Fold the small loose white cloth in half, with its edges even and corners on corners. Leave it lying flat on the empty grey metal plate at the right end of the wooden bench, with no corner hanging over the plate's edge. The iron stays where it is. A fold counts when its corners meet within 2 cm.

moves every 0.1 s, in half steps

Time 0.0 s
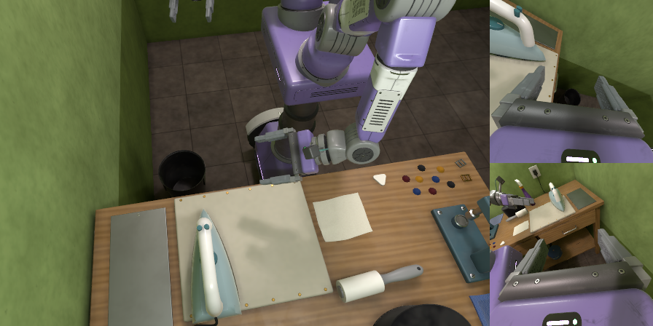C560 R456648453496538407401510508094e497565527 L505667348409542503487465593094e559571368

L500500500500500500494
L508508488502492496500
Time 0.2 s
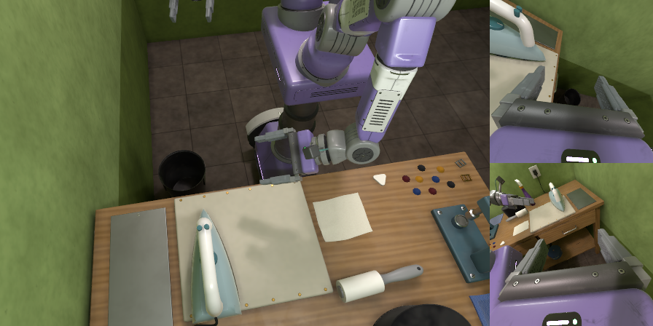C560 R456648453496538407401510508094e497565527 L505668348409542503487465593094e559571368

L520522470503478490487
L529530461505468487500
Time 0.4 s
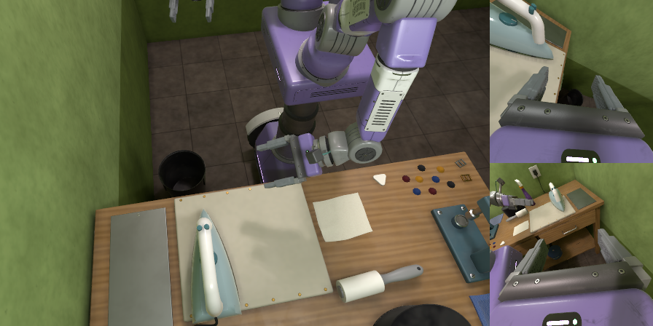C560 R456648453496538407401510508094e497565527 L508671344411546494476465590081e559571368

L534532459505466487492
L538530461505466487500
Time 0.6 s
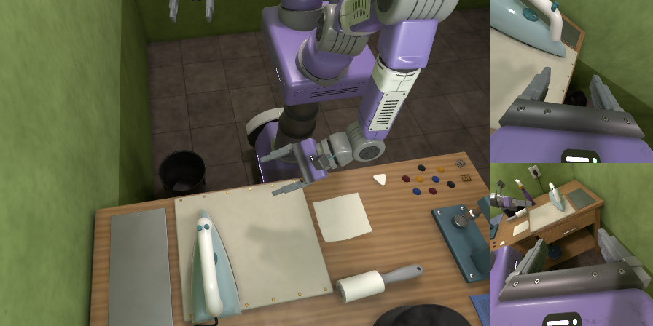C560 R456648453496538407401510508094e497565527 L512674339415551484463465586074e559572368

L540530464505468487494
L543530468505468485500
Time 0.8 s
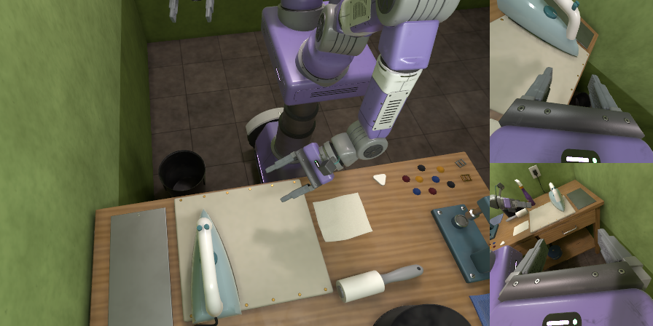C560 R456648453496538407401510508094e497565527 L516677335421555475451465580068e560572368

L548530468505466485493
L551528470505466487500
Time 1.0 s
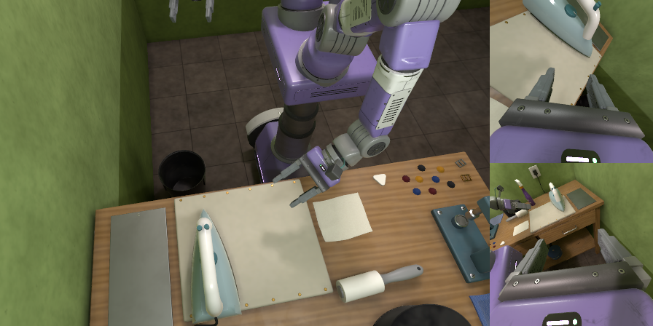C560 R456648453496538407401510508094e497565527 L521681332428560466439467572061e560572368

L556530472505468487493
L559528476505468485500
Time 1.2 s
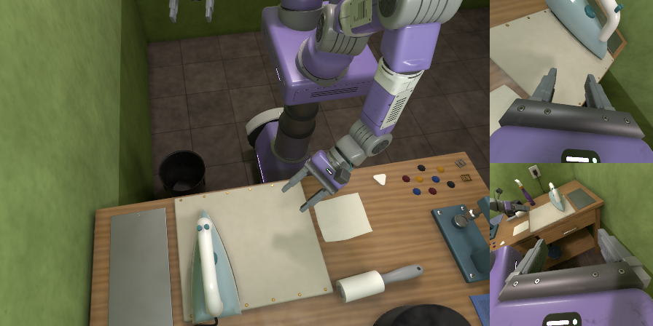C560 R456648453496538407401510508094e497565527 L528684329435564459429469563054e560572367

L562526480505466485494
L562524484505466487500
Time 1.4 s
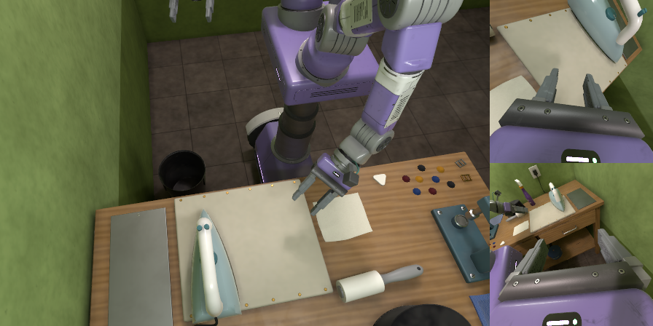C560 R456648453496538407401510508094e497565527 L535687327445569453420472552048e560572367

L564526488505468487493
L569524488505468487500
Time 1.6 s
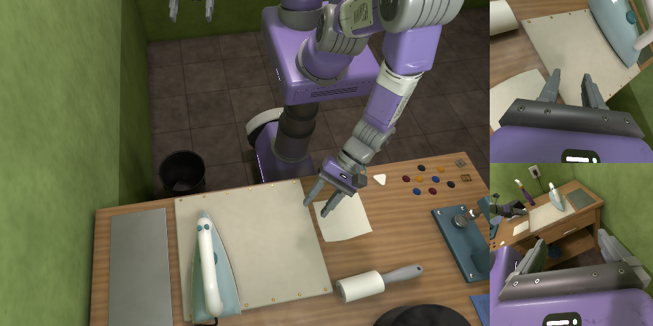C560 R456648453496538407401510508094e497565527 L542689326454572448413475542041e561573366

L572522491505468485494
L572520496505466485500
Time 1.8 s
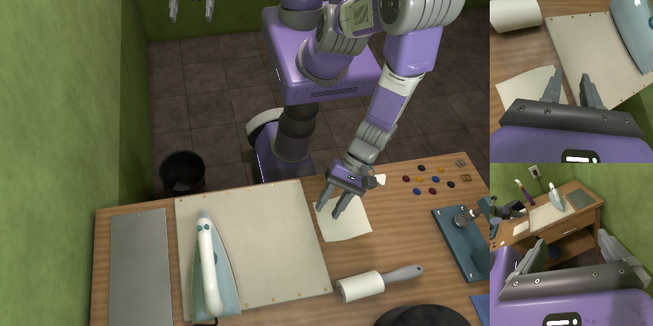C560 R456648453496538407401510508094e497565527 L550692325465575444407480530035e561573366

L571520502505466487500
L572518507505468487500
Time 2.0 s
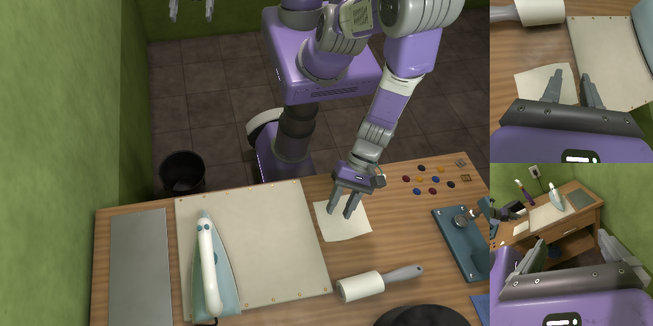C560 R456648453496538407401510508094e497565527 L558694325477578442403484517035e561574365

L572516512505468485500
L573514515505466485500
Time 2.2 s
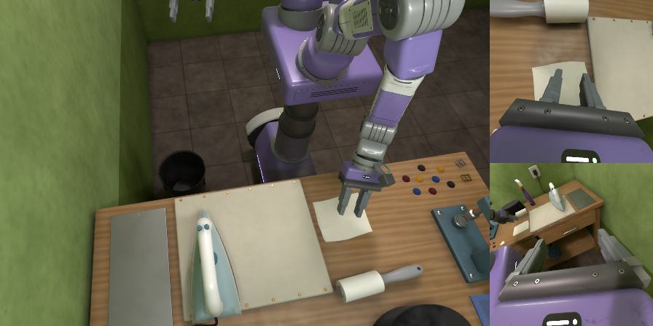C560 R456648453496538407401509508094e497565527 L564695326485580441401488508035e560575365

L574514517505466487500
L571512518505470487500e505508494
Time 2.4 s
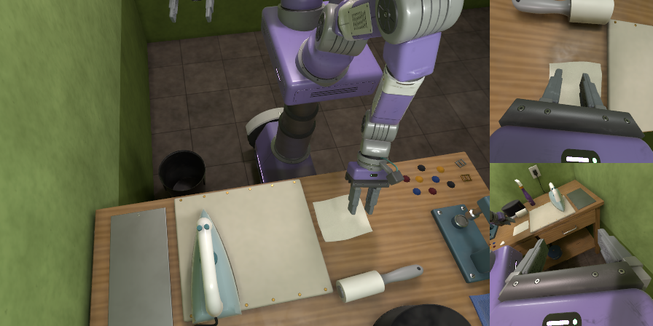C560 R456648453496538407401510508094e497565527 L574697329500581442400494492035e560575364

L567510518505472487500
L546506514503480490500
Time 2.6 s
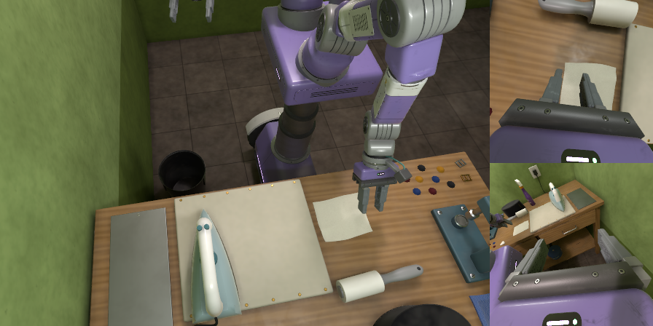C560 R456648453496538407401510508094e497565527 L580698330507582443401498484035e561576363

L519502507
hold
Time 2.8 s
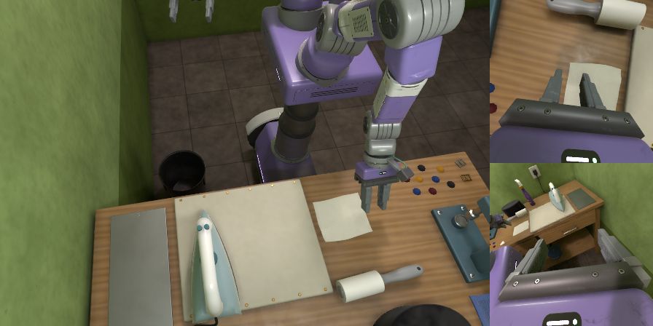C560 R456648453496538407401510508094e497565527 L582698331511582444402500481035e561577363

hold
L498502499
L495518502496498500500
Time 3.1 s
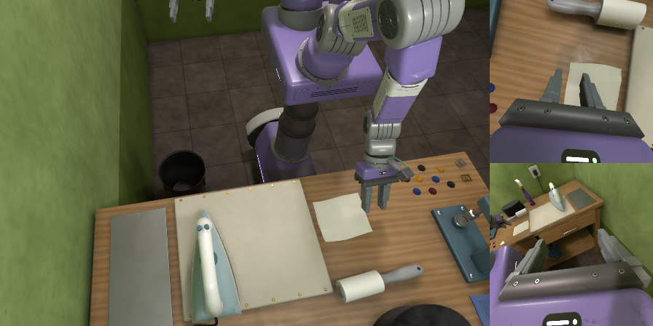C560 R456648453496538407401509508094e497565527 L582698331511582444402500481035e561577363

L488534505492498498500e458554454
L488542505492500498500e423576443
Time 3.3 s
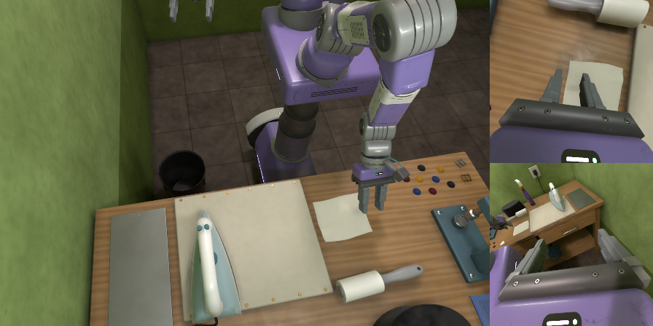C560 R456648453496538407401509508094e497565527 L581702332512580442402500480035e557582358

L490540502492500498500e403590449
L496536500492500498500e396596461
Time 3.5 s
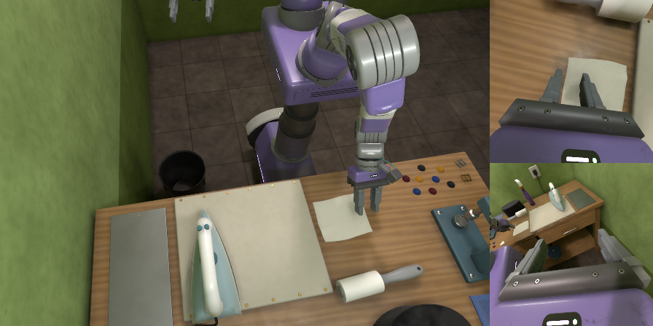C560 R456648453496538407401509508094e497565527 L580707332512578439402500480035e547592352

L501534498495500497500e395602476
L502528496e415586491
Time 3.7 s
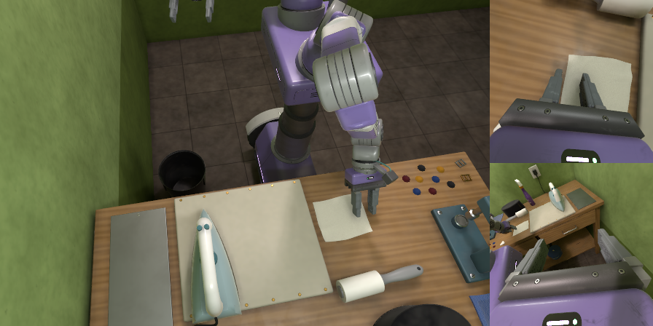C560 R456648453496538407401510508094e497565527 L580710332513577438402500480035e535603349

L498520495498500499500e440562499
L499518497e469538500
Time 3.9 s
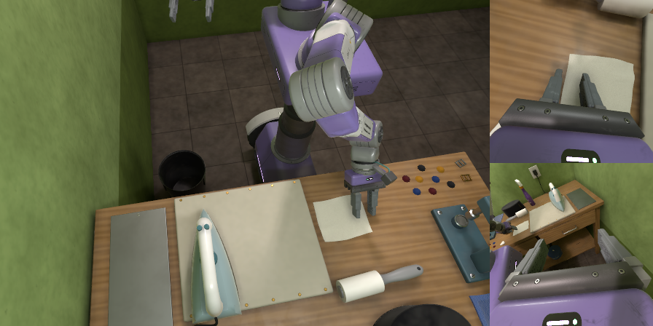C560 R456648453496537407401510508094e497565527 L580711332513576436402500480035e529609350

Le489520499
hold
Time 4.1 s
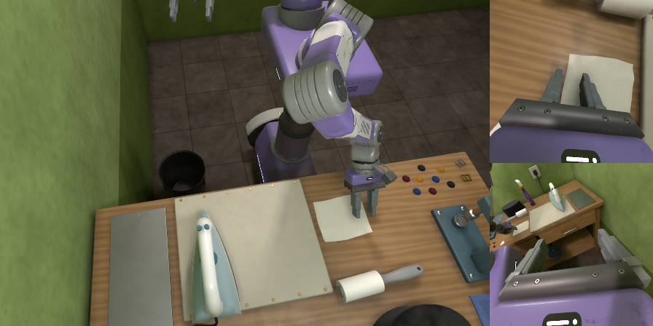C560 R456648453496537407401510508094e497565527 L580711332512576436402499480035e528610350

hold
L497512496504500497491
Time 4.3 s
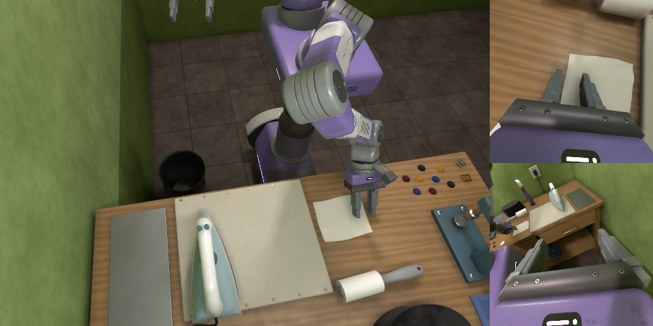C560 R456648453496537407401510508094e497565527 L580711332512576436402499480035e528610350

L497506496504500497482
L496506496
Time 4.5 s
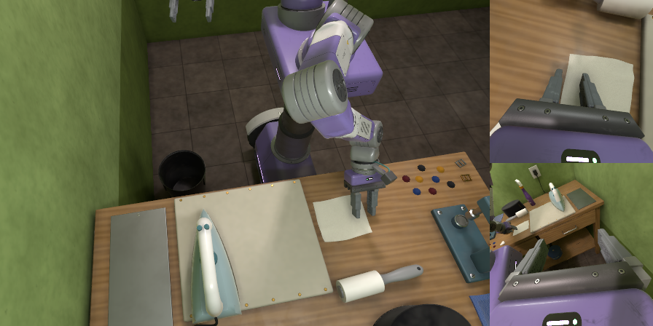C560 R456648453496538407401510508094e497565527 L580711331513576436402499480035e527610350

L496506498503500499474
L499506502
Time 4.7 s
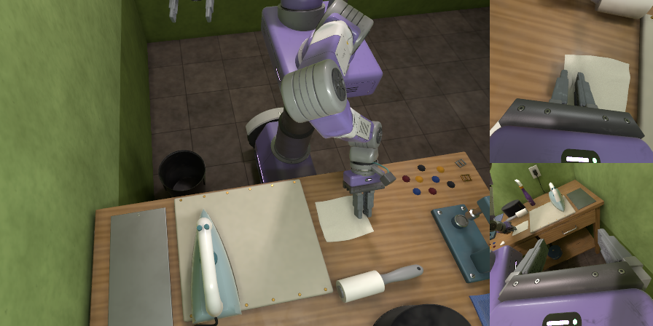C560 R456648453496538407401510508094e497565527 L579711331512576436402499480010e527609350

L500506500503500499495
L499506502
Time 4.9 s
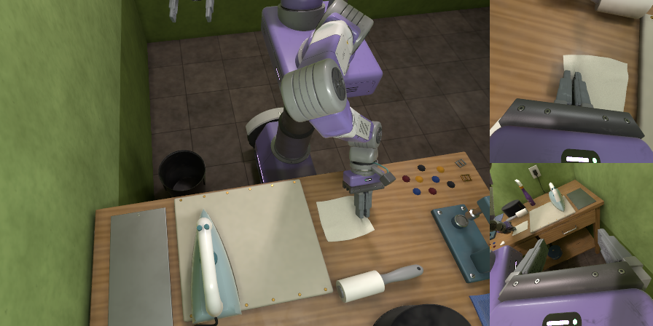C560 R456648453496538407401510508094e497565527 L579711331512576436402499480007e527609350

L499506502
L497506501
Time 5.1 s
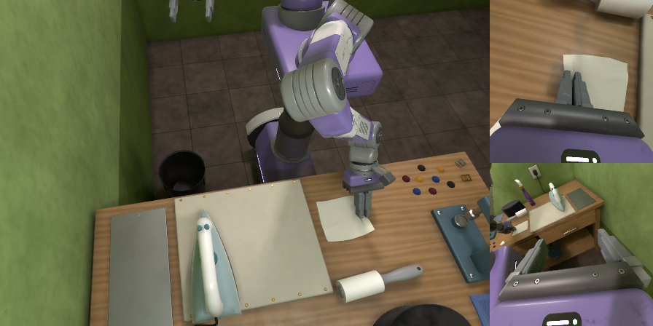C560 R456648453496538407401510508094e497565527 L579711331512576436402500480007e527609350

hold
L496504500
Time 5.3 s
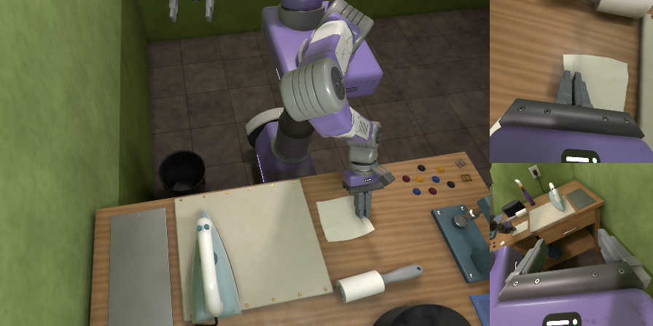C560 R456648453496538407401509508094e497565527 L579711331513576436402500480007e526609350

L496502500
L494492499
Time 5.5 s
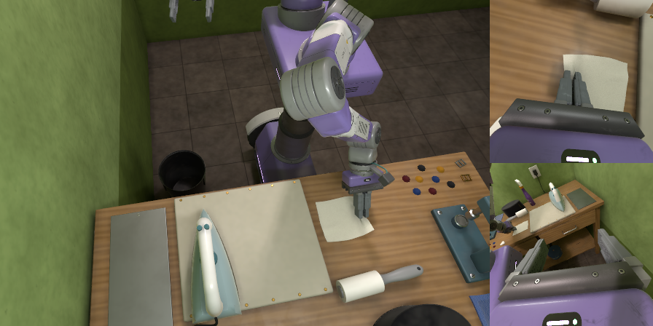C560 R456648453496538407401509508094e497565527 L578711331513576437402500480007e526608351

L494480499503500499500
L491468500504502500500e499454520
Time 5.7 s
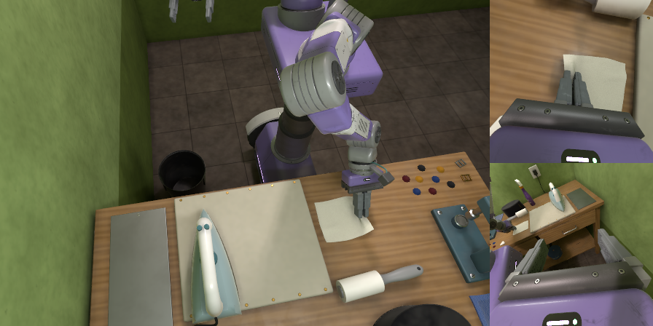C560 R456648453496538407401510508094e497565527 L578708330513577437402500480007e526605352

L487460498504504502500
L487452491506504501500
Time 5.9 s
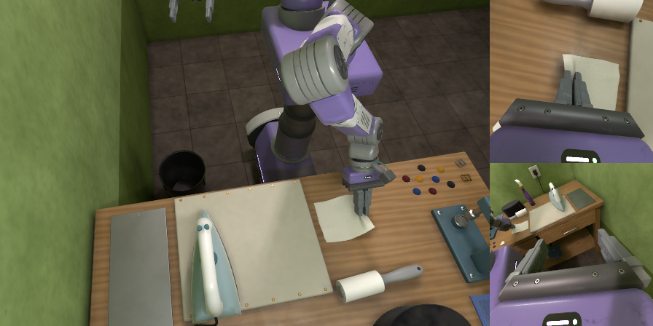C560 R456648453496538407401510508094e497565527 L576704330511578438402500482007e526599355

L483446485508506502500
L479438483506506501500
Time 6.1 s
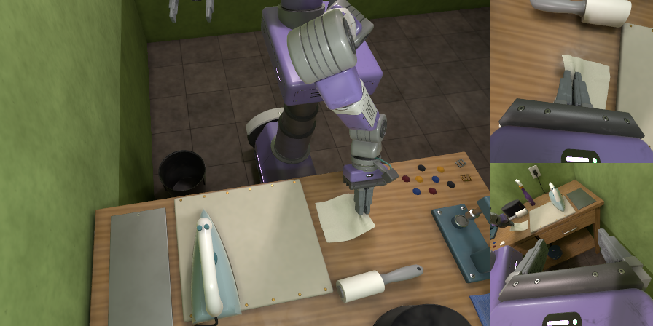C560 R456648453496538407401510508094e497565527 L575700329510579440401500483007e528589360

L474432485506506501500
L470432489506504501500
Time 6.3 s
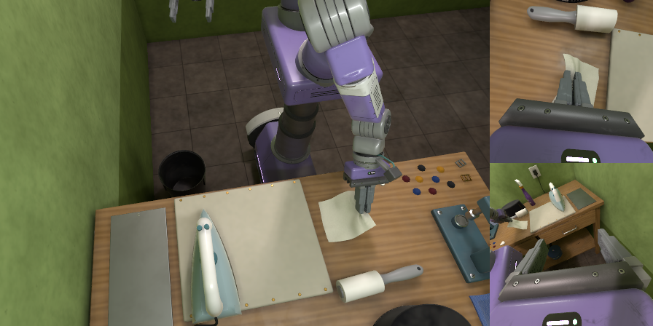C560 R456648453496538407401510508094e497565527 L572691327508581442401500486007e531577367

L469436491504504500500
L470442494e523438574
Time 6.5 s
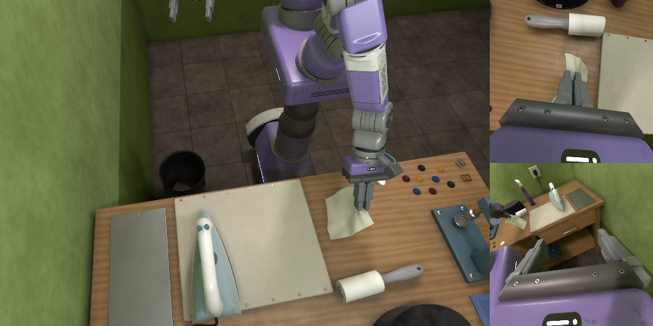C560 R456648453496538407401510508094e497565527 L568683326507582443401500488007e536568376

L471450495504502502500e504458563
L479470496e497478537
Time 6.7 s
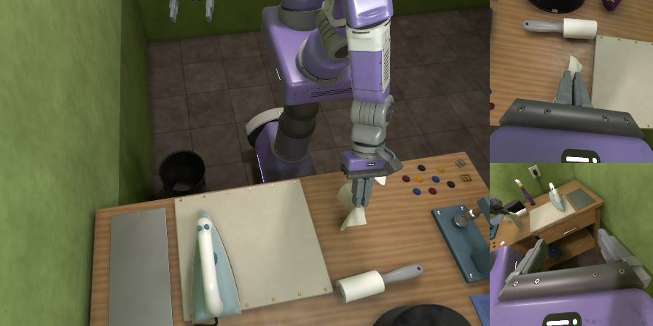C560 R456648453496538407401509508094e497565527 L565678326506583444401500489007e537563384

Le498494513
hold
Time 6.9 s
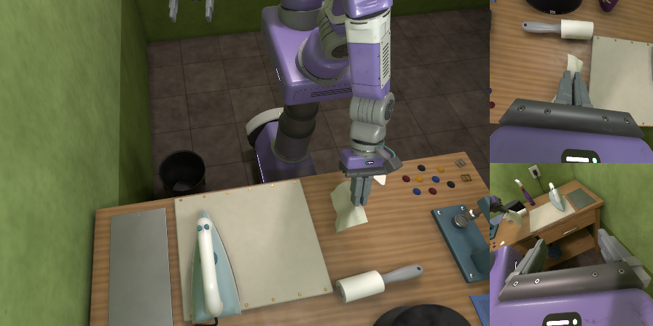C560 R456648453496538407401510508094e497565527 L564676325506583445401500489007e537562385

hold
hold
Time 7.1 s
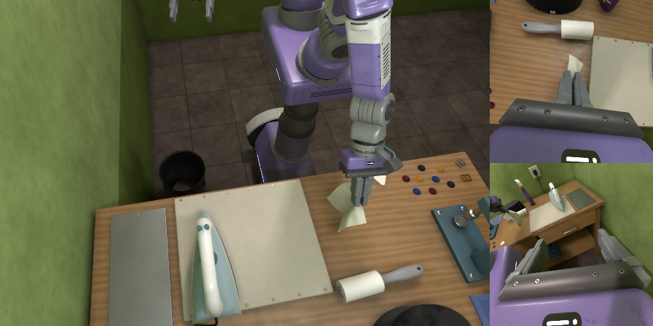C560 R456648453496538407401510508094e497565527 L564676325506583445401500489007e537562385

hold
hold
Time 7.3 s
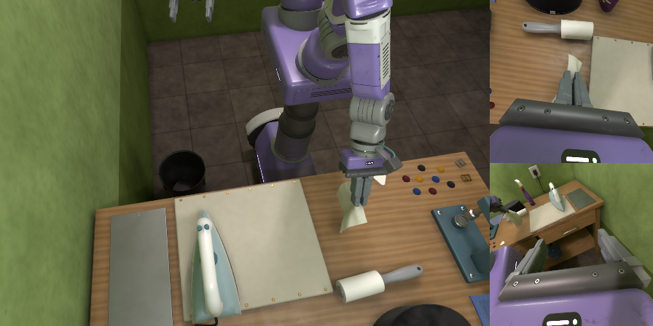C560 R456648453496538407401510508094e497565527 L564676325506583444401500489007e537562385

hold
hold
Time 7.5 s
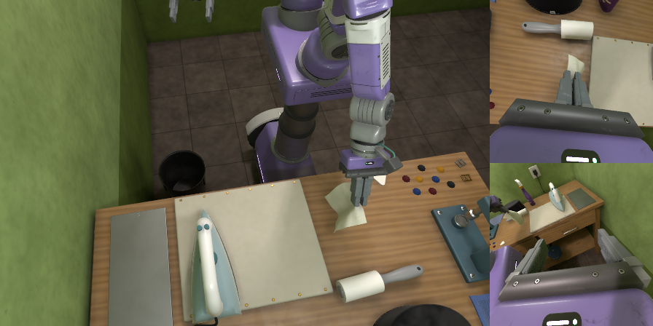C560 R456648453496538407401509508094e497565527 L564676325506583444401500489007e537562385

hold
hold
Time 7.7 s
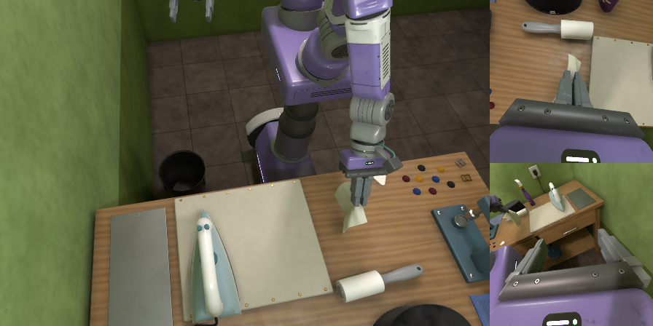C560 R456648453496538407401510508094e497565527 L564676325506583444401500489007e537562385

hold
hold
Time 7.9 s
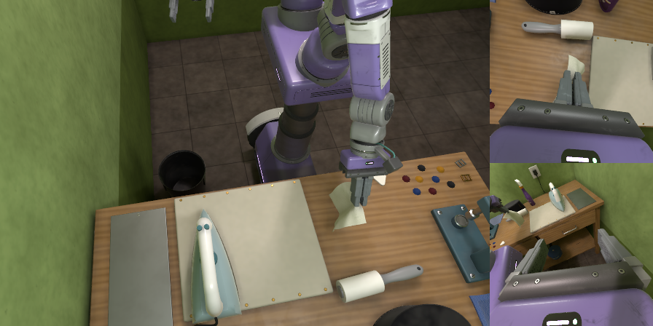C560 R456648453496538407401510508094e497565527 L564676325506583444401500489007e537562385

hold
hold
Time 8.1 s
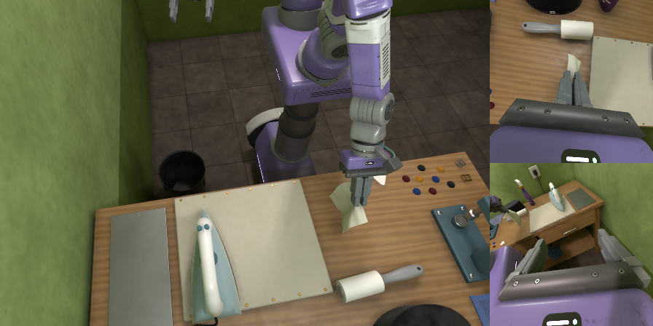C560 R456648453496538407401510508094e497565527 L564676325506583444401500489007e537562385

hold
hold
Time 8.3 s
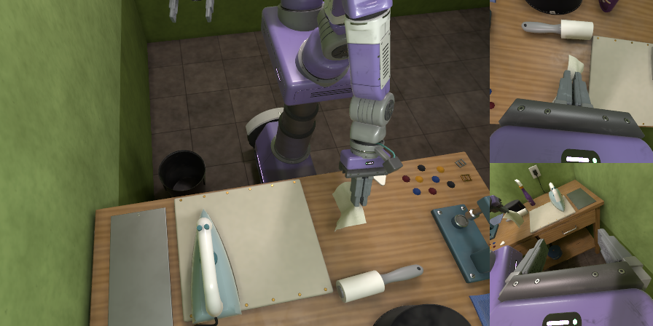C560 R456648453496538407401510508094e497565527 L564676325506583444401500489007e537562385

hold
hold
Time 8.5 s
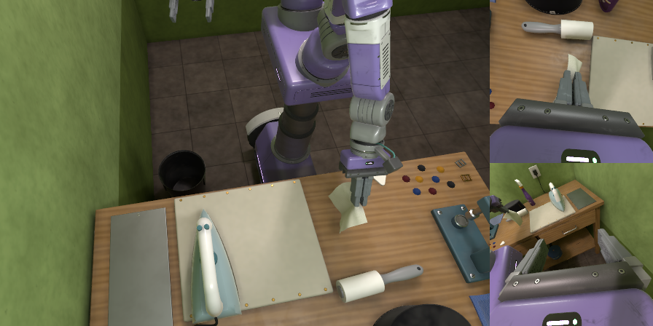C560 R456648453496538407401510508094e497565527 L564676325506583444401500489007e537562385

hold
hold
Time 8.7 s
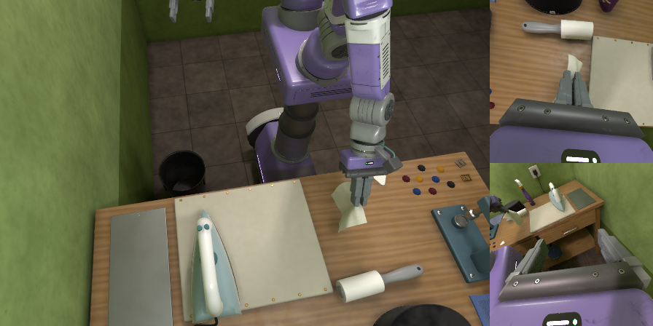C560 R456648453496538407401510508094e497565527 L564676325506583444401500489007e537562385

hold
hold
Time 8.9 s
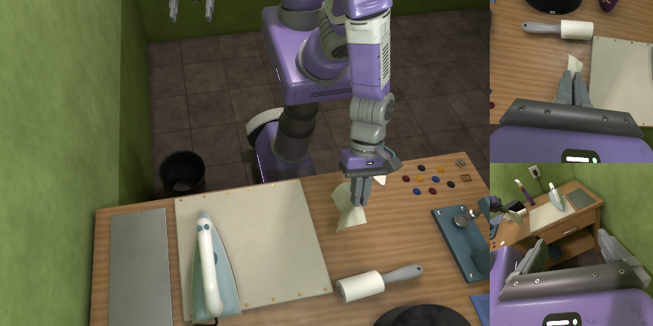C560 R456648453496538407401510508094e497565527 L564676325506583444401500489007e537562385

hold
hold
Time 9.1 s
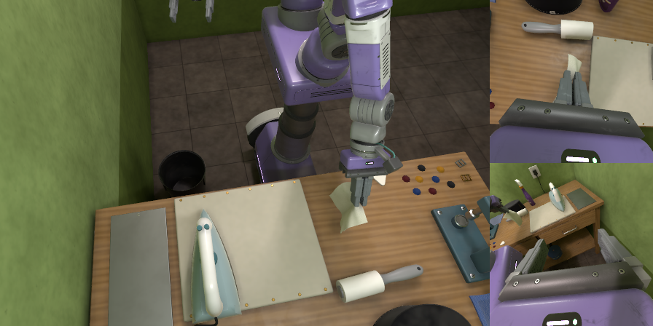C560 R456648453496538407401510508094e497565527 L564676325506583444401500489007e537562385

hold
hold
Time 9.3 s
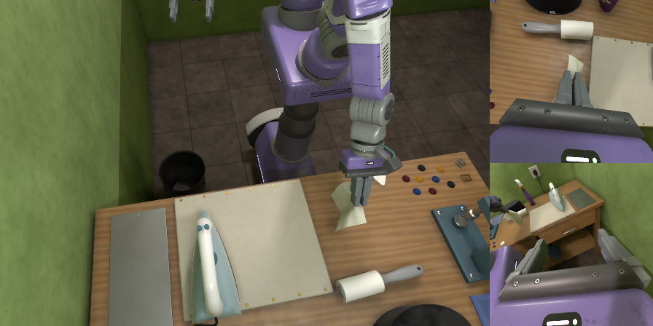C560 R456648453496538407401510508094e497565527 L564676325506583444401500489007e537562385

hold
hold
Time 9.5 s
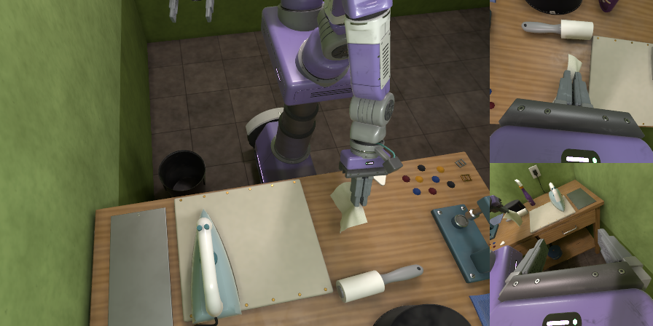C560 R456648453496538407401510508094e497565527 L564676325506583444401500489007e537562385

hold
hold
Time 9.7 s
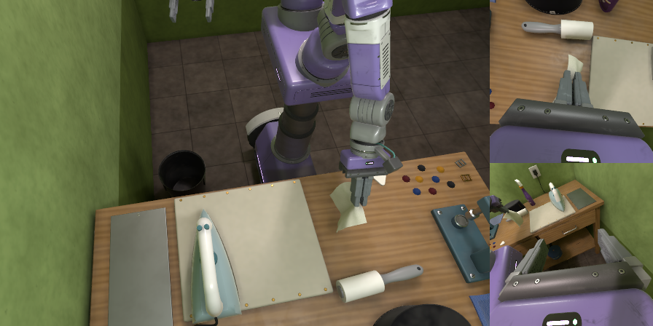C560 R456648453496538407401510508094e497565527 L564676325506583444401500489007e537562385

hold
hold
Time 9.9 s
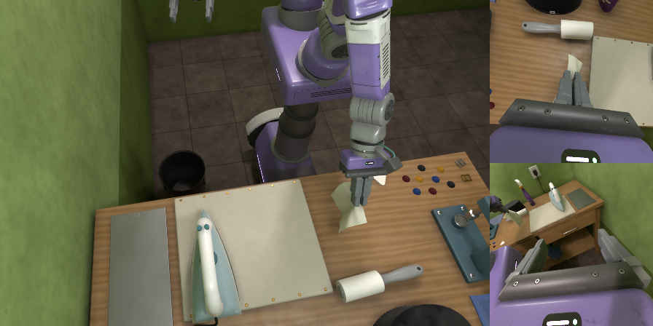C560 R456648453496538407401510508094e497565527 L564676325506583444401500489007e537562385

hold
hold
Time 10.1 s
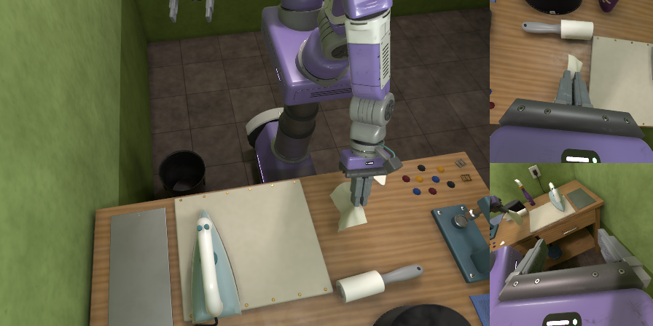C560 R456648453496538407401510508094e497565527 L564676325506583444401500489007e537562385

hold
hold
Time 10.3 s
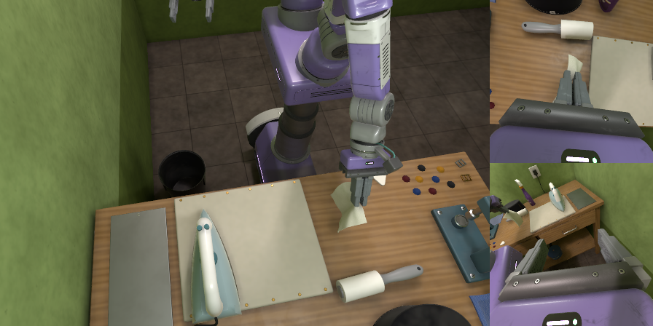C560 R456648453496538407401510508094e497565527 L564676325506583444401500489007e537562385

hold
hold
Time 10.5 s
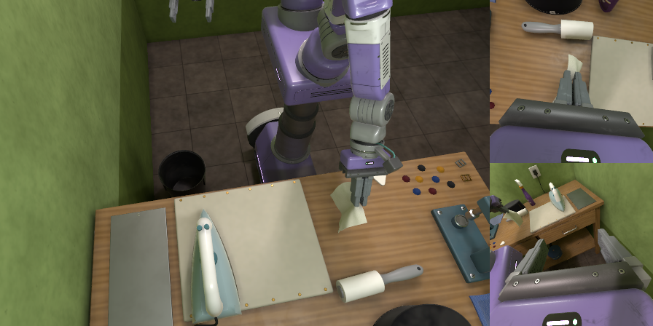C560 R456648453496538407401510508094e497565527 L564676325506583444401500489007e537562385

hold
hold
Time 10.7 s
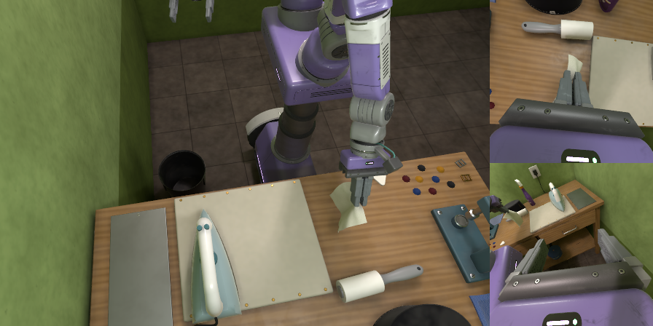C560 R456648453496538407401510508094e497565527 L564676325506583444401500489007e537562385

L480486495498504499500
L460470491496508498500
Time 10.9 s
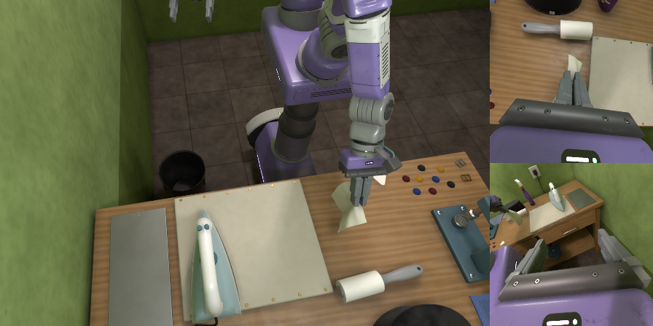C560 R456648453496538407401509508094e497565527 L563675325506583444401500490007e536561387

L449464490496510500500
L446464486496510500500
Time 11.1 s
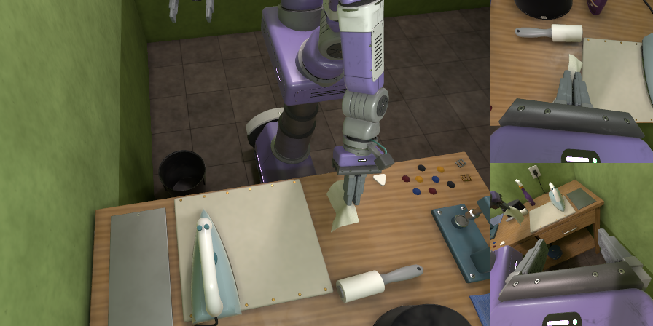C560 R456648453496538407401510508094e497565527 L557671324504582442400500494007e535560391

L443462485496512500500
L440462485495512502500
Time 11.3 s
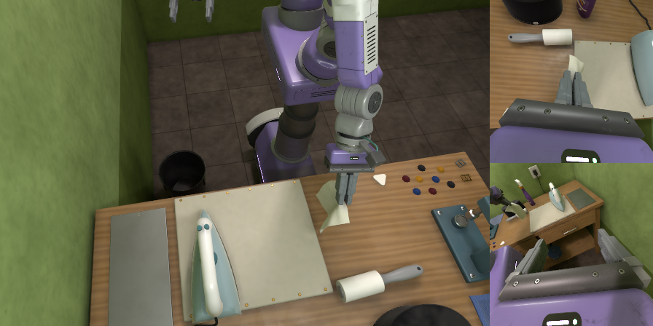C560 R456648453496538407401510508094e497565527 L551667322501581441400500498007e534558396

L436460485495512502500
L430458483496514500500
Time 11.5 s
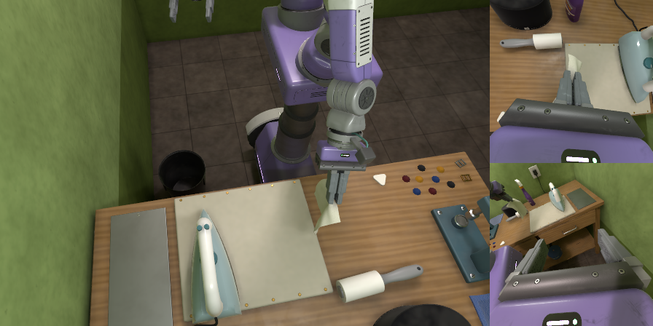C560 R456648453496538407401510508094e497565527 L544663320498579439400499503007e534557400

L424460482494516499500
L420460482493516501500
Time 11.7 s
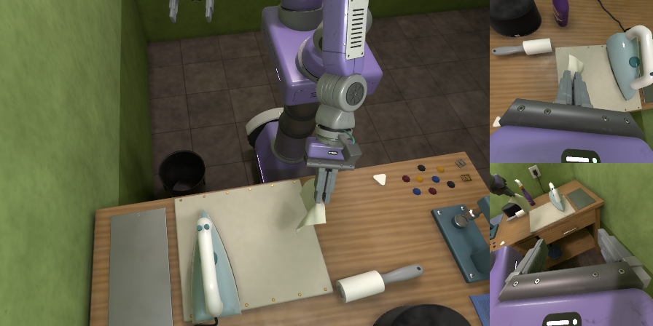C560 R456648453496538407401509508094e497565527 L535658319494578438400500509007e535555404

L415460482493516501500
L412460480493516501500
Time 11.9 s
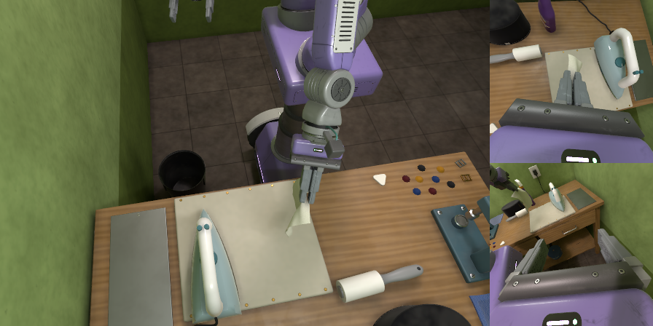C560 R456648453496538407401510508094e497565527 L526654317490576436401500515007e535555406

L408460478496512500500
L406462477497508501500
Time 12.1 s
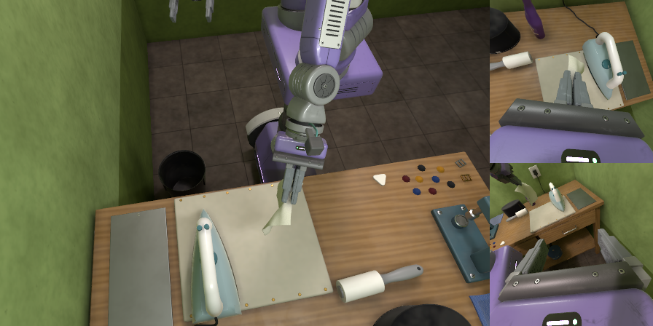C560 R456648453496538407401510508094e497565527 L519650315488575435402500519007e536555406

L405464475497506501500
L405464475497506501500e488508478
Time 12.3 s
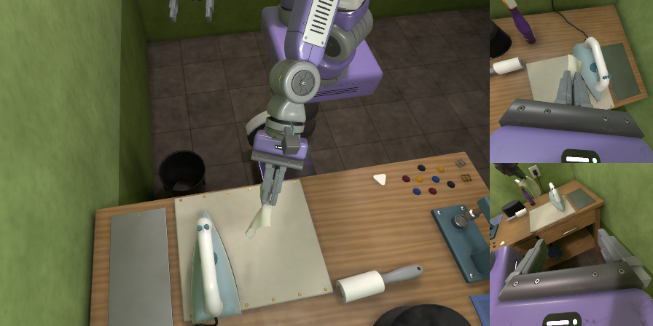C560 R456648453496538407401509508094e497565527 L505645312486575435402500522007e536555404

L404466476e480510477
L404468476497504501500e474514476
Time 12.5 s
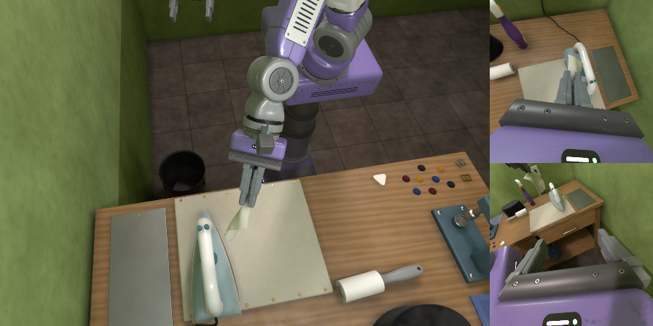C560 R456648453496538407401509508094e497565527 L495641309484574435403500524007e534556402

L403472475497506501500e466520474
L400478476498506499500e461524471
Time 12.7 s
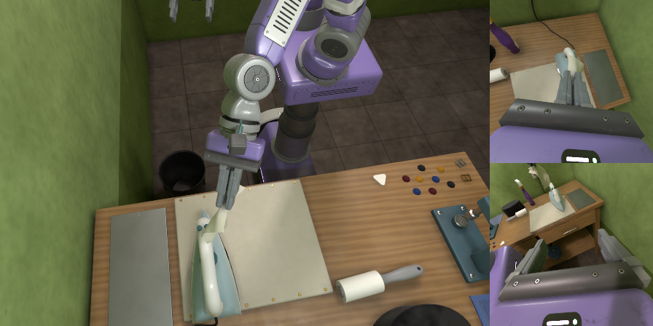C560 R456648453496538407401509508094e497565527 L487639307484574434403500525007e531558399

L397490482499506497500e453530469
L397502486498506495500e443536471
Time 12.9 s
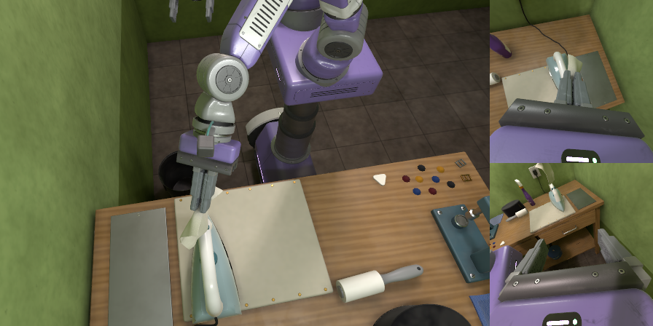C560 R456648453496538407401509508094e497565527 L473637304483574435404502527007e526561395

L403518498499504493500e438542476
L409534508500504491500e437546477
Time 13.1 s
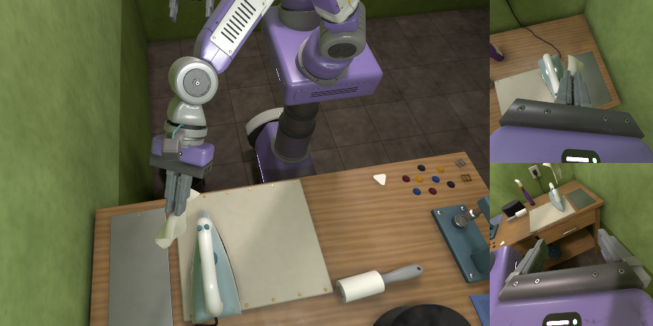C560 R456648453496538407401509508094e497565527 L462638303484574435404505528007e519566392

L416546511501504489500e436550481
L425552511501502489500e436556485
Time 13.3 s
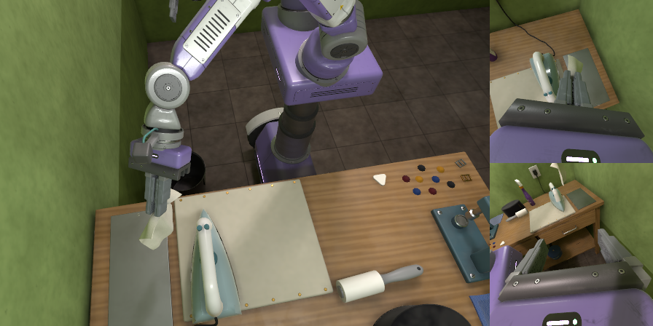C560 R456648453496538407401509508094e497565527 L453643305487575435405509530007e512572390

L437562509501502489500e446558484
L453570505501504489500
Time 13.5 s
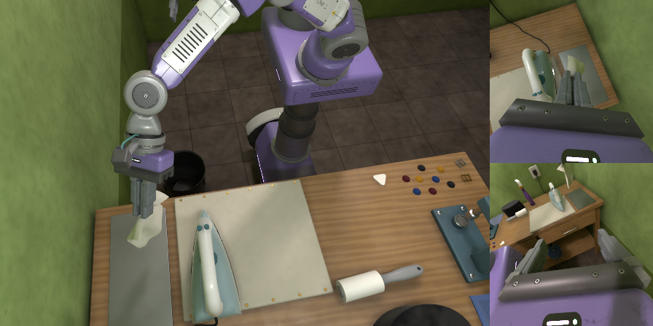C560 R456648453496538407401510508094e497565527 L446650306490576436406513530007e505578388

L467572503500504491500
L474572503500502491500
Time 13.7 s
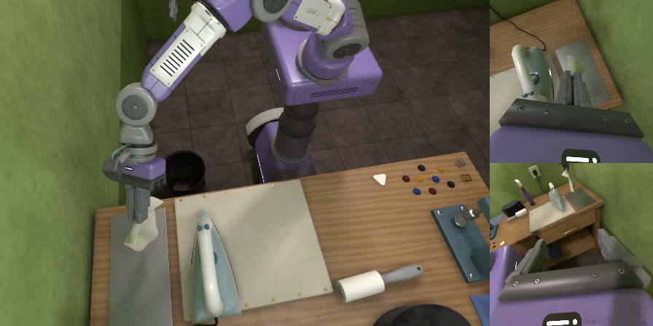C560 R456648453496538407401510508094e497565527 L443656306491576436406516531007e500584387

L477566502501502494500
L479562503501502494500
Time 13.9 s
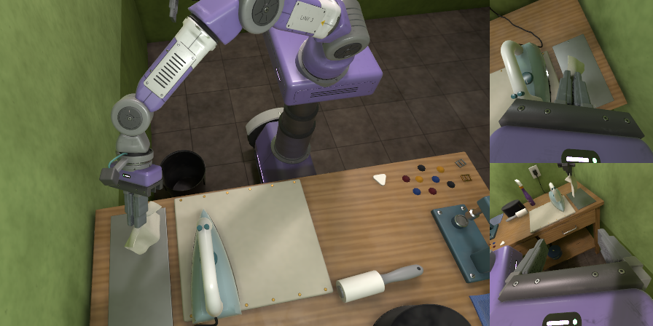C560 R456648453496538407401510508094e497565527 L439666306494577436407519532007e496590386

L479556501499502493500
L479552503500500491500
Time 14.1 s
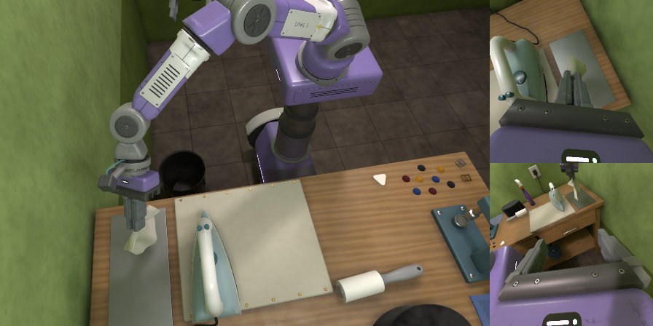C560 R456648453496538407401509508094e497565527 L437672306496577436408522533007e493595386

L477546502500500491500
L477542502499500493500
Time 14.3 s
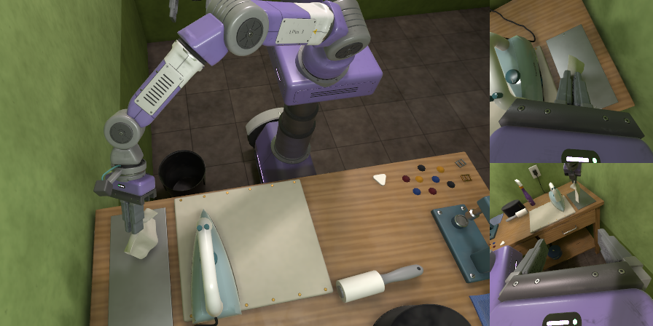C560 R456648453496538407401510508094e497565527 L435677307498577436409525532007e490602385

L474536503
L470532503499500502500
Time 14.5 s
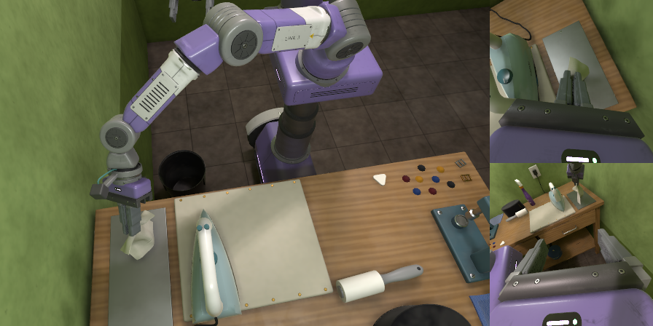C560 R456648453496538407401510508094e497565527 L432682307500577436409527532007e488608384

L465530503500500504500
L465530503501500507500e493548487
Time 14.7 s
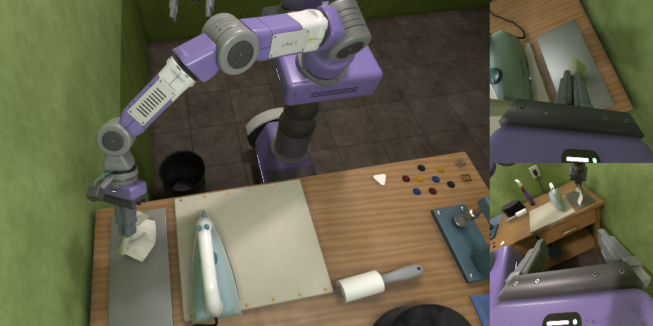C560 R456648453496538407401509508094e497565527 L428685307499577436409525532007e487613384

L468532502501500516500e501528485
L470536501501500525500
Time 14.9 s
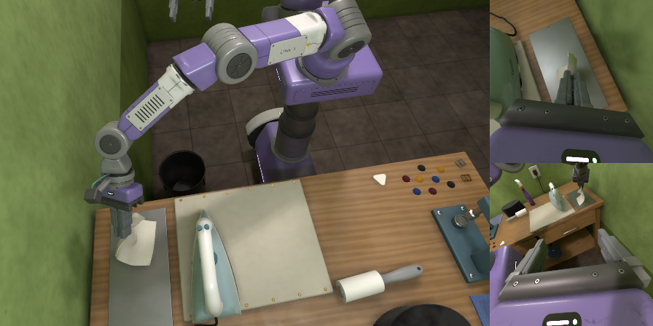C560 R456648453496538407401509508094e497565527 L424688307495577436407520532007e487617382

L479538503503502530500
L484532501502502532500
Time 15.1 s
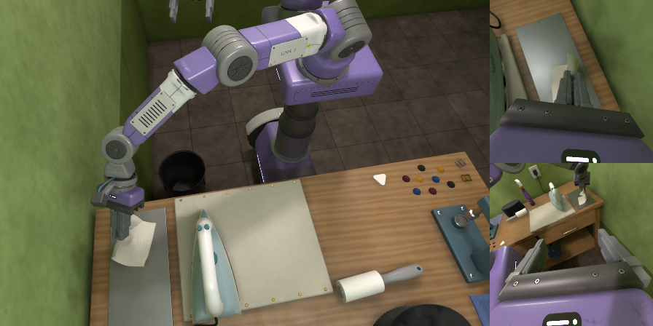C560 R456648453496538407401509508094e497565527 L422693308486576437406509533007e487617382

L491518500503500521500
hold
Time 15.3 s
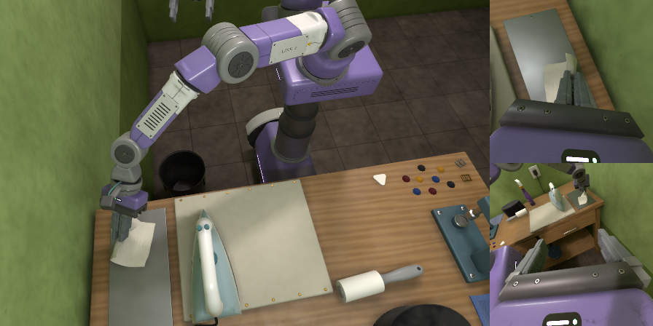C560 R456648453496538407401510508094e497565527 L421695308479575438406501533007e487616382

L500500500
hold
L502502501
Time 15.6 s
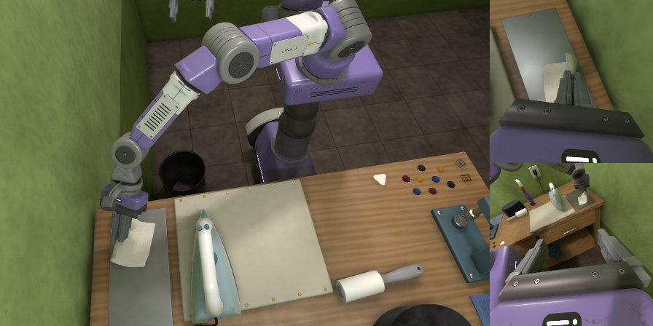C560 R456648453496538407401510508094e497565527 L421695308479575438405500533007e488616382

L509514500500496500500
L516528499500490500500
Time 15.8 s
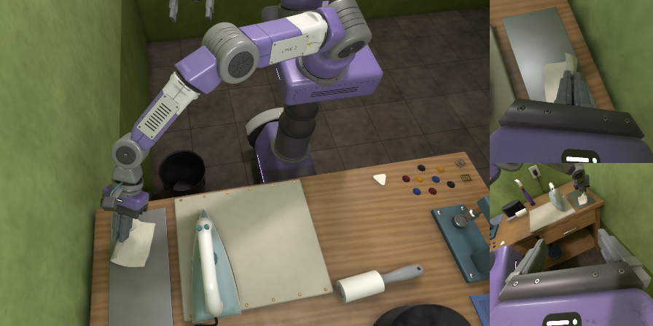C560 R456648453496538407401509508094e497565527 L421696308479575438405500532007e487616382

L522536500500488500500
L524536501500490500500
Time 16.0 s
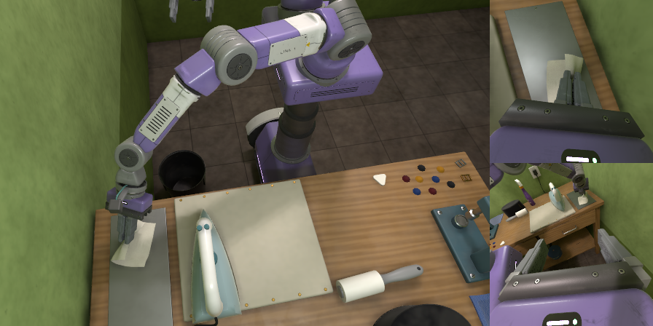C560 R456648453496538407401510508094e497565527 L424701308482575437404500527007e487618382

L524532501500492500500
L522528500500494500500
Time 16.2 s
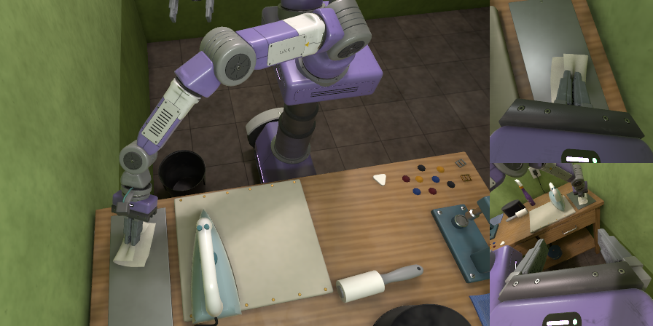C560 R456648453496538407401510508094e497565527 L427704308484575436403500524007e486619383

L520522501
L515516501500498500506
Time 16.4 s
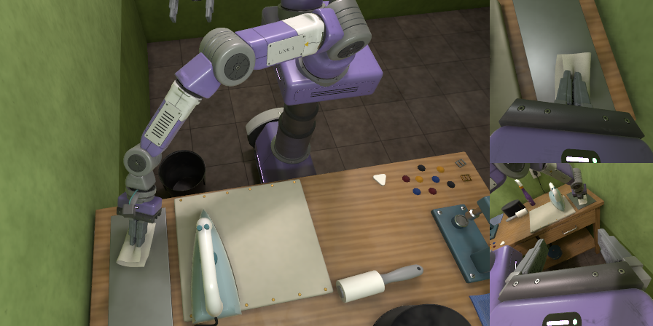C560 R456648453496538407401510508094e497565527 L429707308485575436403500523007e486620384

L509510500
L504506500498500499511
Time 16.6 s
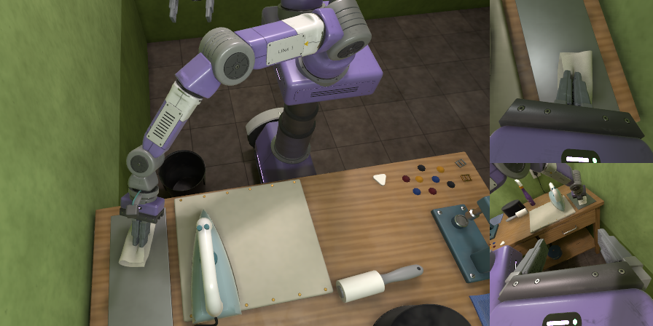C560 R456648453496538407401510508094e497565527 L430708308485575436403500522007e485620384

L502502501
hold
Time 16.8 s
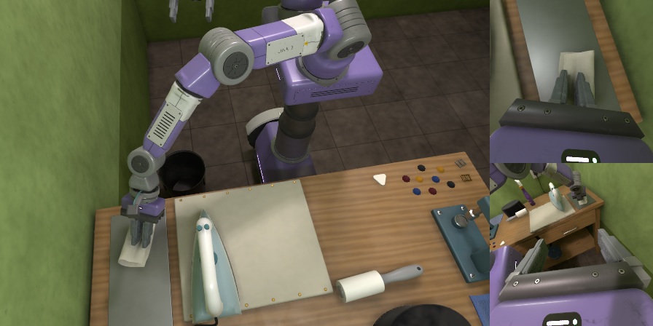C560 R456648453496538407401510508094e497565527 L430708308485575435403500523018e485620384

L500496500
L498492499500502500497
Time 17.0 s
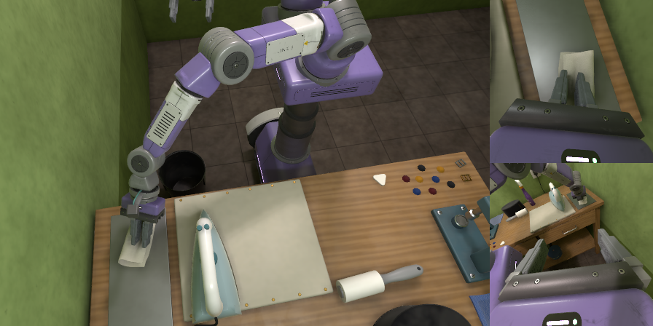C560 R456648453496538407401510508094e497565527 L430708308485575435403500522018e485620384

L494476495497508501500
L487460487495516502488
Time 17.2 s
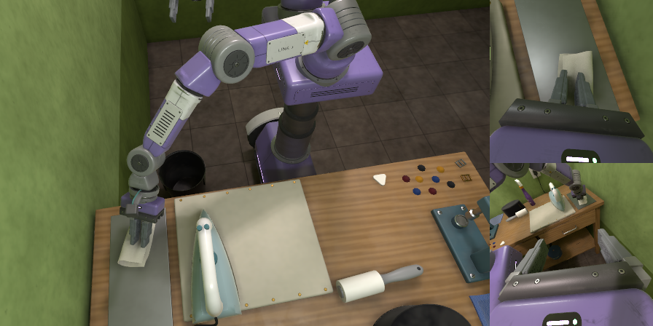C560 R456648453496538407401510508094e497565527 L429706307484574435403500525018e485618384

L478458473492522503500
L472472463491526504483
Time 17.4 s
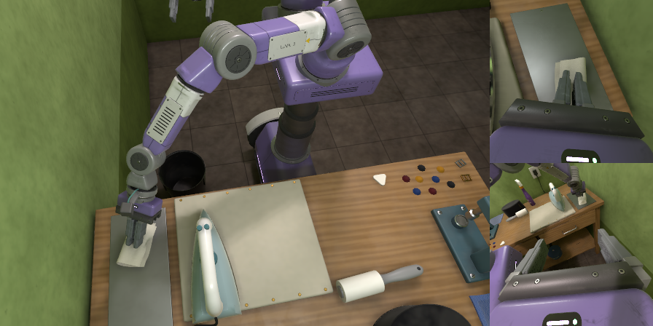C560 R456648453496538407401509508094e497565527 L427701305478572435406500533003e487616383

L463494457491526504500
L462516461492524503500
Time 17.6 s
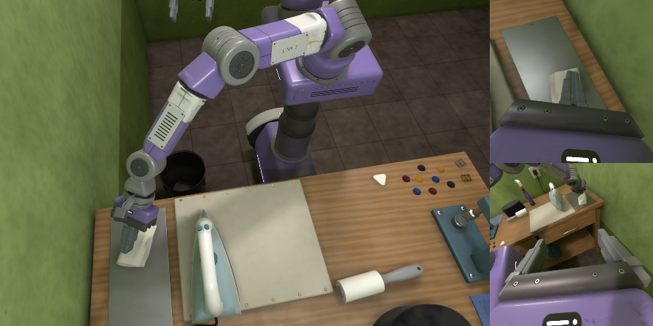C560 R456648453496538407401509508094e497565527 L423700300470570435409500542000e488618380

L471530472
L481538488
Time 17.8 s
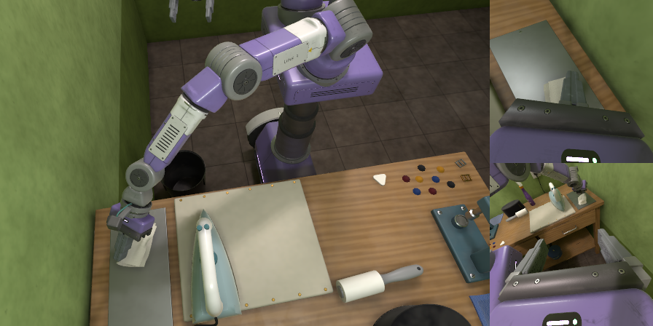C560 R456648453496538407401510508094e497565527 L420703297466568436412501547000e489625376

L490538497
L496532500
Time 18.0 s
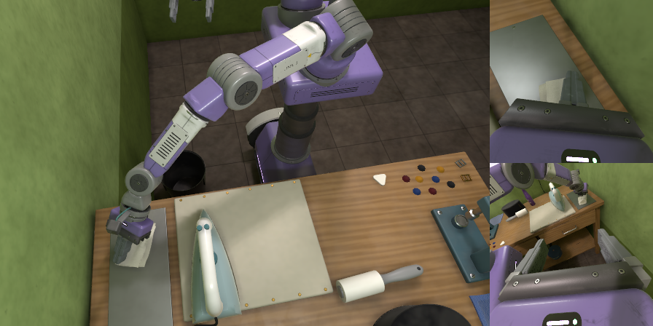C560 R456648453496538407401510508094e497565527 L419707297466568436412501547000e490631375

L498518499
L502506501
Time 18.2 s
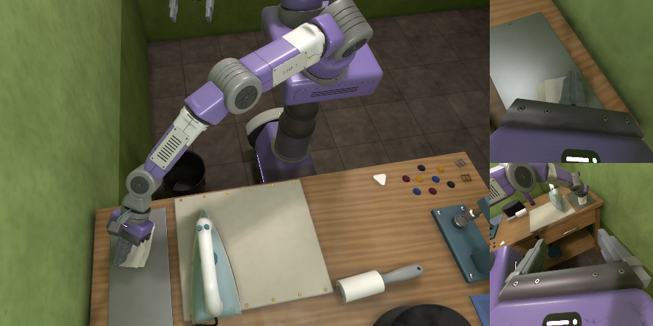C560 R456648453496538407401509508094e497565527 L418709296466568435412500547000e490633375

L504488506503498499500
L505468512503492499500
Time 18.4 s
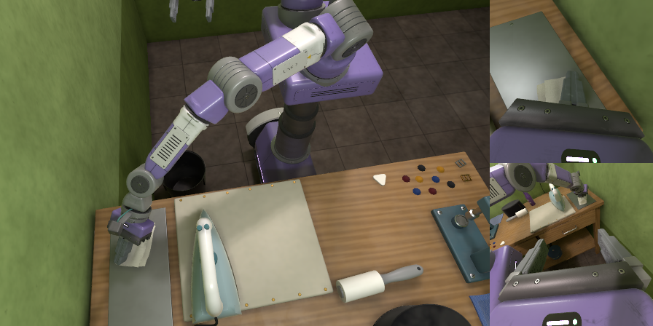C560 R456648453496538407401509508094e497565527 L419708297466569436412500547000e490631376

L506456528505484498500
L511460546508478497500
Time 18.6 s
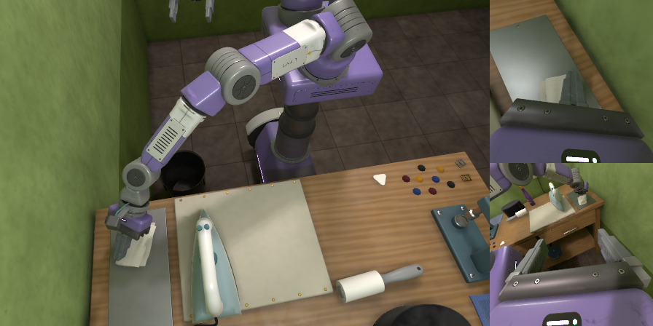C560 R456648453496538407401510508094e497565527 L419703299470570435409500542000e489625378

L514474561509476496500e481448546
L518490567509476496500
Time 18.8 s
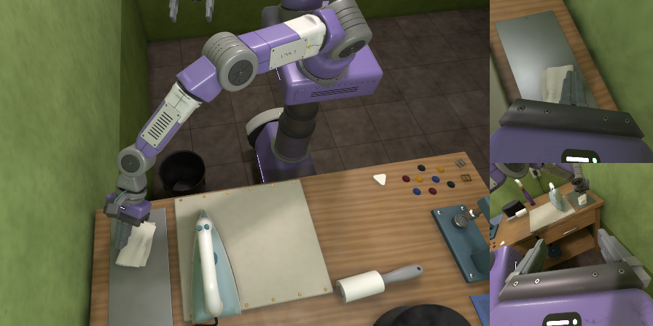C560 R456648453496538407401509508094e497565527 L420700304475572435407500536000e486619382

L514504565508480497500
L510518556505484498500
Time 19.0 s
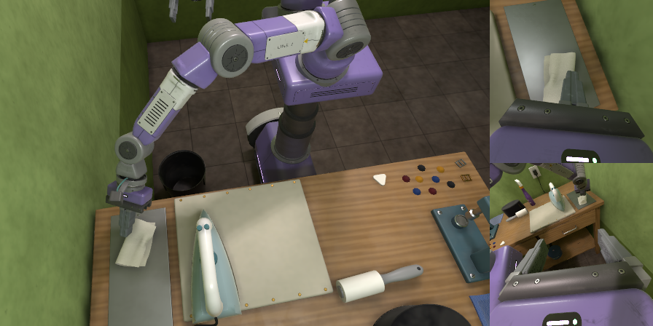C560 R456648453496538407401510508094e497565527 L422700313482574436404500526000e485616387

L501532538
L491540522501498498500
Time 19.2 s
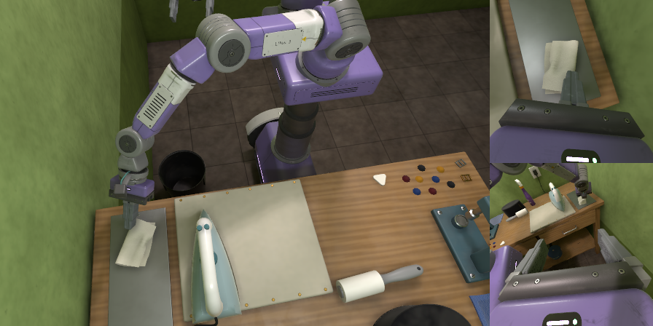C560 R456648453496538407401509508094e497565527 L423703318485575436403500523000e483617390

L491538509
L496532503
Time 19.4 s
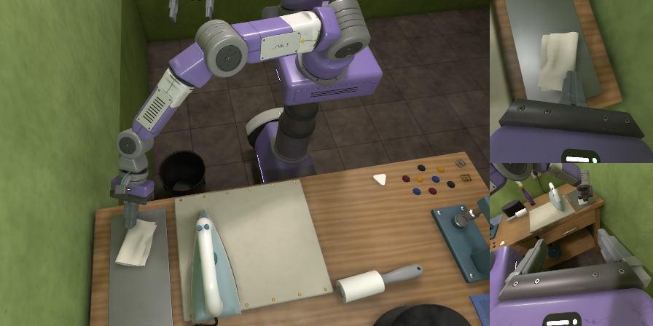C560 R456648453496538407401510508094e497565527 L422707319486575436403501522000e482621390

L498518499
L500510500
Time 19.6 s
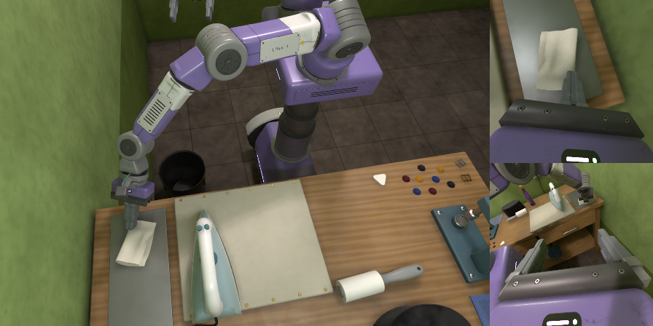C560 R456648453496538407401509508094e497565527 L421709319485575435403500523000e482623390

hold
hold
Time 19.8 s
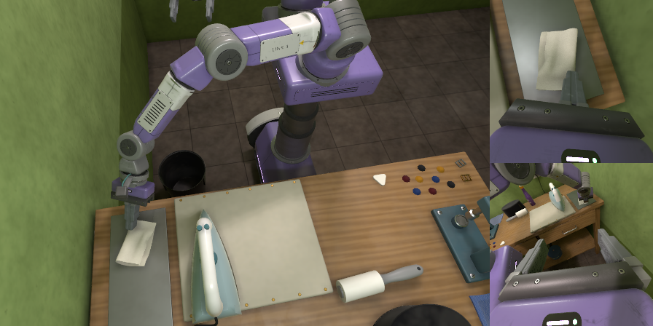C560 R456648453496538407401509508094e497565527 L421709319485575435403500523000e482623390

L500486504503500499510
L498460508502500501529
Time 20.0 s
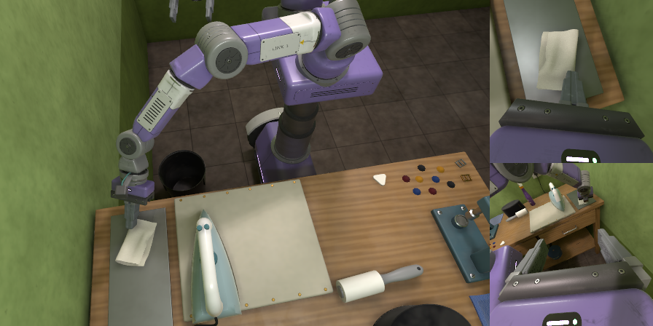C560 R456648453496538407401510508094e497565527 L421707320486576436403500522000e482621390

L496436512499504502500
L500430518497508501540
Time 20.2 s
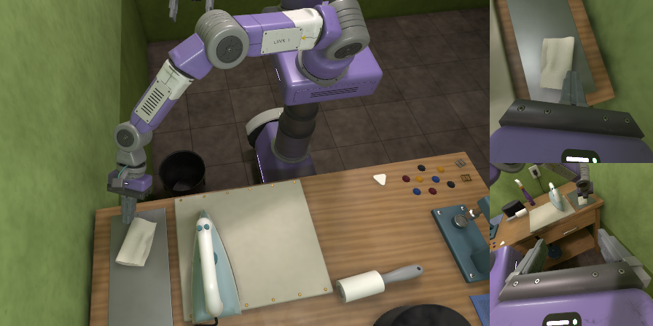C560 R456648453496538407401510508094e497565527 L421699321484575436403500525000e483615391

L503430521497508501540
L504438522498508499540
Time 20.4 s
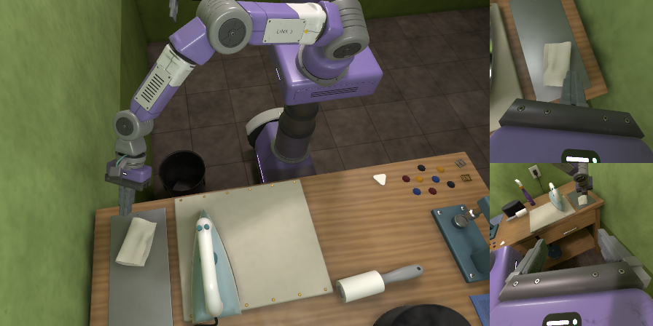C560 R456648453496538407401510508094e497565527 L422692324481574436404500528000e484607394

L505442525498510499540e512442530
L507450526497508501540e511448532
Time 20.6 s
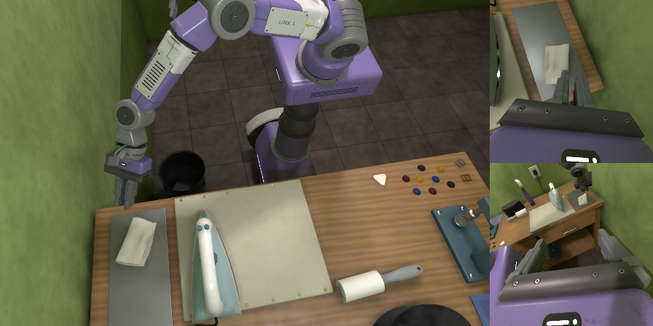C560 R456648453496538407401510508094e497565527 L422687326480574436405500531015e485600397

L505468516497504501540
L503490504498502499540
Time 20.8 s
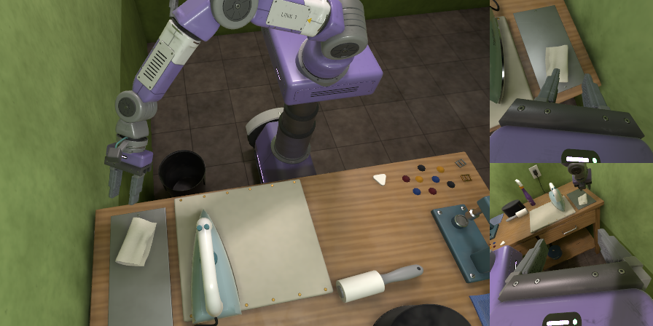C560 R456648453496537407401509508094e497565527 L423683328478573435405500532043e486596399

L501502498500500500537
L498502499500500500500
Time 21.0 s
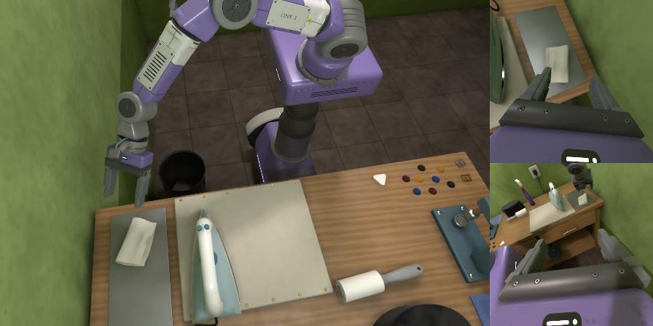C560 R456648453496538407401510508094e497565527 L423683328478573435405500532079e486596399

hold
hold
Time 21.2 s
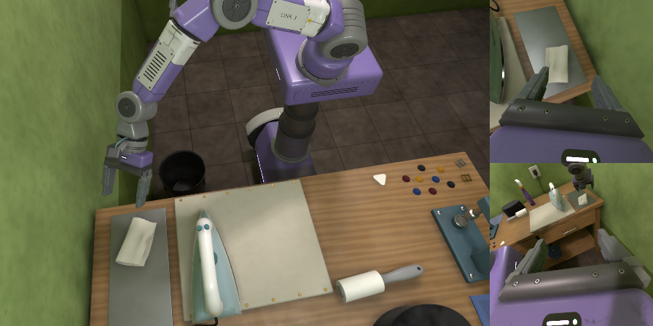C560 R456648453496538407401510508094e497565527 L423683328478573435405500533080e486596399

hold
hold
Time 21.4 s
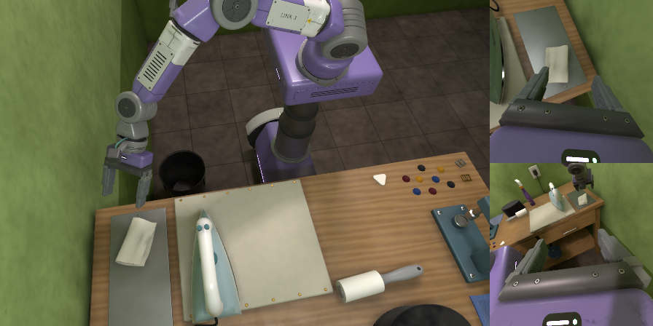C560 R456648453496538407401510508094e497565527 L423683328478573435405500533080e486596399

hold
hold
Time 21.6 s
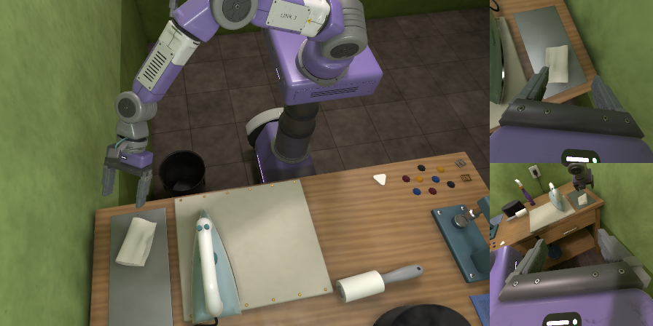C560 R456648453496538407401510508094e497565527 L423683328478573435405500533080e486596399

hold
hold
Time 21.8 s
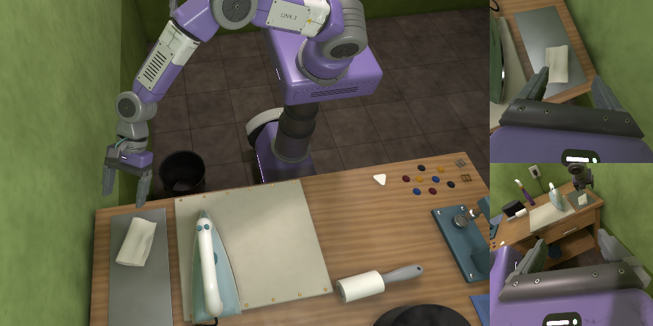C560 R456648453496538407401510508094e497565527 L423683328478573435405500533080e486596399

hold
hold
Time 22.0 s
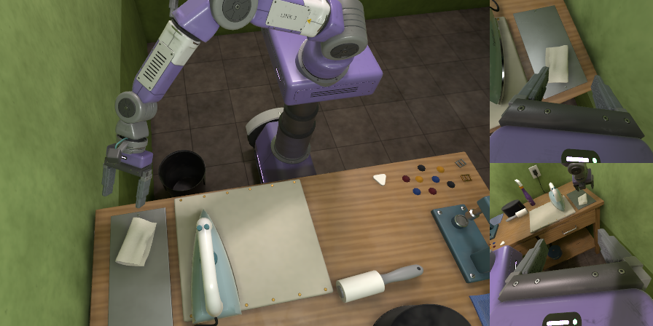C560 R456648453496538407401510508094e497565527 L423683328478573435405500533080e486596399

done
